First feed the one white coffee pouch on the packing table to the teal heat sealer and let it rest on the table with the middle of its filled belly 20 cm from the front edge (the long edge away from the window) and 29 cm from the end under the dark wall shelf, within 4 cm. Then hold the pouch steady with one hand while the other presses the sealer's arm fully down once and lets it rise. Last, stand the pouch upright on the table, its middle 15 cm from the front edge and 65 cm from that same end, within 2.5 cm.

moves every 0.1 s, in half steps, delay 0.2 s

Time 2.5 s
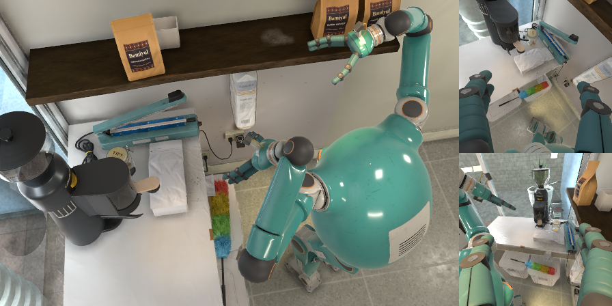C561 R562745466411530464463502593126t500425646i512574647m488574647e655772530 L499763399441573536544491590126t500575645i512426647m488426647e508765323

hold
Lt500502499i500498499m500498499
Lt500510494i500490495m500490495
Lt500519488i500480489m500480489
Lt500523483i500475484m500475484
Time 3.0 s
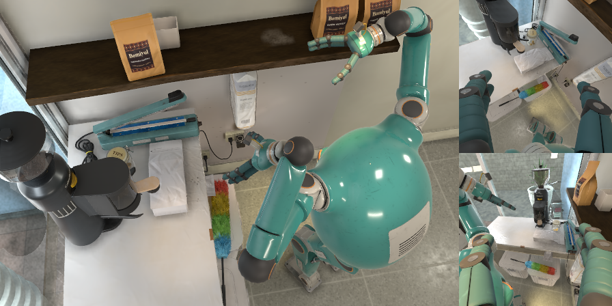C561 R562745466411530464463502593126t500425646i512574647m488574647e655772530 L499763399441573536544491590126t500576645i512425646m488425646e508765323

Lt500519485i500480486m500480486
Lt500511490
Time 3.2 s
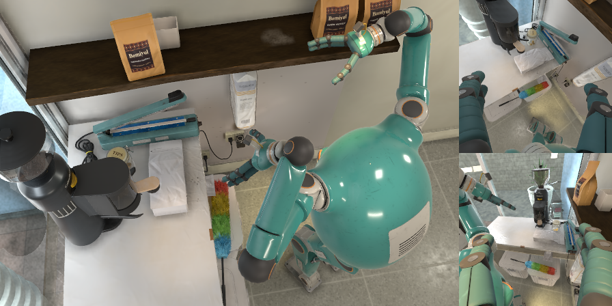C561 R562745466411530464463502593126t500425646i512574647m488574647e655772530 L499763399441573536544491590126t500587638i512414640m488413640e508765323

hold
hold
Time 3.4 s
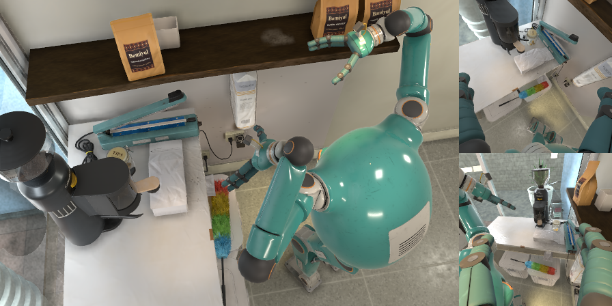C561 R562745466411530464463502593126t500425646i512574647m488574647e655772530 L499763399441573536544491590126t500599629i512401631m488401631e508765323

L498502502t500499500i500500499m500500499
L484510516494500501500t500491508i500510506m500510506
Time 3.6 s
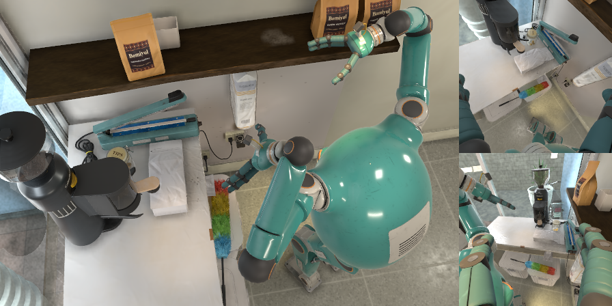C561 R562745466411530464463502593126t500425646i512574647m488574647e655772530 L499763399441573536544491590126t500602626i512398629m488398629e508765323

L468518533486500504500t500488510i500513508m500513508
L451532551480502505500t500488510i500512508m500512508
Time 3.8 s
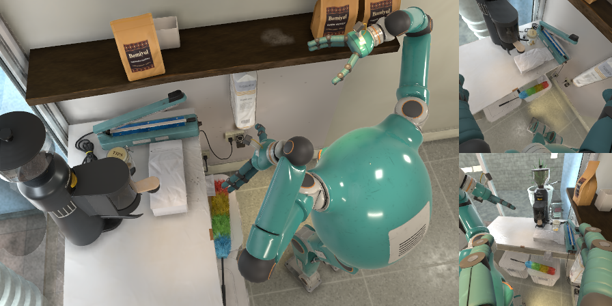C561 R562745466411530465463502593126t500425646i512574647m488574647e655772530 L499764399441573535544491590126t500601626i512399630m488399630e508765323

L440542563477504505500t500497501i500502501m500502501
L437552566474508504500t500489506i500510505m500510505e466470547
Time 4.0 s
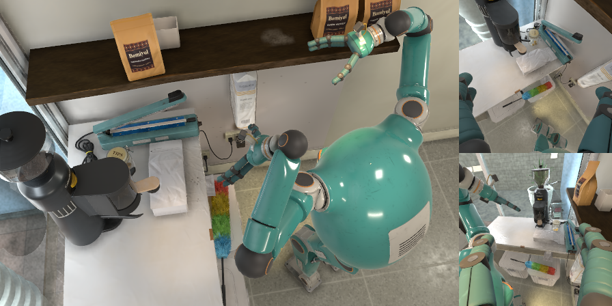C561 R562745466411530465463502593126t500425646i512574647m488574647e655772530 L494766404440574531544498590126t500593633i512408635m488408635e506762325

L438556561476512503500t500498501i500503501m500503501
L437560557478514501500t500490506i500510505m500510505
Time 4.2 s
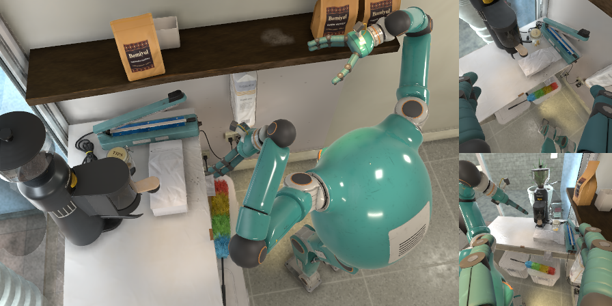C561 R562745466411530465463502593126t500425646i512574647m488574647e655772530 L487772411439576524545507589126t500590635i512410637m488410637e502759330

L437564555480516499500t500483508i500515507m500515507
L439568553483518496500t500477509i500519508m500519508
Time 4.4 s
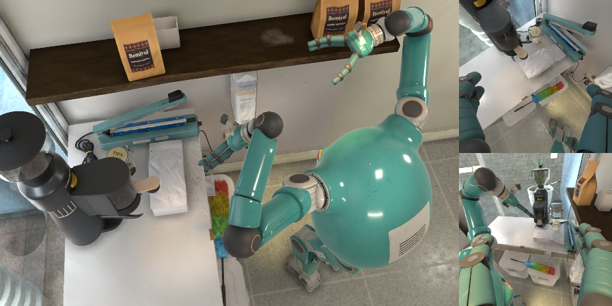C561 R562745466411530465463502593126t500425646i512574647m488574647e655772530 L481778418440577520549516586126t500586638i512415639m488415639e499756336

L440570549485520496500t500507497i500494498m500494498
L440572545487524496500e458528528
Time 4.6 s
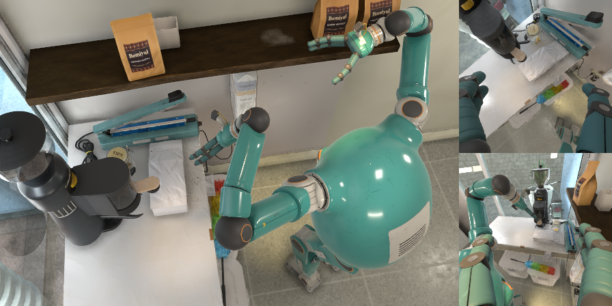C561 R562745466411530465463502593126t500425646i512574647m488574647e655772530 L474786424442580518554522581126t500577643i512423643m488423643e494756341

L439574541489524493500e459536524
L439576539491526491500e471528520
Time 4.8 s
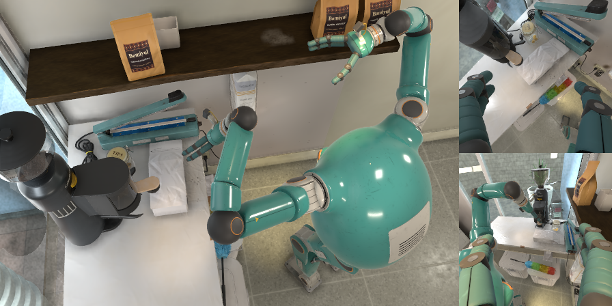C561 R562745466411530465463502593126t500425646i512574647m488574647e655772530 L467794429445582517561525575126t500575643i512424644m488424644e489758345

L439578537491526491500e474528518
L440576533495526493500i500499499m500499499e458560518
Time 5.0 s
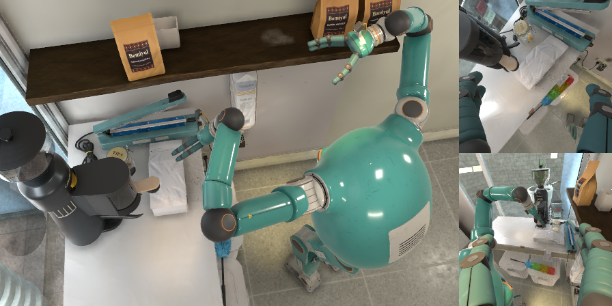C561 R562745466411530465463502593126t500425646i512574647m488574647e655772530 L461802433449584518568526568126t500586638i512415640m488415640e484762348

L442580530497526492500
L442582530497526492500
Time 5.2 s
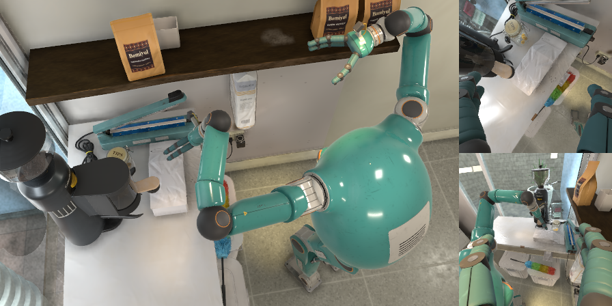C561 R562745466411530465463502593126t500425646i512574647m488574647e655772530 L454811437454586520575526560126t500588638i512414639m488414639e481765350

L445584526497526492500
L447586526501526492500
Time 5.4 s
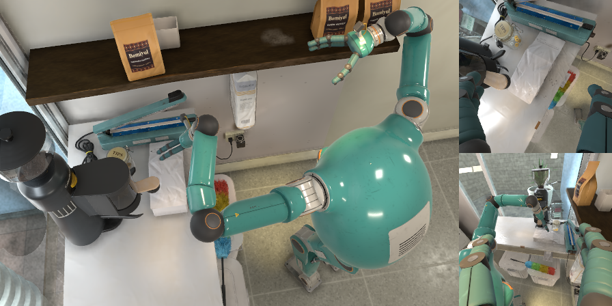C561 R562745466411530465463502593126t500425646i512574647m488574647e655772530 L448820440459588523582524552126t500588638i512414639m488414639e476774352

L447586522503524493500
L448590519503522493500
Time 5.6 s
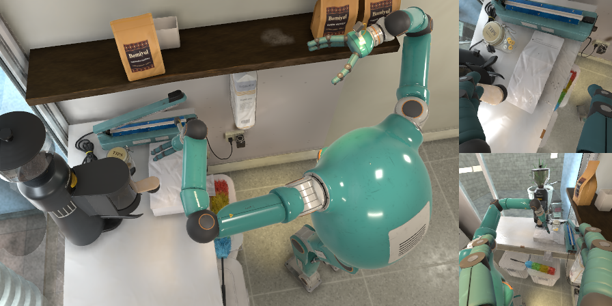C561 R562745466411530465463502593126t500425646i512574647m488574647e655772530 L442830443464590526587522543126t500588638i512414639m488414639e473781354

L452590517503522493500
L458590516505522493500
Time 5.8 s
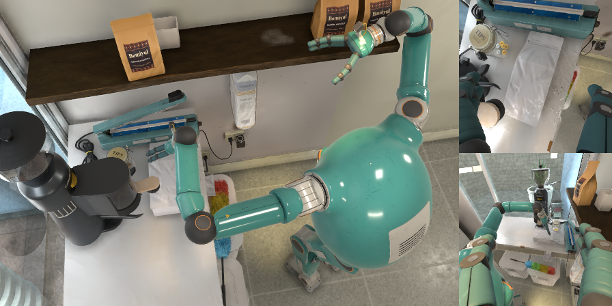C561 R562745466411530465463502593126t500425646i512574647m488574647e655772530 L436840446470590530592519535126t500588638i512414639m488414639e471788355

L463590513505520495500
L473574508506514497500
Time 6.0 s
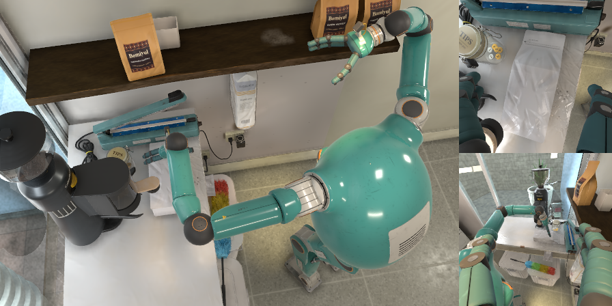C561 R562745466411530465463502593126t500425646i512574647m488574647e655772530 L431850448475591533595516528126t500588638i512414639m488414639e469795357

L480552505504510497500
L490526503
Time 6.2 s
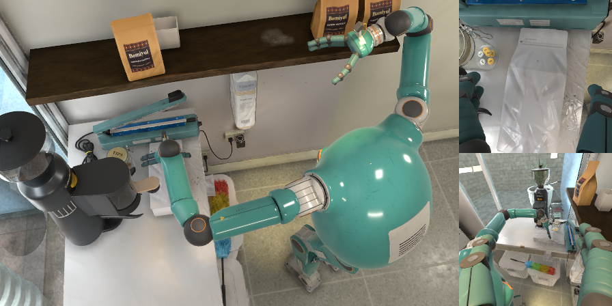C561 R562745466411530465463502593126t500425646i512574647m488574647e655772530 L428860449480591537597513521126t500588638i512414639m488414639e468803358

hold
hold
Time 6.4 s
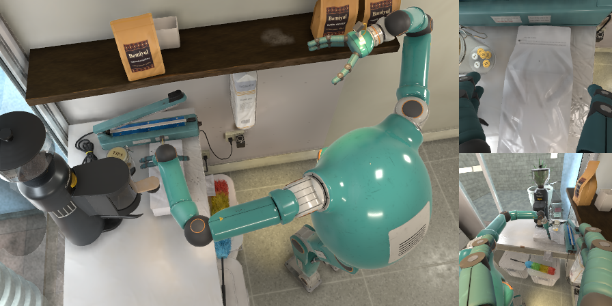C561 R562745466411530465463502593126t500425646i512574647m488574647e655772530 L426865450482591538598512518126t500588638i512414639m488414639e468807359

hold
L502522498502498498500t500499500
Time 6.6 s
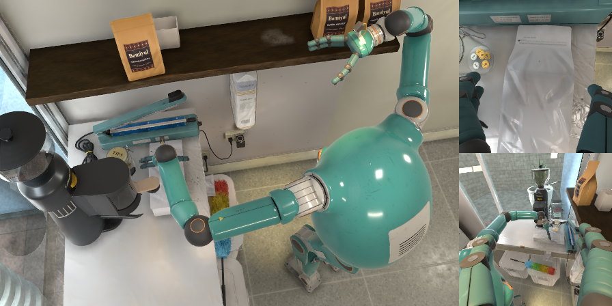C561 R562745466411530465463502593126t500425646i512574647m488574647e655772530 L426865450482591538598512518126t500588638i512414639m488414639e468808360

L501544496t500496503i500504503m500504503
L501556494501498496500t500489507i500512507m500512507
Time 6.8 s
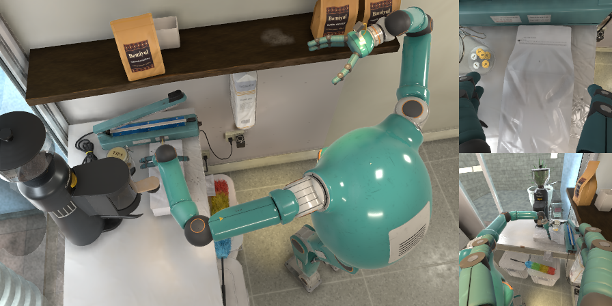C561 R562745466411530465463502593126t500425646i512574647m488574647e655772530 L426865450482591538598512518126t500588638i512414639m488414639e468808359

L501556494i500512507m500512507
L501552494500500498500t500489505i500512505m500512505
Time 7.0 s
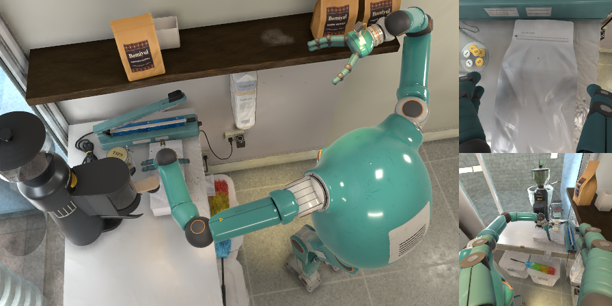C561 R562745466411530464463502593126t500425646i512574647m488574647e655772530 L426871449483591539598510519126t500586639i512415640m488415640e468810359

L501542494500500498500t500491503i500510503m500510503
L502528498t500492501
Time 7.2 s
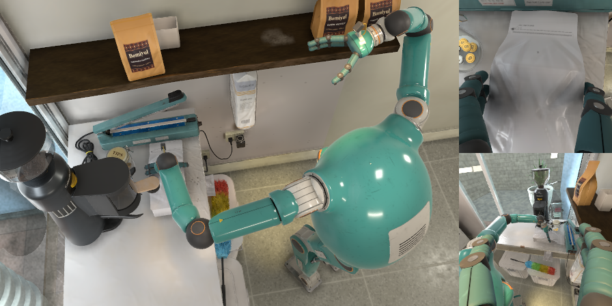C561 R562745466411530465463502593126t500425646i512574647m488574647e655772530 L426877449484591539598509520126t500578644i512423645m488423645e469813359

Lt500495501
Lt500503500i500505502m500506502
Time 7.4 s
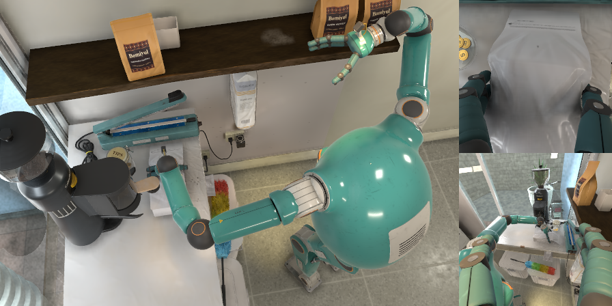C561 R562745466411530465463502593126t500425646i512574647m488574647e655772530 L426881448484591539598509520126t500574645i512428646m488427646e469815359

Lt500494504i500513503m500514503
Lt500486505i500518502m500519503
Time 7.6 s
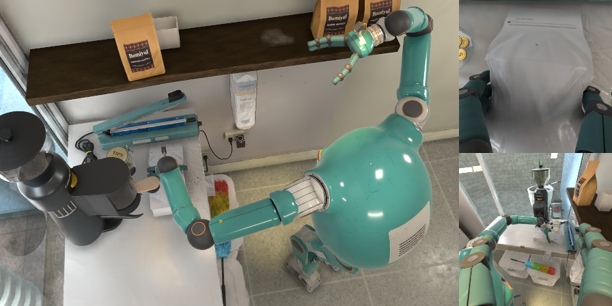C561 R562745466411530464463502593126t500425646i512574647m488574647e655772530 L426881448484591539598509520125t500571645i512429646m488428646e469816359

Lt500484505i500517502m500518503
Lt500487504m500514502
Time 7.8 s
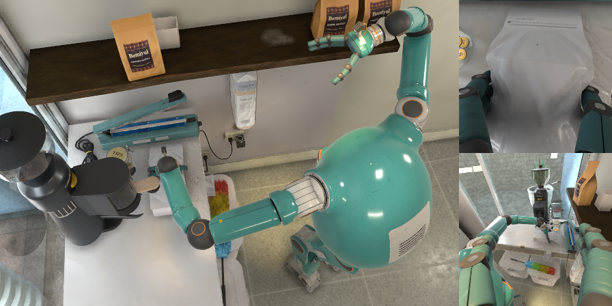C561 R562745466411530464463502593126t500425646i512574647m488574647e655772530 L426881448484591539598509520121t500572646i512434648m488433647e469816359

Lt500489502i500511501m500512501
Lt500490501
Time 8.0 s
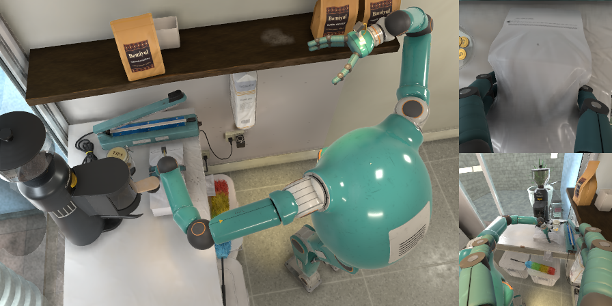C561 R562745466411530464463502593126t500425646i512574647m488574647e655772530 L426881448484591539598509520107t500565649i512442648m488440648e469816359

Lt500491500i500509500m500510500
Lt500490500i500511500m500511500
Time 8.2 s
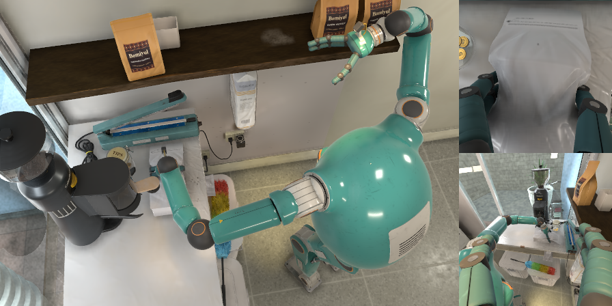C561 R562745466411530464463502593126t500425646i512574647m488574647e655772530 L426881448484591539598509520101t500561650i512444648m488443648e469816359

Lt500489499i500512499m500512500
Lt500488499i500512499m500512500
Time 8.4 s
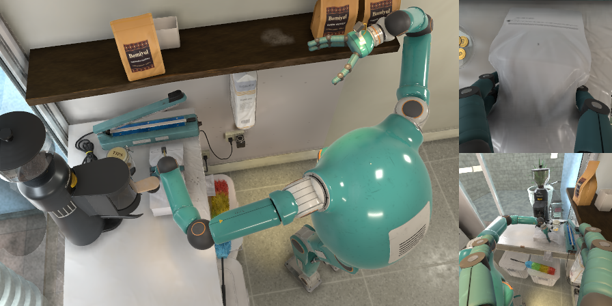C561 R562745466411530465463502593126t500425646i512574647m488574647e655772530 L426881448484591539598509520097t500559649i512446648m488446648e469816359

Lt500487499i500513499m500513500
Lt500487499i500513499m500514499
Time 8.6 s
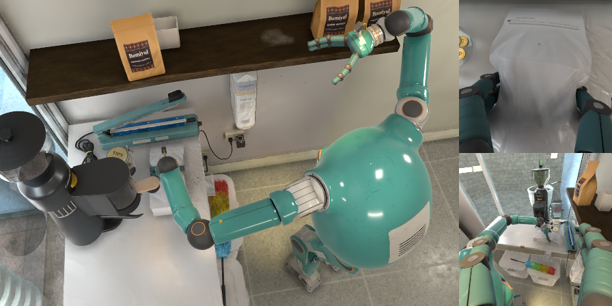C561 R562745466411530465463502593126t500425646i512574647m488574647e655772530 L426882448484591538598509520090t500556648i512449648m488449647e469816359

Lt500487499i500514499m500514499
Lt500487498i500514499m500514499
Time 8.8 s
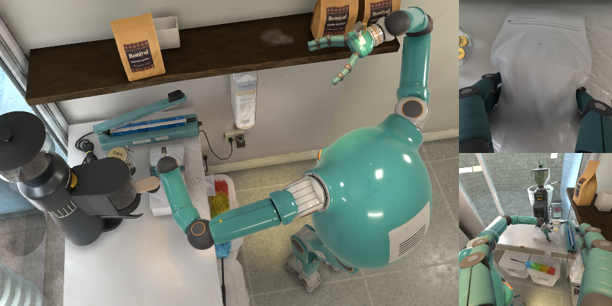C561 R562745466411530465463502593126t500425646i512574647m488574647e655772530 L426882448484591538598509520084t500553648i512452647m488452647e469816359

Lt500486498i500515499m500514499
Lt500486498i500515499m500515499
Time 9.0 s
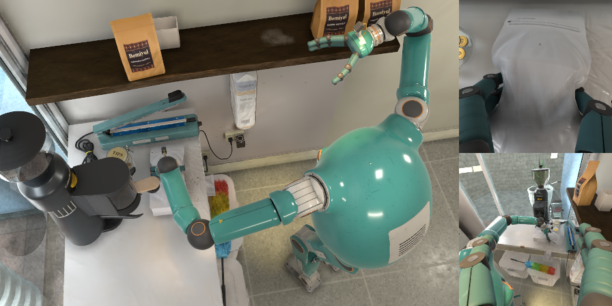C561 R562745466411530465463502593126t500425646i512574647m488574647e655772530 L426882448484591538598509520078t500550647i512455647m488455647e469816360

Lt500486499i500515499m500515499
Lt500486498i500515498m500515498
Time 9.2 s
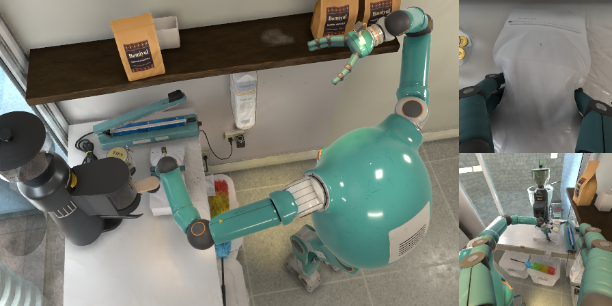C561 R562745466411530465463502593126t500425646i512574647m488574647e655772530 L426882448484591538598509520072t500547646i512458647m488458646e469816360

Lt500486498i500514498m500514498
Lt500488499m500512499
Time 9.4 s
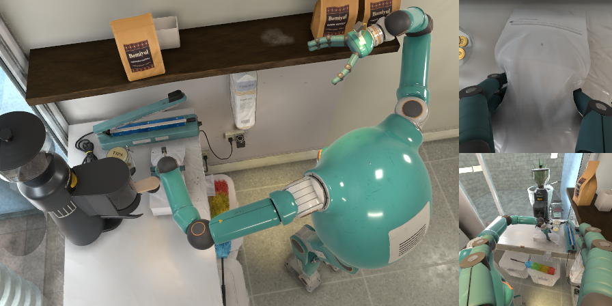C561 R562745466411530465463502593126t500425646i512574647m488574647e655772530 L426882448484591538598509520067t500545646i512461647m488461646e469816360

Rt500501500i500499500m500499500 Lt500491499i500510499m500510499
R511494490502504502500t500509500i500491500m500491500 L502484500504500499500t500494500i500508500m500508500
R527482478507510505500t500512500i500488500m500488500 L504462497508500501500t500496500i500506500m500506500
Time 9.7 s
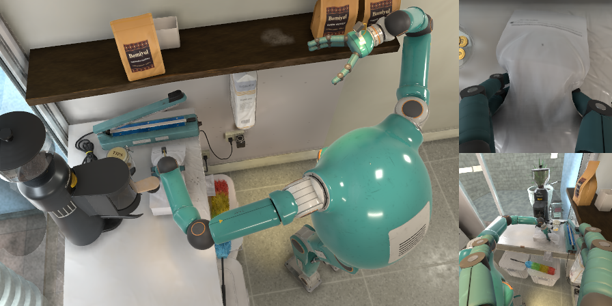C561 R562745466411530465463502593126t500425646i512574647m488574647e655772530 L426882448484591539598509519061t500542645i512464646m488464646e469816360

R546468457515516508500t500511500i500489500m500489500 L498440502514502502500t500497500i500505500
R562460441520522509500t500508499i500490499m500490499 L491430511516506500500t500497500i500504499m500505499
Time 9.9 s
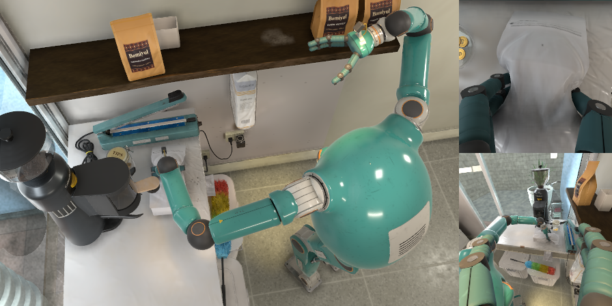C561 R563744465411530466464501593126t500427646i512571647m488571647e656771529 L426881448484591539598508519061t500543645i512465647m488464646e469815359

R567460432523524509500t500507500i500489500m500489500 L480436529516510498500t500497500m500505499
R564466426525522509500t500506500i500489500m500489500 L467450549514516496500t500497500i500504499
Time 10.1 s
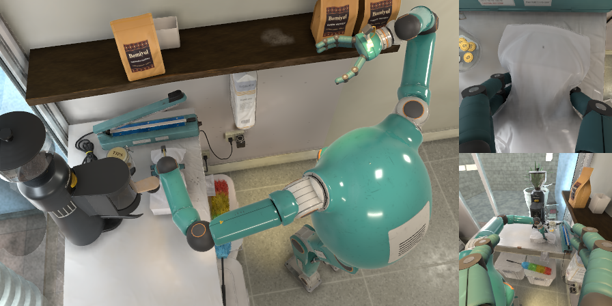C561 R567741461408529473470495595109t500436646i512562647m488562647e659766526 L426875448484588544598508519063t500544645i512464647m488463647e469812356

R542478423529518506500t500506500i500488500m500488500 L461468566511520494500i500504500
R513492421533512503500t500507500i500489500m500489500 L460486574509518495500i500503500m500504500
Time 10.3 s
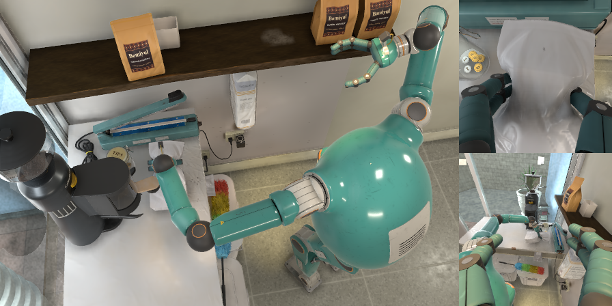C561 R574736454405527484479486597099t500440646i512556647m488556647e661756521 L424868451486586550598507516065t500546645i512464647m488463647e469811357

R476506429535504501500t500507500i500489500m500489500 L462498576507516495500t500496500
R442520444534498497500t500508500i500488500m500488500e407444459 L462500576506516497500
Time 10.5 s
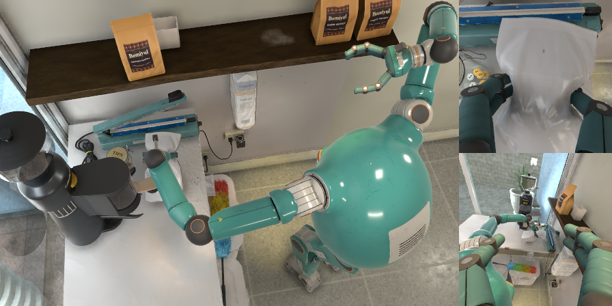C561 R579734446404526494487475596089t500444646i512550647m488550647e659746515 L421864458492584554600504509066t500547645i512464647m488464647e467815365

R418530461534492495500t500509500i500488500m500488500e391468471 L464500576506516497500
R408534475534490495500t500509500i500488500m500488500e394486481 L469504569506512497500t500496500
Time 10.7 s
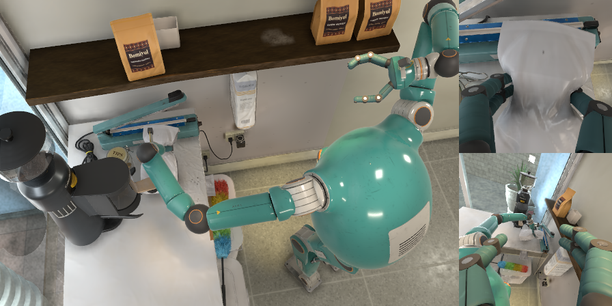C561 R577734438404526500489462592078t500448646i512543647m488543647e653737508 L417864467498582557600501503066t500547645i512464647m488463647e466819376

R405536485533492493500t500509500i500488500m500488500e391502487 L480510547502504502500
R404538491531492494500t500509500i500488500m500488500e402512490 L493520521495496505500m500504499
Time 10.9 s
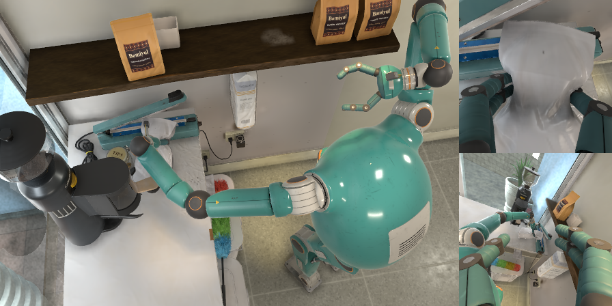C561 R568737434404528501486451586066t500453646i512536647m488536647e641733505 L414865475503581559600499496066t500547645i512464647m488463647e466820389

R405540497531492494500t500512500i500487500m500487500 L497528492489490506500
R404542504534492495500t500512500i500488500m500488500 L501526476487488508500
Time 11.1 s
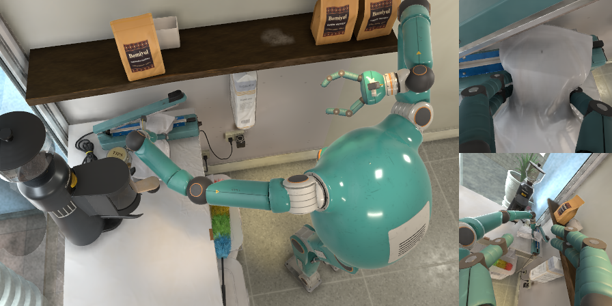C561 R558741432405531502482440578054t500458646i512530647m488530647e629732503 L412866482505580560600499493066t500547646i512464647m488463647e467819399

R407544511531494494500t500512500i500494500m500494500 L505532465487488508500t500496500
R407544515531494494500t500513500i500495500m500495500 L505530461487488506500
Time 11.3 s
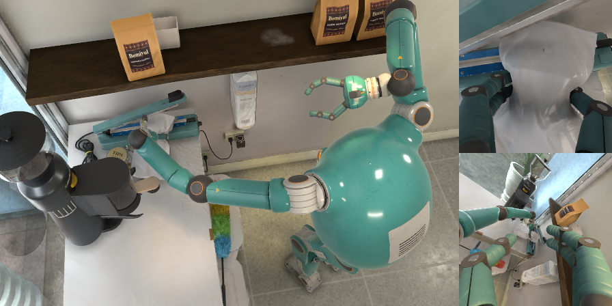C561 R547746432406533503478432570042t500464646i512523647m488523647e620734502 L411868482501582557600501497066t500547645i512464647m488464647e467820399

R408546519533494493500t500513500 L505528461486488504500
R408548523535494493500t500504499i500495499m500495499 L505532463486490504500
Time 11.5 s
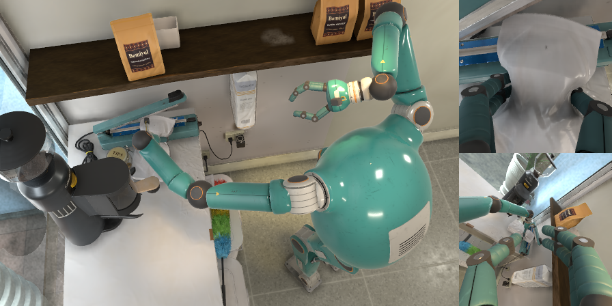C561 R537751433407536505474425561028t500471646i512517647m488517647e613736502 L412871478496585553600505501066t500547645i512464647m488464647e467821394

R413548526533496491500t500511495i500490496m500490496e458518488 L504526473490494503500t500500501i500498501m500499501
R415550528533496491500t500504499i500497499m500497499e462516487 Lt500514502i500481502m500482502
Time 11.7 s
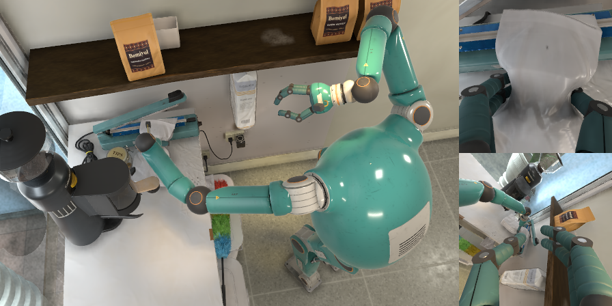C561 R527756435408538507471418550019t500479646i512515647m488515647e607739501 L412874474491587548600507505067t500547645i512464647m488463647e466821389

R418552532535496493500t500511497i500494498m500494498e464518487 Lt500524501i500467500m500468500
R418554538535496491500t500513496i500492497m500492497e462522487 Lt500526498i500465497m500466497
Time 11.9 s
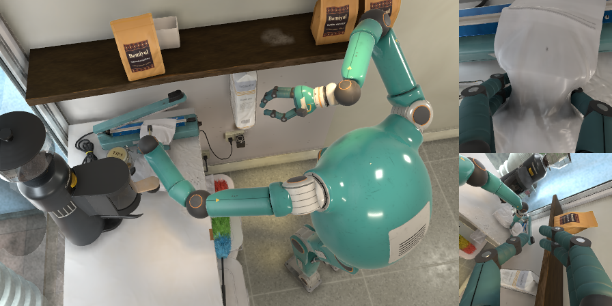C561 R517762438409540510467414538012t500482645i512512646m488512646e602741500 L412877471489589545599509508068t500548646i512463647m488463647e466822387

R421554541535498491500t500498501i500503501m500503501e464522487 Lt500519496i500475496m500475496
R425554543535498491500t500494503i500504502m500504502e464520485 L500496502t500509497
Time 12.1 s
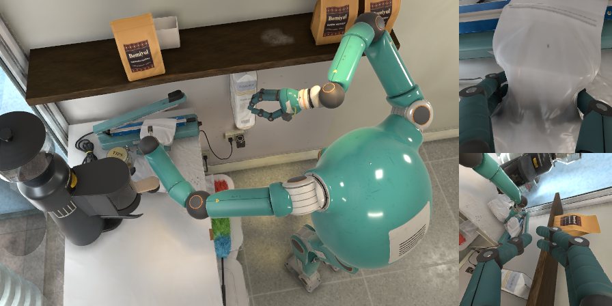C561 R508767442410541514463411526005t500487644i512509645m488509645e598743498 L412877470488589544599509508094t500560647i512448649m488448649e466822386

R430558544535498491500t500497504i500501503m500501503e466524489 L504500499t500504498
R432558546535498491500t500501502i500498502m500498502e466524485 L504500501
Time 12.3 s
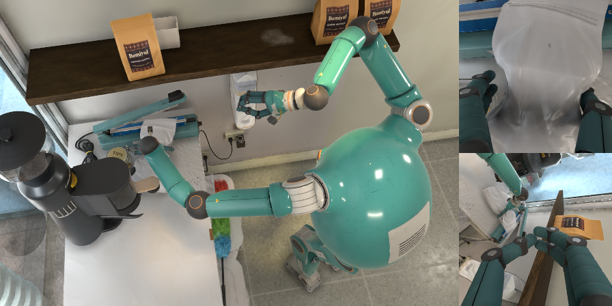C561 R499773446411542519460410513000t500494642i512505644m488505644e594745497 L412877470489589544599509508126t500575645i512428647m488428646e466822386

R434562550535498491500t500503501e466528485 L504504501t500501500
R435558554535498491500t500505500i500496500m500496500e467526482 L504498501
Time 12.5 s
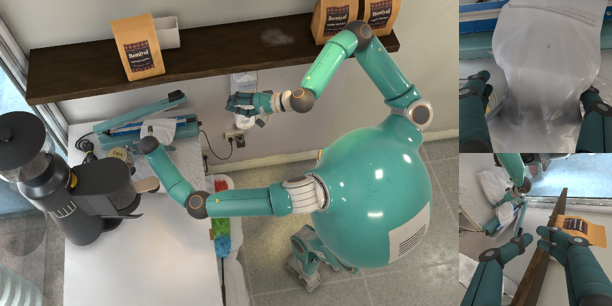C561 R491780451413543524456410501005t500487645i512510646m488510646e590748495 L412877470489589544599509508126t500578644i512424646m488424645e466822386

R439560555533500491500t500505500e467530484 L504498499
R443562555535500491500t500504498i500496498m500496498e465534483 L504498501t500499500
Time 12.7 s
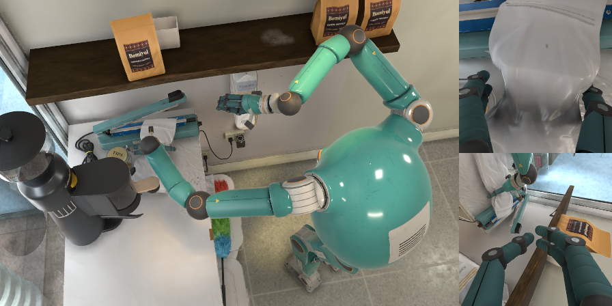C561 R484787457414542529453413488001t500490646i512507647m488507647e586751493 L413878471489589544599509508126t500579643i512423645m488424645e466822386

R446564558535500489500t500512494i500489495m500489495e465536481
R446564560535500489500t500520488i500483491m500483491e469536480
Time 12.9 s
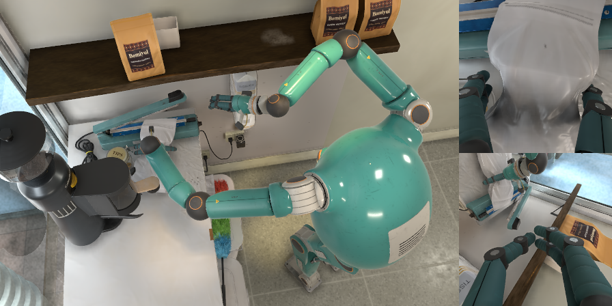C561 R477793463416542534450417477000t500493646i512505647m488505647e582754492 L413877470489589544599509508126t500579644i512423645m488424645e466822385

R448566562535500489500t500520488i500483491m500483491
R452564561533500491500t500513493i500489495m500489495
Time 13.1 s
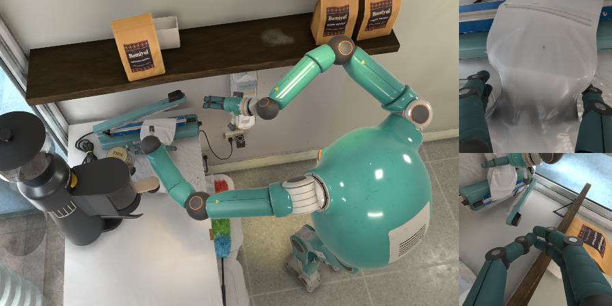C561 R471800470417540539446423466000t500494644i512503646m488503646e578758490 L414877471489589544599509508126t500578644i512423645m488424645e466822385

R461556554529500492500t500505497i500495498m500495498 L500500500
R473540540521500493500t500499500i500501500m500501500
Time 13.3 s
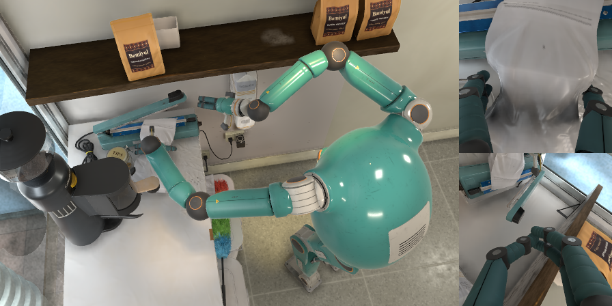C561 R465807477419538545443430456000t500497643i512501645m488501645e575763487 L414877471489589544599509508126t500578644i512423645m488424645e466822385

R485524524514500496500t500498500i500501500m500501500
R493510511t500499500i500501500m500501500
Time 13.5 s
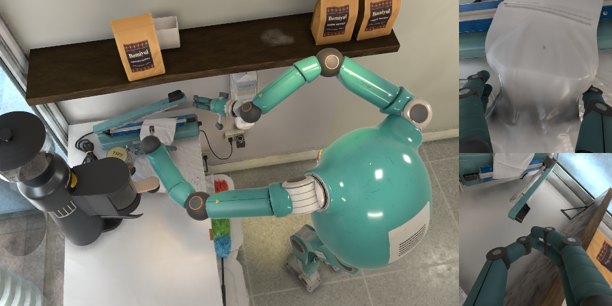C561 R461814483420536549441438448000t500497643i512501645m488501645e571768486 L414877471489589544599509508126t500578644i512423645m488424645e466822385

hold
hold
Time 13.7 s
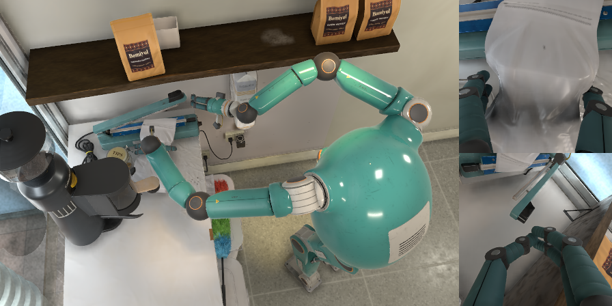C561 R459817487421534551440442445000t500495644i512503646m488503646e570771485 L414877471489589544599509508126t500578644i512423645m488424645e466822385

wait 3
Rt500501500
Ri500499500m500499500
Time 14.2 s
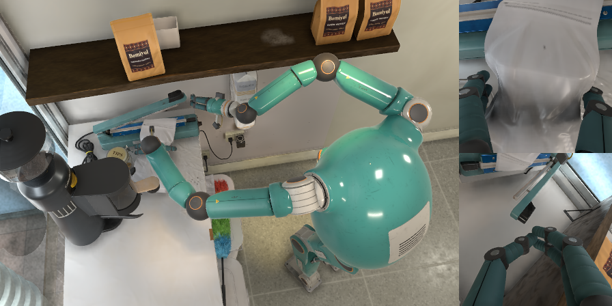C561 R459817487421534551440442445000t500494644i512503646m488503646e570772485 L414877471489589544599509508126t500578644i512423645m488424645e466822385

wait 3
L498500500t500490502i500510501m500508501
R498500502 Lt500487502i500513501m500512501
R484504516e495506493 L496500499t500486501
R468510531 Lt500490500i500512500m500513500
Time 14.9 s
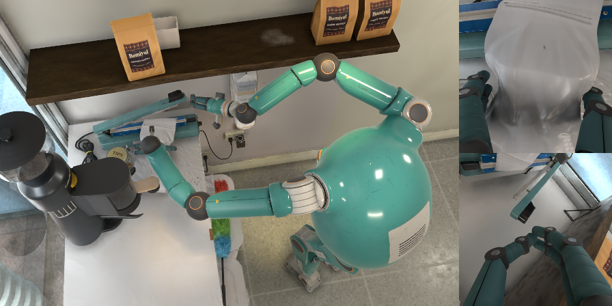C561 R459817487421534551440442445000t500494644i512503646m488503646e570772485 L414877471489589544599509508126t500576644i512425646m488425646e466822386

R456514543 L494500499t500493500i500512500m500513500
R450516547 L494500499t500494500i500512500m500513500
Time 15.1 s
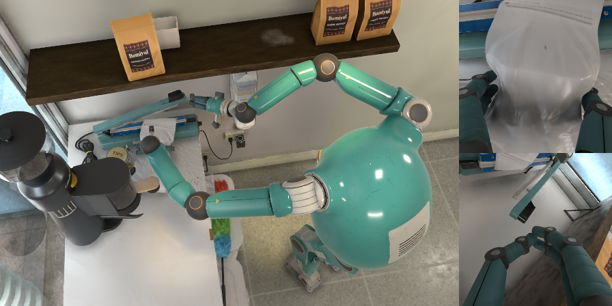C561 R457817488421534551440442445000t500494644i512503646m488503646e569772484 L413877471489589544599509508114t500566646i512435647m488434646e466822386

R452520547i500499500m500499500 L496500499t500495500i500512500m500513500
R459526540500500500500 L496500499t500494500i500512500m500513500
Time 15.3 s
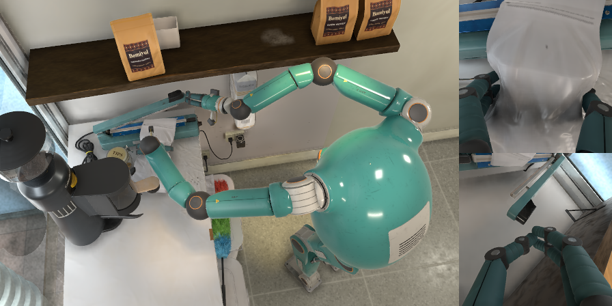C561 R452819493421534551440442445000t500494644i512503646m488503646e568777483 L413877470489589544599509508102t500561646i512442647m488441646e466822386

R474530528 Lt500492500i500512500m500513500
R488534518500500498500 Lt500490500i500512500m500513500
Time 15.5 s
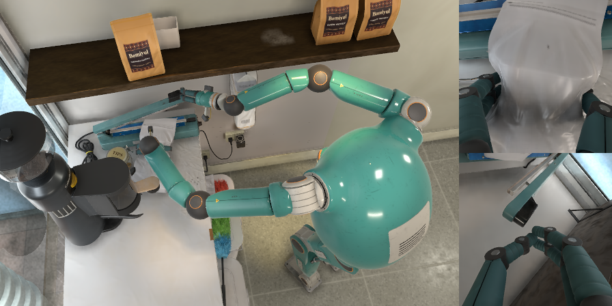C561 R447821498421534551440442445000t500494644i512503646m488503646e565783481 L412877470489589544599509508094t500559646i512449647m488447646e466822386

R502544512497500496500t500501500 Lt500497500i500503500m500503500
R509560509495500495500t500509496i500491496m500492496 Lt500489501i500507500m500508500
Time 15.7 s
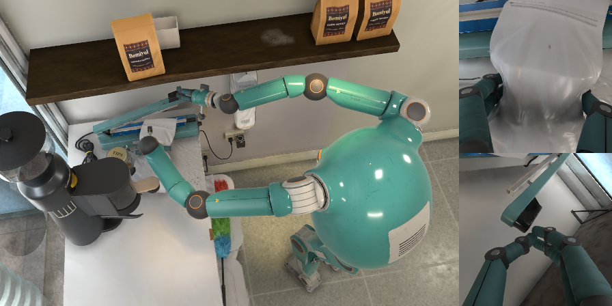C561 R444824501421535551440442445000t500494644i512503646m488503646e563790478 L412877470489589544599509508086t500557645i512455647m488453646e466822387

R513570508495500493500t500518490i500484491m500484491e506516511 Lt500482500i500512498m500514499
R519576507495500493500t500522487i500480489m500480489 Lt500480500i500514498m500516499
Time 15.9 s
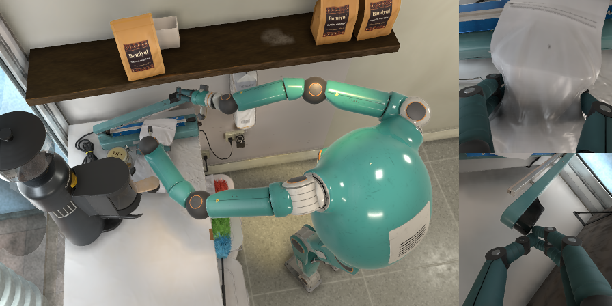C561 R444828502421536551439443446000t500496644i512503646m488503646e563792478 L412877470489589544599509508081t500555645i512458647m488456646e466822387

R521576503495500493500t500520487 Lt500482499i500514498m500516498
R519578503495500491500m500482490 Lt500483499i500513499m500515499
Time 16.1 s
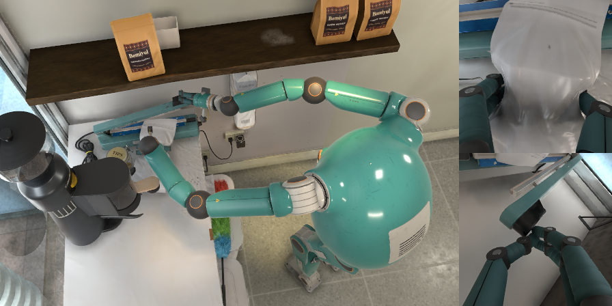C561 R446834503422538550437443446000t500498643i512502646m488502646e563794479 L412877470489589544599509508077t500552646i512460647m488457647e466822387

R515570504495500491500 Lt500484498i500513498m500514498
R510560503495500493500 Lt500484498i500513498m500515498
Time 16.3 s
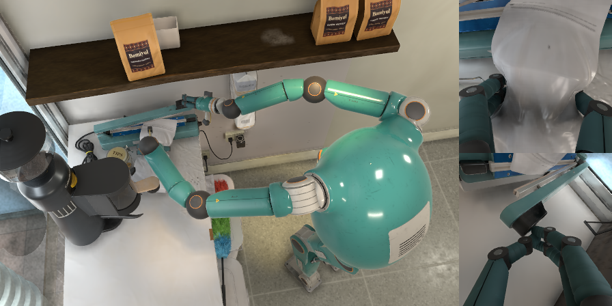C561 R448842504423541549436444447000t500499642i512502645m488501645e564796481 L412877470489589544599509508067t500547646i512464646m488462646e466822387

R506538501497500494500t500517489i500482490m500484491 Lt500484498i500513498m500515498
Rt500513492i500485493m500487493
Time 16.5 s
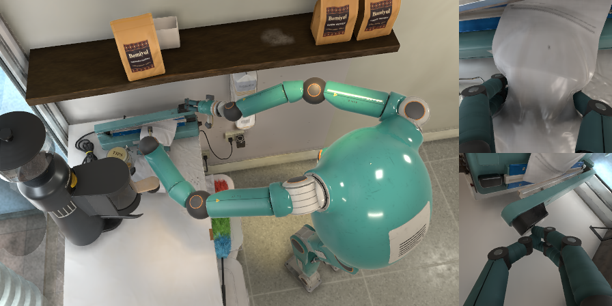C561 R449848504424544548435445448000t500500642i512502645m488501645e565799482 L412877470489589544599509508061t500543645i512467646m488465646e466822387

R502514500t500510494i500488494m500490495 Lt500490499i500510499m500510499
Rt500504498i500493497m500494497 Lt500493499i500507499m500508499
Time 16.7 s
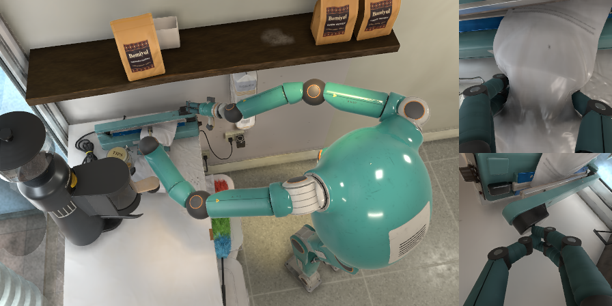C561 R450852504425546548434445449000t500500642i512502646m488501645e565801482 L412877470489589544599509508055t500541645i512469646m488467646e466822387

Rt500498501i500498499m500499500 Lt500495500i500506500m500506500
Rt500496501i500499500m500501500 Lt500497500i500504500m500505500
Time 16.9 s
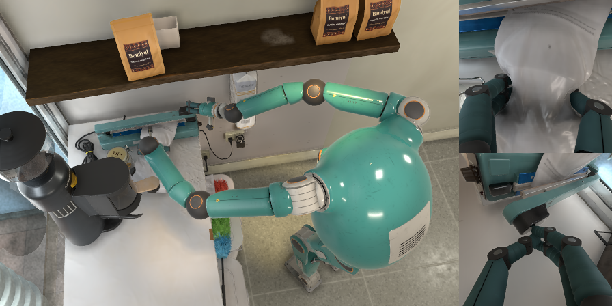C561 R450852504425546548434445449000t500499643i512503646m488501645e565801482 L412877470489589544599509508053t500540645i512471646m488469646e466822387

R500516498i500499500m500501500 Lt500497500i500504500m500504499
R500522498 Lt500497500i500504499m500505499
R500526498 Lt500497500i500504499m500505499
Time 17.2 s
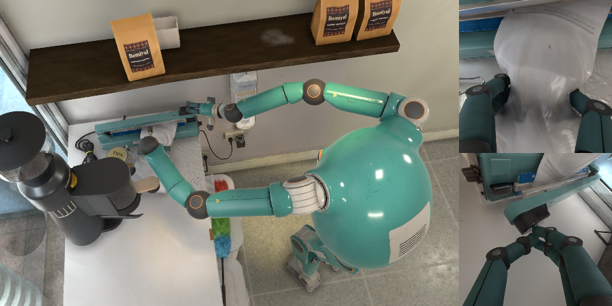C561 R450852505425546548434445449000t500496644i512504646m488502646e565801482 L412877470489589544599509508056t500541645i512469647m488468647e466822387

R498528498 Lt500497500i500503499m500505499
R498528498 Lt500497500
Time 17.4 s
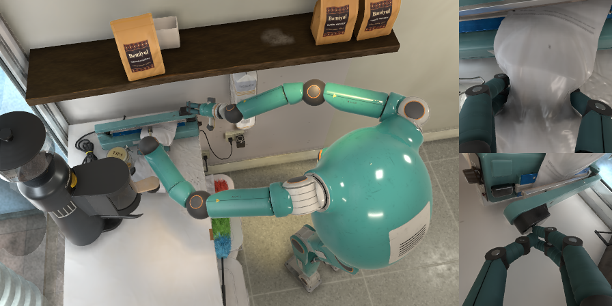C561 R451853505425546548434445449000t500496643i512503646m488503646e565801482 L412877470489589544599509508057t500542645i512469647m488467647e466822387

R500528498t500498500 Lm500504499
R500532498 Lt500496500m500505499
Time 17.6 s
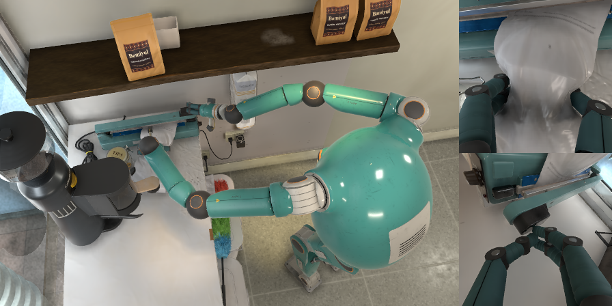C561 R450854505425545548434445449000t500496643i512504646m488503646e565803482 L412877470489589544599509508058t500543645i512469647m488467647e466822387

R497532496 Lt500494500i500506499m500506499
R497532496 Lt500493500i500507499m500507499
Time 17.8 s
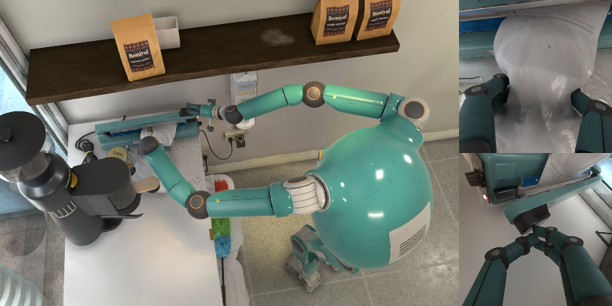C561 R451855505425545548434445449000t500495643i512504646m488503646e565803482 L412877470489589544599509508059t500543645i512468647m488467647e466822387

R497534496t500499501
R497536496i500497500
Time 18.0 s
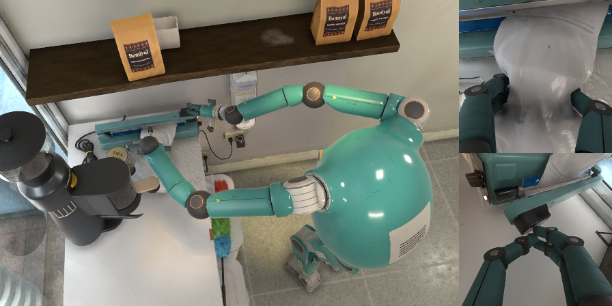C561 R451855505425545548434445449000t500495643i512505645m488502646e565804481 L412877470488589544599509508058t500543645i512468647m488467647e466822387

R497538496 Lt500495499i500505499m500506499
Ri500496500 Lm500505499
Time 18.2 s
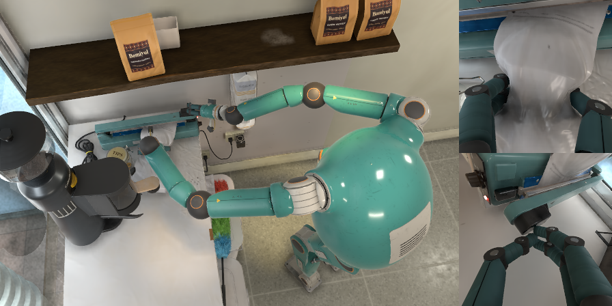C561 R451855505425545548434445449000t500495643i512505645m488502646e565804481 L413877470488589544599509508057t500542646i512469647m488467647e466822387

R497540494 Lt500496500
R495540495m500501500 Lt500497500i500504499
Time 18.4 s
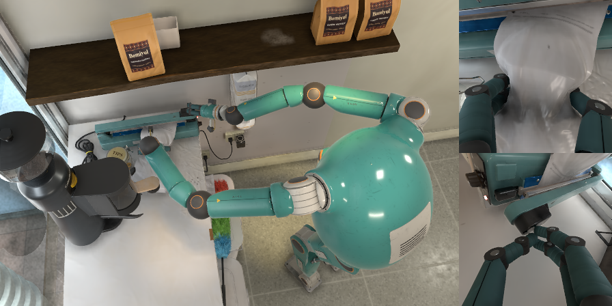C561 R451855505424544548435444449000t500495643i512506645m488502646e565804482 L413877470488589544599509508057t500542645i512469647m488467647e466822387

hold
hold
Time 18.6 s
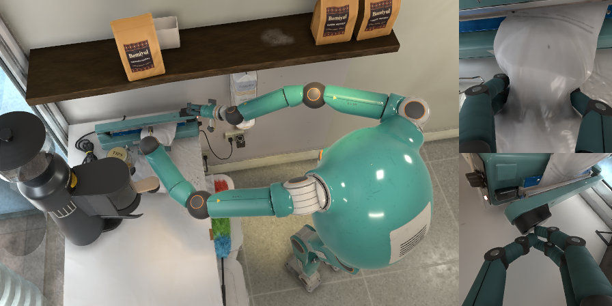C561 R451855505424544548435444449000t500495643i512506645m488502646e565804482 L413877470488589544599509508058t500543645i512469647m488467647e466822387

Lt500495500i500505499
Lt500494500i500506499m500506499
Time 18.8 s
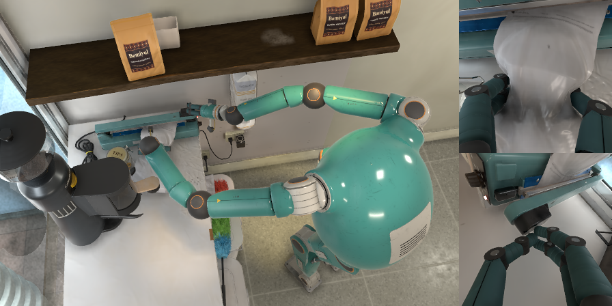C561 R451855505424544548435444449000t500495643i512506645m488503646e565805481 L413877470488589544599509508059t500544645i512468647m488467647e466822387

R494504503500500498500 Lt500493500
R492498499499500496500
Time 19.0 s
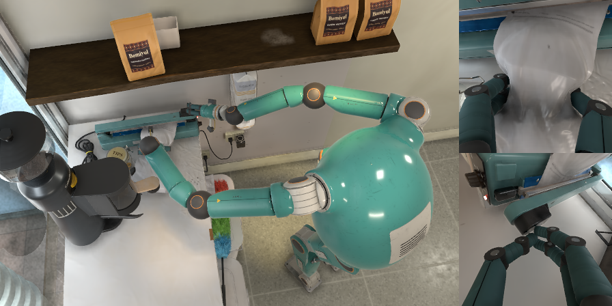C561 R451855505424544548435444449000t500495643i512506645m488503646e565805481 L413877470488589544599509508059t500544645i512468647m488467647e466822387

R491496493502500498500 Lt500494500
R492472489502500502500 Lt500495500
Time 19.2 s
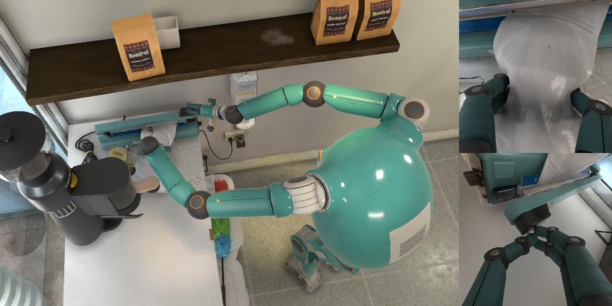C561 R450853505424544548435444449000t500495643i512506646m488503646e565804482 L412877470489589544599509508058t500543645i512469647m488467647e466822387

R490442489503500504500 Lt500496500i500504500m500505500
R484434488503500504500
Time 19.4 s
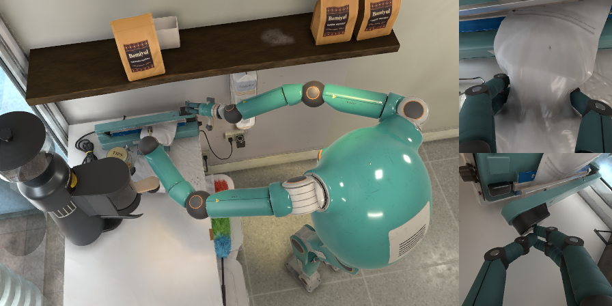C561 R449851505424544549435444448000t500494644i512505646m488503646e565803482 L412877470489589544599509508057t500543646i512469647m488467647e466822386

R480434489505500505500t500502499i500493497m500497499 Lt500497500m500504500
R480436487505498507500t500503499i500493498m500496499 Li500504499
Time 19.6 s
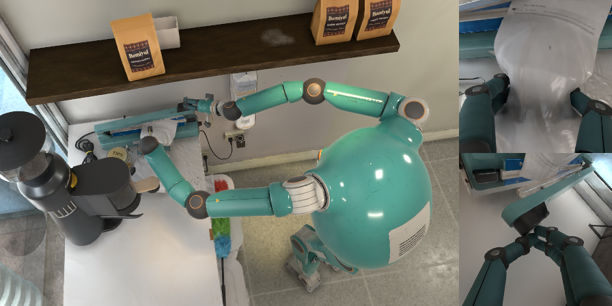C561 R448843505423541549436444448000t500496643i512505647m488503646e564799482 L412877470489589544599509508058t500543646i512469647m488467647e466822386

R480438487503498508500i500494497m500495498
R488442488503500506500t500504498i500494497m500495498e495470482
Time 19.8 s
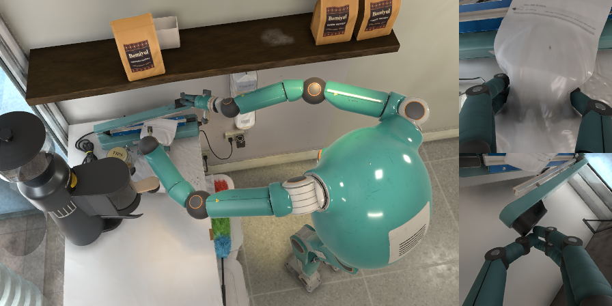C561 R446835504423538550437444446000t500496643i512504646m488503646e564796480 L412877470489589544599509508059t500543646i512469647m488467647e466822386

R502450486t500505498i500493497m500494498 Lt500495500m500505499
R527462478500504502500t500506498i500493497m500494498 Lt500494500i500505499m500506499
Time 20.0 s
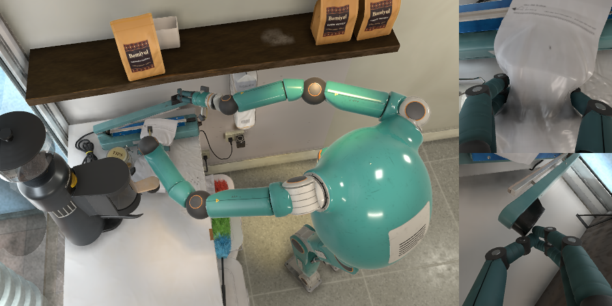C561 R444828503421536550439443445000t500496643i512503646m488503646e563794478 L412877470489589544599509508059t500544646i512469647m488467647e466822386

R553474472500508502500t500507498i500492497m500493497
R570478468500510502500t500508496i500492496m500493496
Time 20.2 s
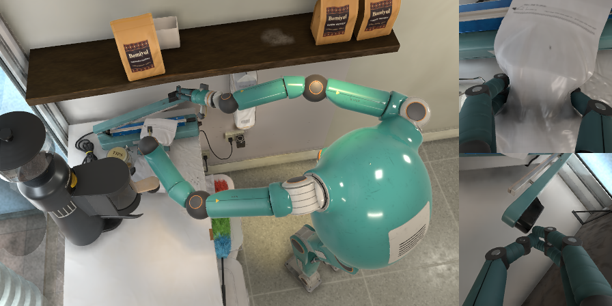C561 R445823501421535551439443445000t500496643i512503646m488502646e563790478 L412877470489589544599509508059t500544646i512469647m488467647e466822386

R583484462498510500500t500509496i500491496m500492496e531430534
R582486464500510500500t500508496i500492496m500493496e525440521
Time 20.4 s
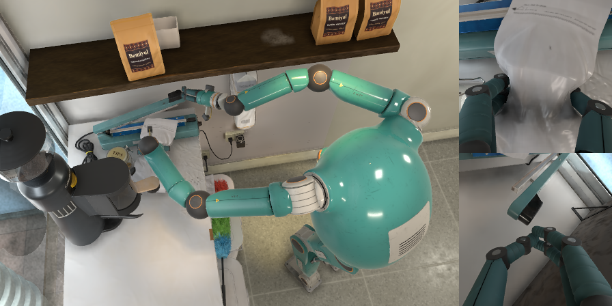C561 R451820498423534554438442447000t500497644i512503646m488502646e566782482 L412877470489589544599509508058t500543646i512469647m488467647e466822386

R567490472500510500500t500510495i500490495m500491496e520456511 Lt500495500m500505499
R542496482 Li500504499
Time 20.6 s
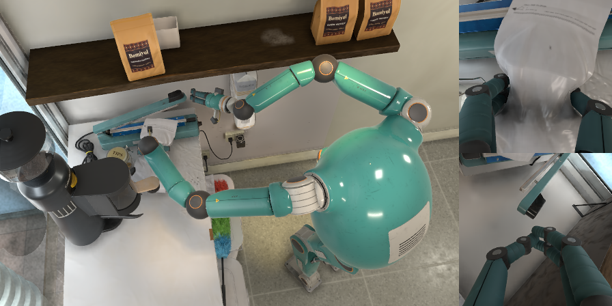C561 R461819494425534556436442450000t500497643i512502646m488502646e569775486 L412877470489589544599509508058t500543646i512469647m488467647e466822386

R519500491500504498500t500506498i500494497m500495498
Rt500499501i500499500m500500499
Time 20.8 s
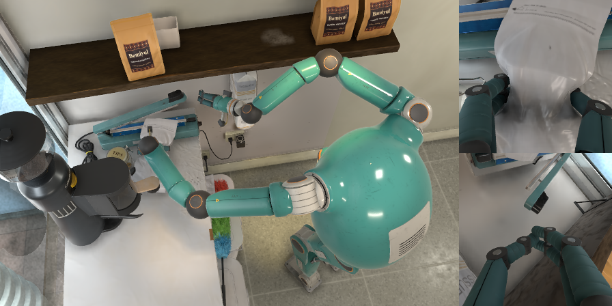C561 R467818491426534558435442451000t500497643i512502646m488502646e572770488 L412877470489589544599509508058t500543646i512469647m488467647e466822387

Rt500497501i500500499m500501500
Ri500500499m500501500
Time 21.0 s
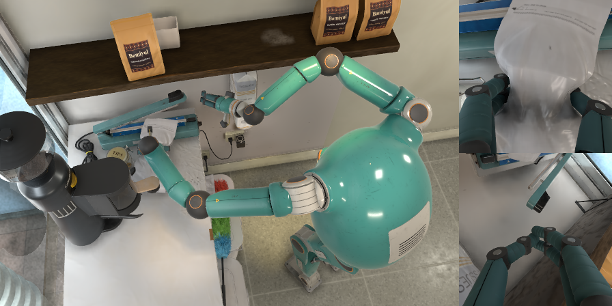C561 R468817491427534559434442452000t500497644i512503646m488502646e573768488 L412877470489589544599509508058t500543646i512469647m488467647e466822386

Rt500499500i500499499 Li500505499
Rm500499500
R498502500
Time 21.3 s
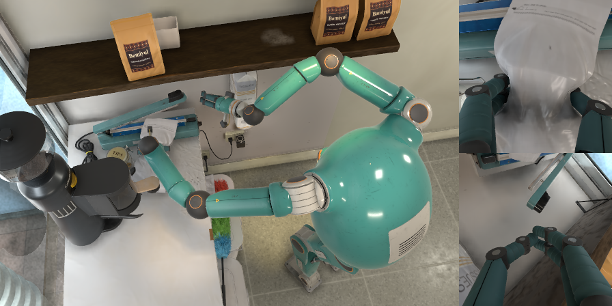C561 R468817491427534560434442452000t500495644i512504646m488503646e572768488 L412877470489589544599509508058t500543646i512469647m488467647e466822386

hold
hold
Ri500498499
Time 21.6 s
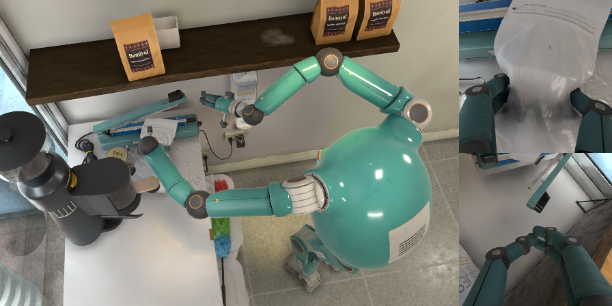C561 R468817490427534560434442452000t500495644i512504646m488503646e572769488 L412877470489589544599509508058t500543646i512469647m488467647e466822386

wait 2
L515486490506496499500
L533470477512494498500t500491499i500507499m500508499
L546456467516494500500t500485498i500512498m500512498
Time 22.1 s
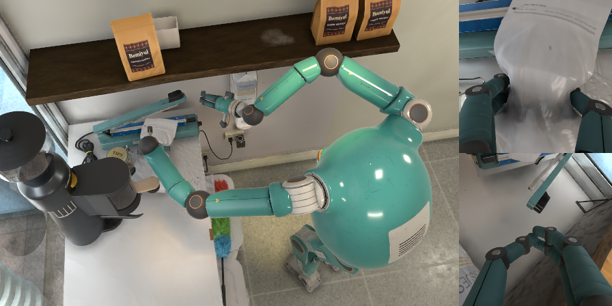C561 R468818490427534560434442452000t500495644i512504646m488503646e572769488 L412877470489589544599509508058t500543646i512469647m488467647e466822386

L551446462518494499500t500481497i500515497m500516497
Ri500498499 L557440462524500499500
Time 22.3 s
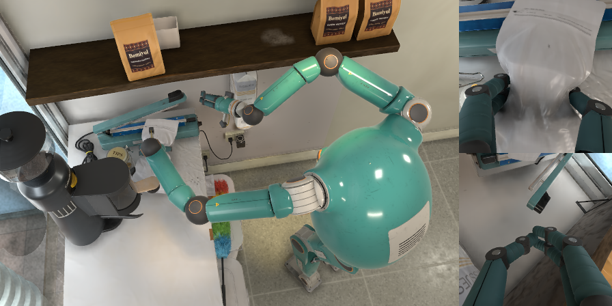C561 R468818491427534560434442452000t500495644i512504646m488503646e572769488 L415874468488587548599508510058t500543646i512469647m488467647e466821379

L562440465528506500500t500488498i500511497m500511497
L560442469530508500500t500492499i500508498m500509498e526456413
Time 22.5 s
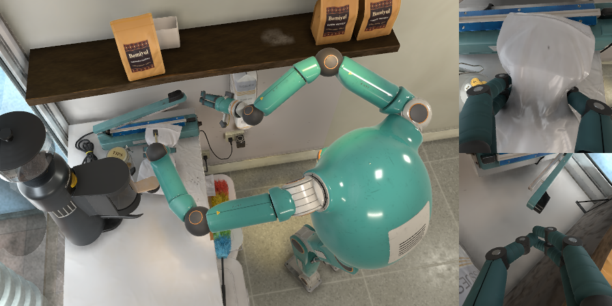C561 R468818491427534560434442452000t500495644i512504646m488503646e572769488 L420868464486584553599508513051t500539645i512471647m488470647e467817368

L557444474530510498500t500495500i500505499m500506499
L555448472530510498500t500497500i500504499m500505499e534494428
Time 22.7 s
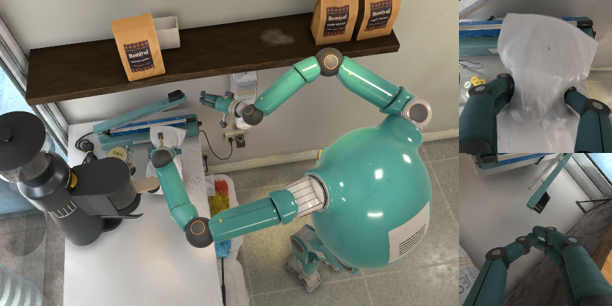C561 R468818491427534559434442452000t500495644i512504646m488503646e572769488 L426862460487577562599507512046t500536645i512474647m488472647e469811357

L552450468530508500500t500497500i500503500m500504499e539522432
L546452457530506500500t500497500
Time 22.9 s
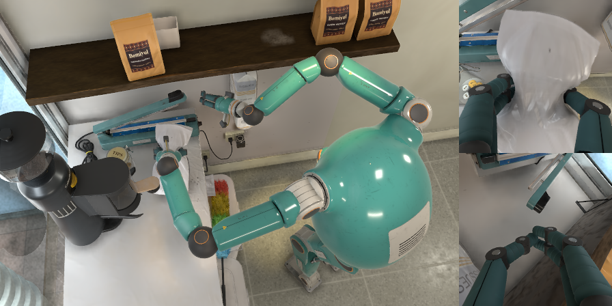C561 R468817491427534560434442452000t500495644i512504646m488503646e572768488 L433855457489570571599506510047t500537645i512474646m488472647e472807349

R502500500 L540450440531498502500m500504499
L531452421529488504500t500496500i500504499
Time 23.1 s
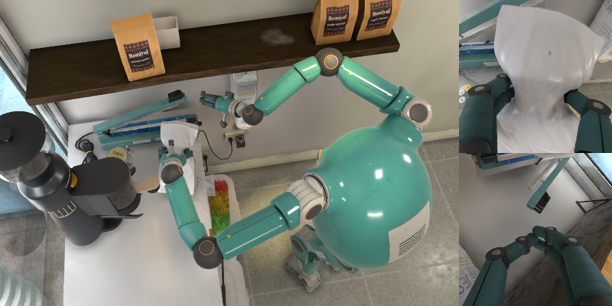C561 R468818491427534559434442452000t500495644i512504646m488503646e572769488 L438850453491561578600505507050t500539646i512473647m488471647e476809341

L519458408527480504500
L510466402525476505500i500504499
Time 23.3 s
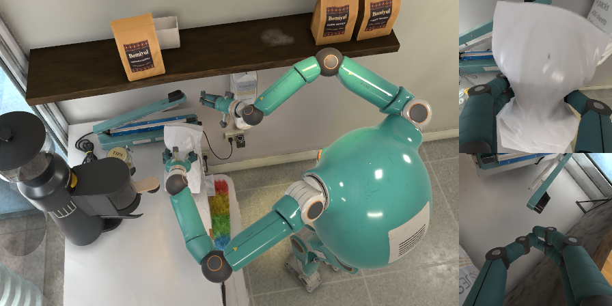C561 R468818491427534559434442452000t500495644i512504646m488503646e572769488 L443845447491552585600504508052t500541646i512472647m488471647e483815331

L506474402521474503500m500504499
L505478404521472503500
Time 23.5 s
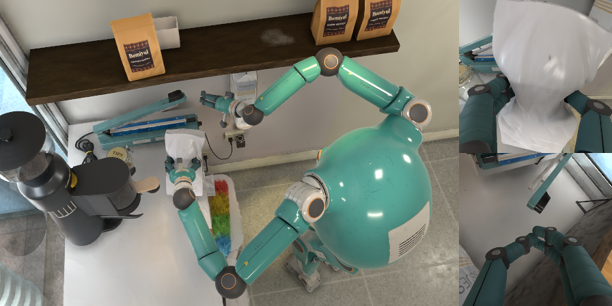C561 R468818491427534560434442452000t500495644i512504646m488503646e572769488 L445840436483543589598505517053t500541646i512472647m488470647e494821322

R500500500 L504478402521472503500t500496499
L502482403519472503500
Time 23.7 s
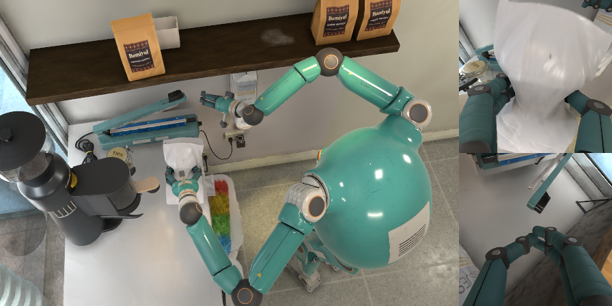C561 R468818491427534559434442452000t500495644i512504646m488503646e572769488 L445837425473536590596505527053t500541646i512471647m488470647e505826314

L499488405517472506500t500495499
L495496408515470506500t500493500i500505499m500506499e598532490
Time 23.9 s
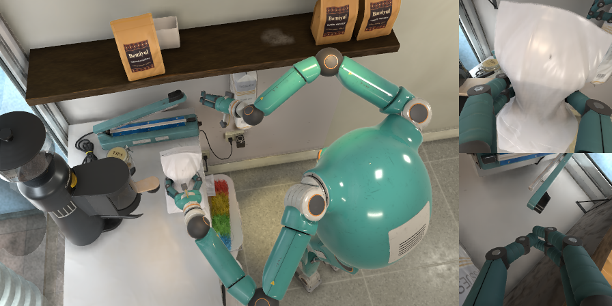C561 R468818491427534560434442452000t500495644i512504646m488503646e572769488 L445835414463528588593503538054t500542646i512471647m488470647e518830310

L490504413513470504500t500492500i500506499e585528498
L487510419511470505500e572528506
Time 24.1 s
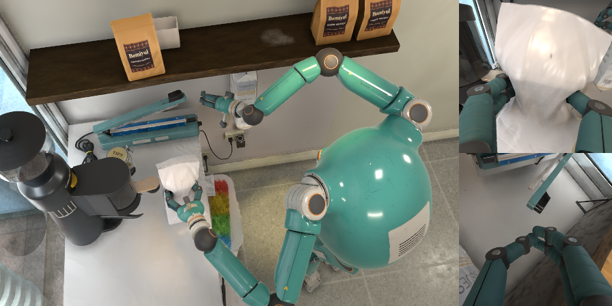C561 R468818491427534560434442452000t500495644i512504646m488503646e572769488 L445834403453522585588503548054t500542645i512471647m488470647e529835307

L483516422509468507500t500494500i500505499e564524509
L481518422509468507500m500505499e556524512
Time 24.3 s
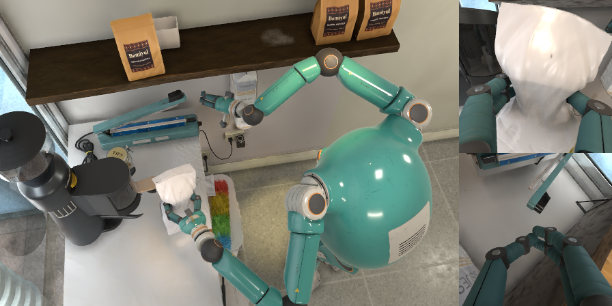C561 R468818491427534560434442452000t500495644i512504646m488503646e572769488 L444834393443517580582502558053t500541646i512471647m488470647e539838307

L481518422509470505500t500495499i500504499
L481518426507472505500
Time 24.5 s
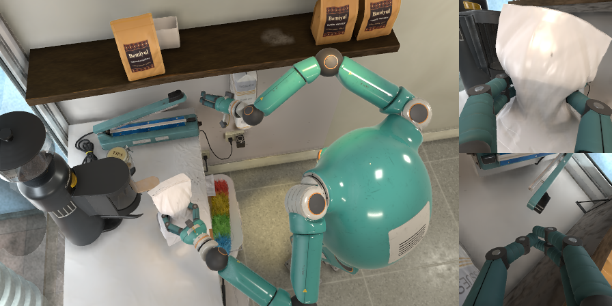C561 R468818491427534560434442452000t500495644i512504646m488503646e572769488 L442836384433513573574501567053t500541646i512472647m488470647e546841308

L485514439505476505500t500495499m500504499
L490510457505482503500
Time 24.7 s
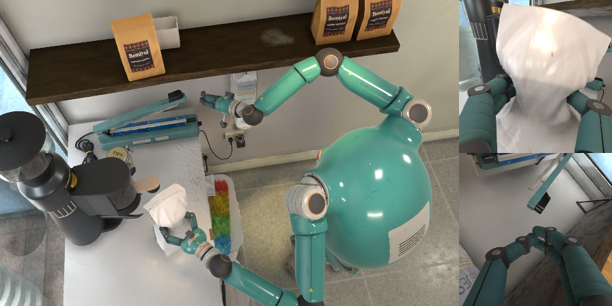C561 R468818491427534559434442452000t500495644i512504646m488503646e572769488 L439838375425509565566500575053t500541646i512472647m488470647e551844310

L495504480502490502500t500496500
hold
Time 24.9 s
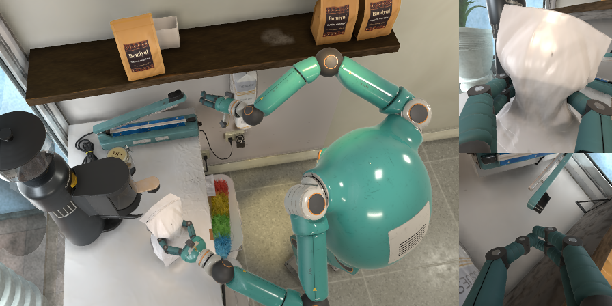C561 R468818491427534560434442452000t500495644i512504646m488503646e572769488 L437840368419506558558500581053t500541645i512471647m488470647e555846312

hold
Lt500495500
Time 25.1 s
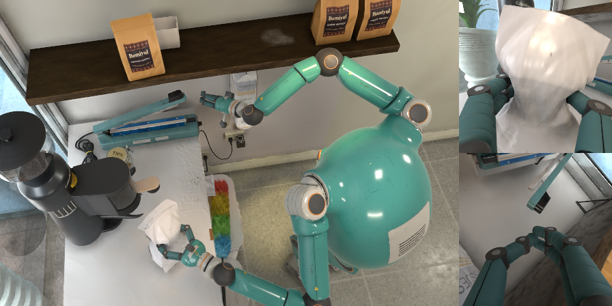C561 R468818491427534560434442452000t500495644i512504646m488503646e572769488 L437841365416505555555499584054t500541645i512471647m488470647e556847312

Lt500493500i500505499m500506499
Li500506499
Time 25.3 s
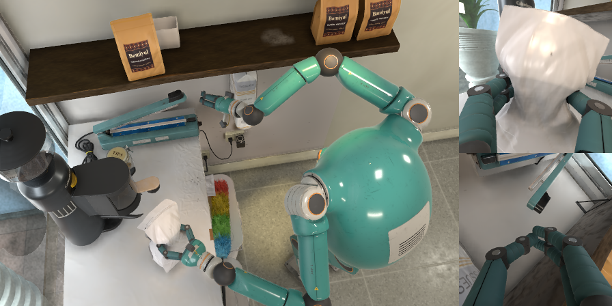C561 R468818491427534560434442452000t500495644i512504646m488503646e572769488 L437841365416505554555500584054t500542645i512471647m488470647e556847312

hold
Li500505499
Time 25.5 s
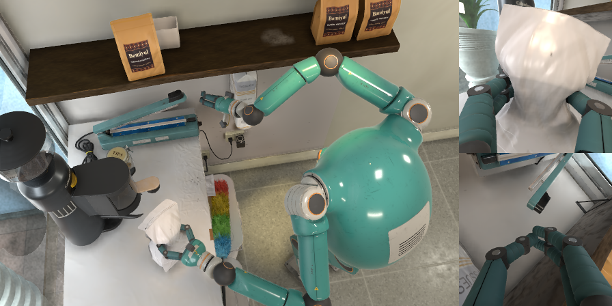C561 R468818491427534560434442452000t500495644i512504646m488503646e572769488 L437841365416505554555500584054t500542646i512471647m488470647e556847312

hold
Lt500495499i500504499m500505499
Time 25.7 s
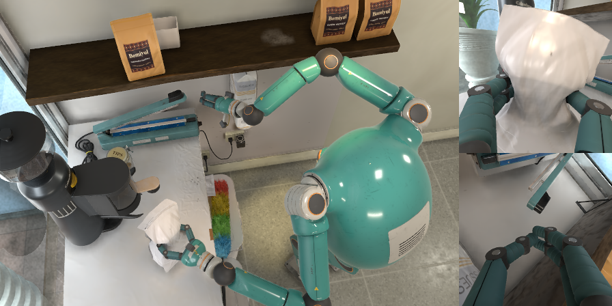C561 R468818491427534560434442452000t500495644i512504646m488503646e572769488 L437841365416505555555500584053t500541646i512472647m488470647e556847312

hold
hold
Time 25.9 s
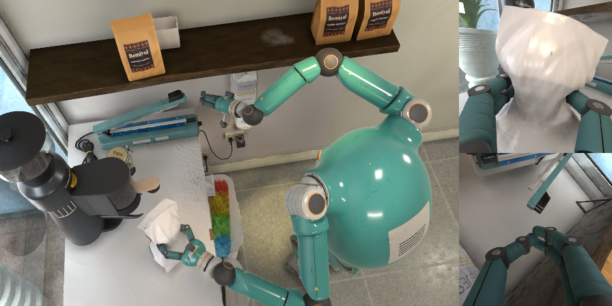C561 R468818491427534560434442452000t500495644i512504646m488503646e572769488 L437841365416505555555500584053t500541646i512472647m488470647e556847312

Lt500496500
L500508498
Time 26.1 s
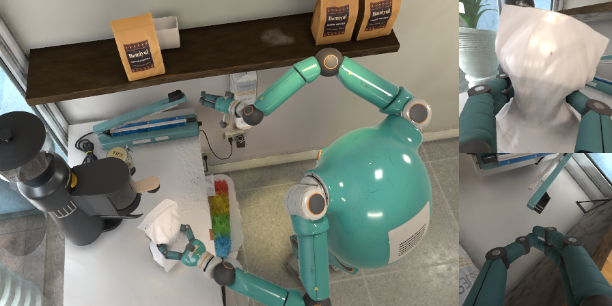C561 R468818491427534560434442452000t500495644i512504646m488503646e572769488 L437841365416505555555500584053t500541645i512472647m488470647e556847312

L500524500502500502500
L500536500503500504500m500504500
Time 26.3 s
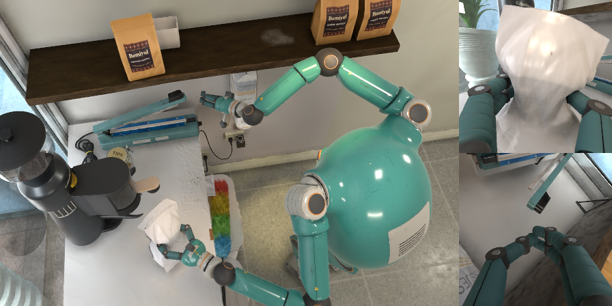C561 R468818491427534560434442452000t500495644i512504646m488503646e572769488 L437841365416505555555500584053t500541645i512472647m488470647e556847312

L500540500501500504500t500494500
L500536500m500505500
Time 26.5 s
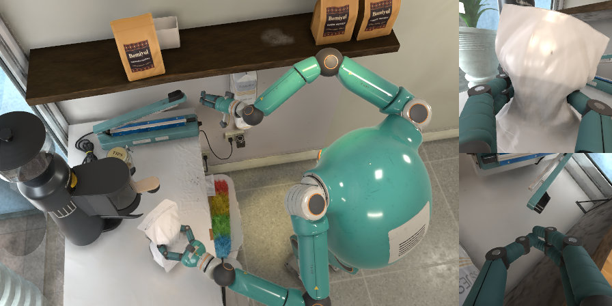C561 R468818491427534560434442452000t500495644i512504646m488503646e572769488 L437843365416504555555499584054t500542646i512472647m488470647e557850315

L500528500500500502500
L500520502m500505499
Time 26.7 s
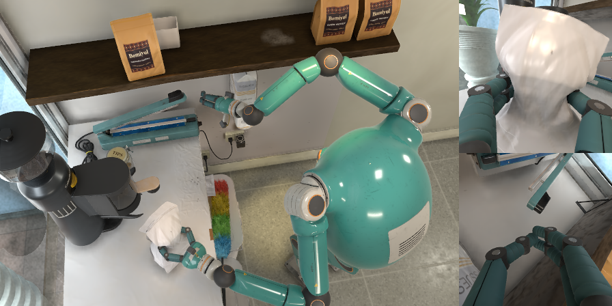C561 R468818491427534560434442452000t500495644i512504646m488503646e572769488 L437848365416503555555500584054t500542646i512472647m488470647e558856320

hold
Lt500496500
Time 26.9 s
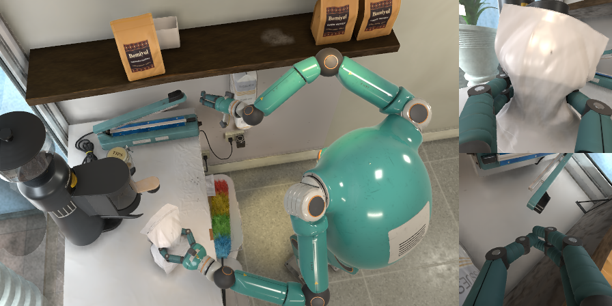C561 R468818491427534560434442452000t500495644i512504646m488503646e572769488 L437851365416502555555500584053t500541646i512472647m488470647e558859323

hold
hold
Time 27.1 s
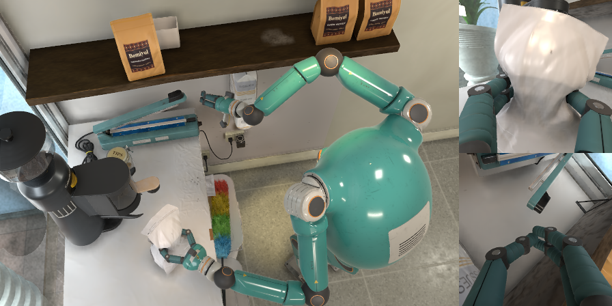C561 R468818491427534560434442452000t500495644i512504646m488503646e572769488 L437852365416502555555500584053t500541646i512472647m488470647e559860324

hold
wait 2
L500498500
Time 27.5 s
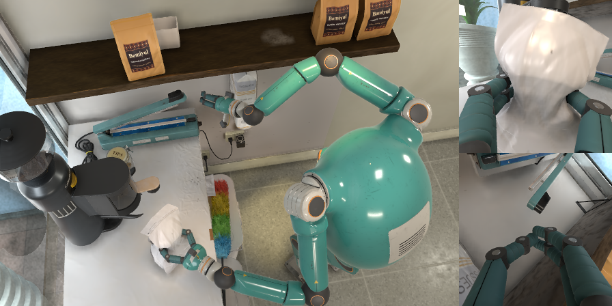C561 R468818491427534560434442452000t500495644i512504646m488503646e572769488 L437853365416502555555500584053t500541646i512472647m488470647e559860324

hold
hold
hold
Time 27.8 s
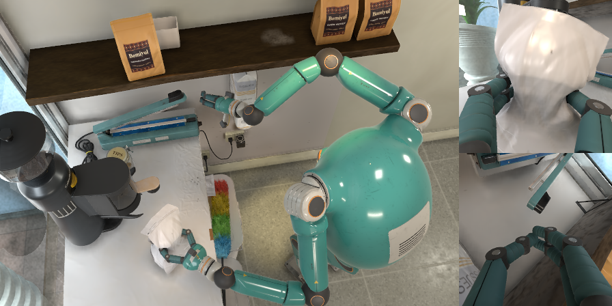C561 R468818491427534560434442452000t500495644i512504646m488503646e572769488 L437852365416502555555500584053t500541646i512472647m488470647e559860324

L500502500t500496500i500503500m500503500
Lt500503501i500493501m500494501
Lt500517502i500475502m500476502
Lt500525500i500465499m500468500
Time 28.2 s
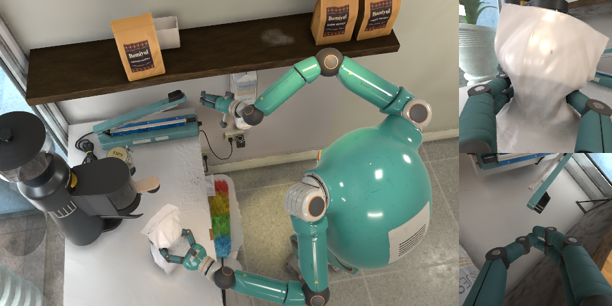C561 R468818491427534560434442452000t500495644i512504646m488503646e572769488 L437852365416502555555500584053t500541646i512472647m488470647e559860324

Li500468497m500468497
Lt500515498i500481497m500481497
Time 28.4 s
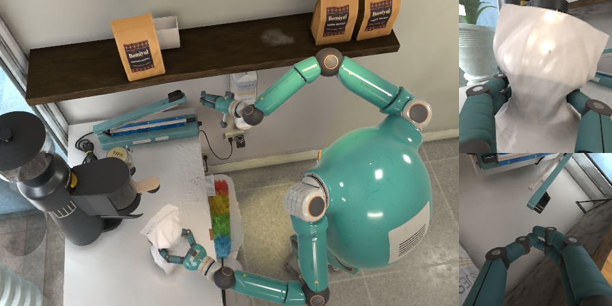C561 R468818491427534560434442452000t500495644i512504646m488503646e572769488 L437852365416502555555500584065t500546647i512464649m488463649e559860324

hold
hold
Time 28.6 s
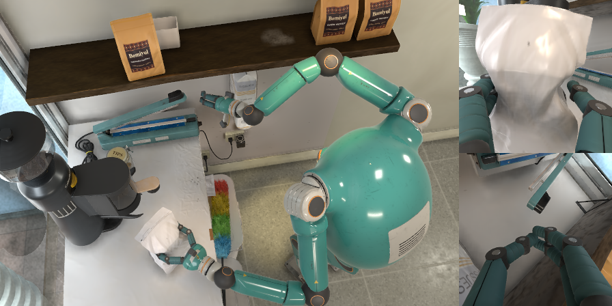C561 R468818491427534560434442452000t500495644i512504646m488503646e572769488 L437853365416502555555500584104t500563647i512441648m488441649e559860324

hold
Lt500499500
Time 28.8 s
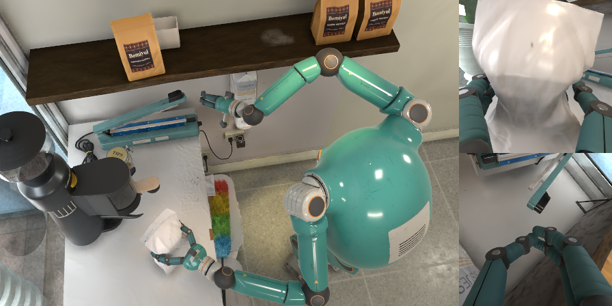C561 R468818491427534560434442452000t500495644i512504646m488503646e572769488 L437853365416502555555500584118t500568646i512434647m488433647e559860324

L502500498t500501500i500497500m500498500
L517500490t500509498i500489498m500489498
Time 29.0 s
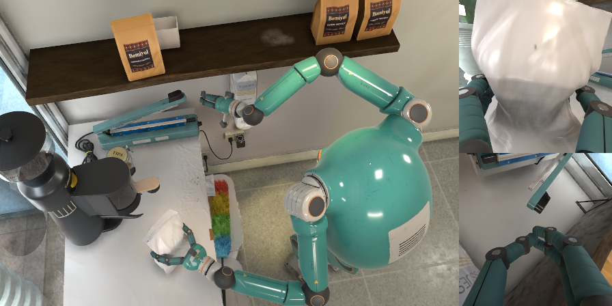C561 R468818491427534560434442452000t500495644i512504646m488503646e572769488 L437853365416502555555500584119t500569646i512433647m488433647e559860324

L535500477t500512496i500485495m500485495
L550496467t500512495i500488495
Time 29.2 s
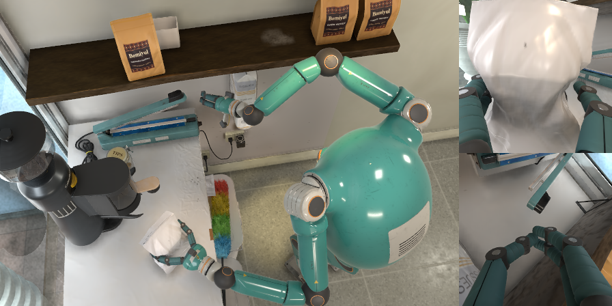C561 R468818491427534560434442452000t500495644i512504646m488503646e572769488 L437853365416502555555500584119t500569646i512432647m488432647e559860324

L559492461t500508496
L569486456
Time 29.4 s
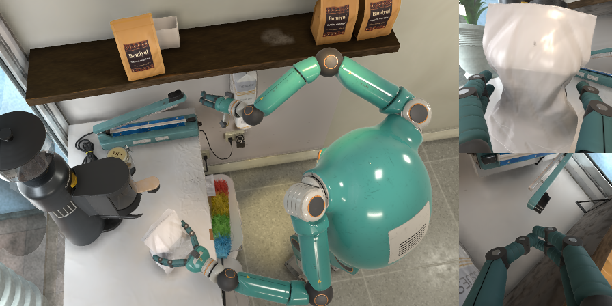C561 R468818491427534560434442452000t500495644i512504646m488503646e572769488 L441853363416502555555500584126t500576644i512424645m488424645e563860325

L574484453
L565486459
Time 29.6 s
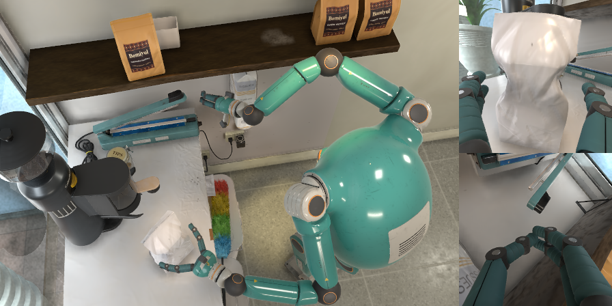C561 R468818491427534560434442452000t500495644i512504646m488503646e572769488 L447852359416502555555500584126t500582641i512418642m488419642e570859327

L546488469
L524494484
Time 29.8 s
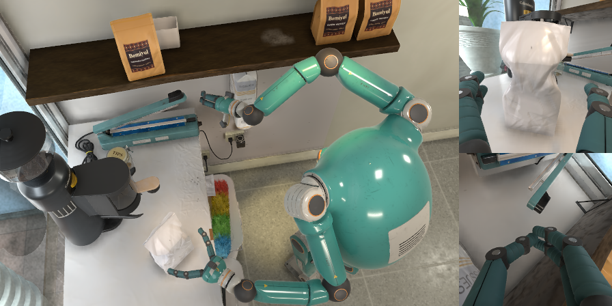C561 R468818491427534560434442452000t500495644i512504646m488503646e572769488 L456850353416503554554500584126t500584640i512418642m488418642e578858329

hold
hold
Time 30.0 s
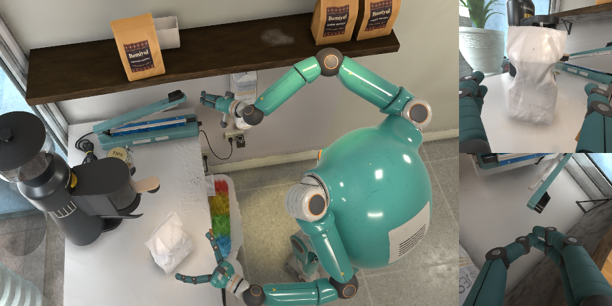C561 R468818491427534560434442452000t500495644i512504646m488503646e572769488 L461849350416503555555500584126t500584640i512417642m488418642e582856330

hold
hold
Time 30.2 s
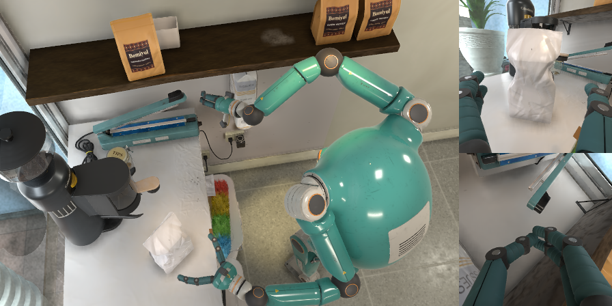C561 R468818491427534560434442452000t500495644i512504646m488503646e572769488 L462848349416502555555500584126t500584640i512417642m488418642e583856331

hold
hold
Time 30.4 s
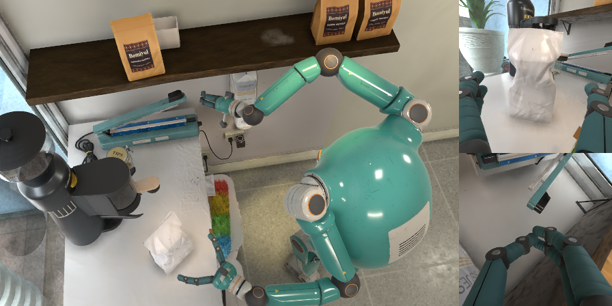C561 R468818491427534560434442452000t500495644i512504646m488503646e572769488 L462848349416502555555500584126t500584640i512417642m488418642e583856331

hold
hold
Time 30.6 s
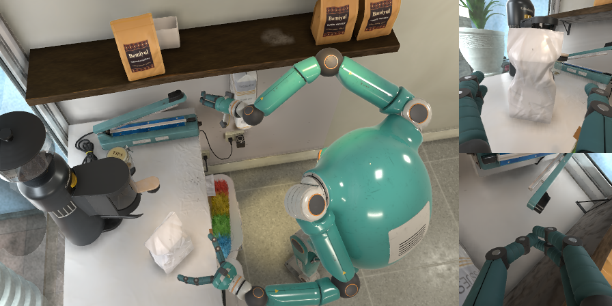C561 R468818491427534560434442452000t500495644i512504646m488503646e572769488 L462848349416502555555500584126t500584640i512417642m488418642e583856331

hold
hold
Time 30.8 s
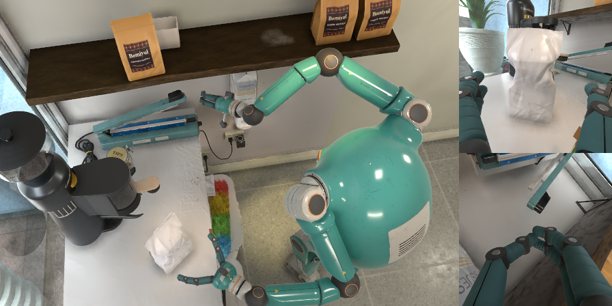C561 R468818491427534560434442452000t500495644i512504646m488503646e572769488 L462848349416502555555500584126t500584640i512417642m488418642e583856331

hold
hold
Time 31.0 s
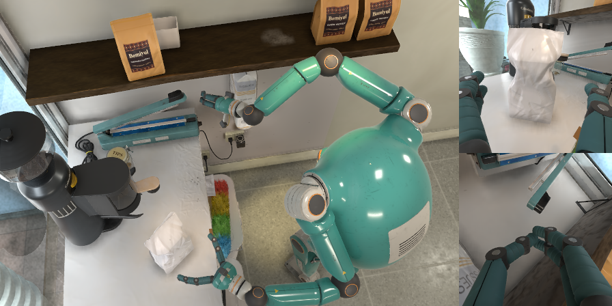C561 R468818491427534560434442452000t500495644i512504646m488503646e572769488 L462848349416502555555500584126t500584640i512417642m488418642e583856331

hold
hold
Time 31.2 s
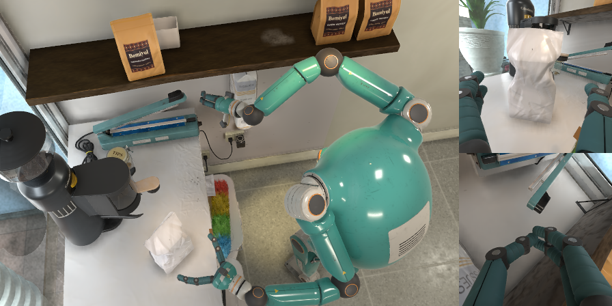C561 R468818491427534560434442452000t500495644i512504646m488503646e572769488 L462848349416502555555500584126t500584640i512417642m488418642e583856331

hold
hold
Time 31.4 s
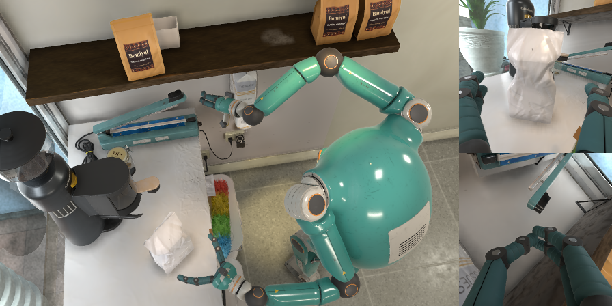C561 R468818491427534560434442452000t500495644i512504646m488503646e572769488 L462848349416502555555500584126t500584640i512417642m488418642e583856331

hold
hold
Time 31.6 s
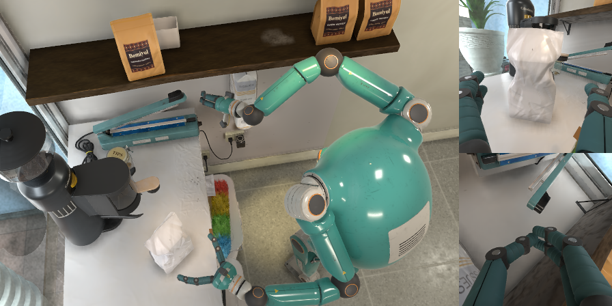C561 R468818491427534560434442452000t500495644i512504646m488503646e572769488 L462848349416502555555500584126t500584640i512417642m488418642e583856331

hold
hold
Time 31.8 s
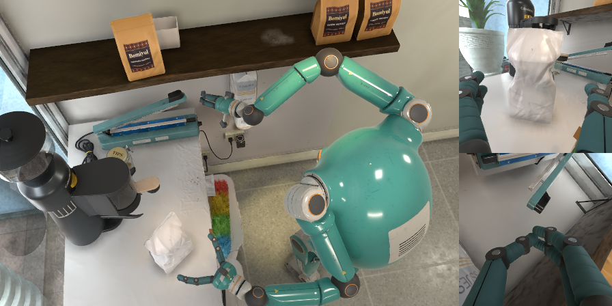C561 R468818491427534560434442452000t500495644i512504646m488503646e572769488 L462848349416502555555500584126t500584640i512417642m488418642e583856331

hold
hold
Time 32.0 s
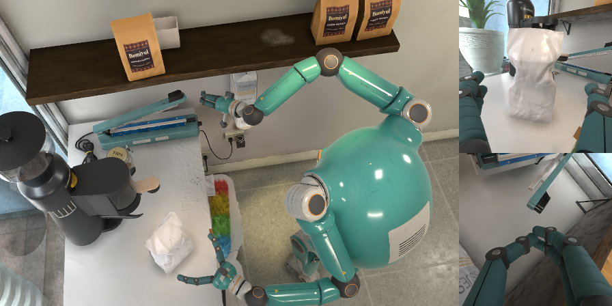C561 R468818491427534560434442452000t500495644i512504646m488503646e572769488 L462848349416502555555500584126t500584640i512417642m488418642e583856331

hold
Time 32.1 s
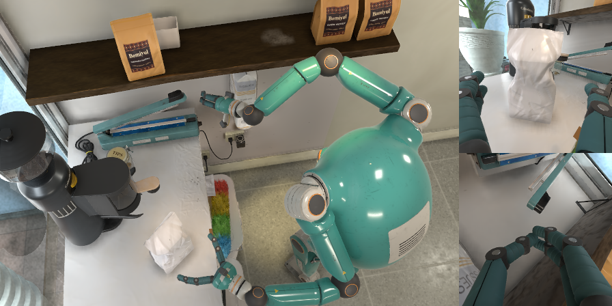C561 R468818491427534560434442452000t500495644i512504646m488503646e572769488 L462848349416502555555500584126t500584640i512417642m488418642e583856331

hold
hold
hold
hold
hold
hold
hold
hold
hold
hold
hold
hold
hold
Rm500500499
hold
hold
hold
hold
hold
hold
hold
hold
hold
hold
hold
hold
hold
hold
hold
hold
hold
hold
Rm500499500
hold
hold
hold
hold
hold
hold
hold
hold
hold
hold
hold
hold
hold
hold
hold
hold
hold
hold
hold
hold
hold
hold
hold
hold
hold
hold
hold
hold
hold
hold
hold
hold
hold
hold
hold
hold
hold
hold
hold
hold
hold
hold
hold
Rt500501500
hold
hold
hold
hold
hold
hold
hold
Rt500499500
Rt500499500
hold
Rt500501500
hold
hold
hold
hold
hold
Rt500500499
Rt500500499
Rt500499500
Rt500500501
hold
Rt500501500
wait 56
done
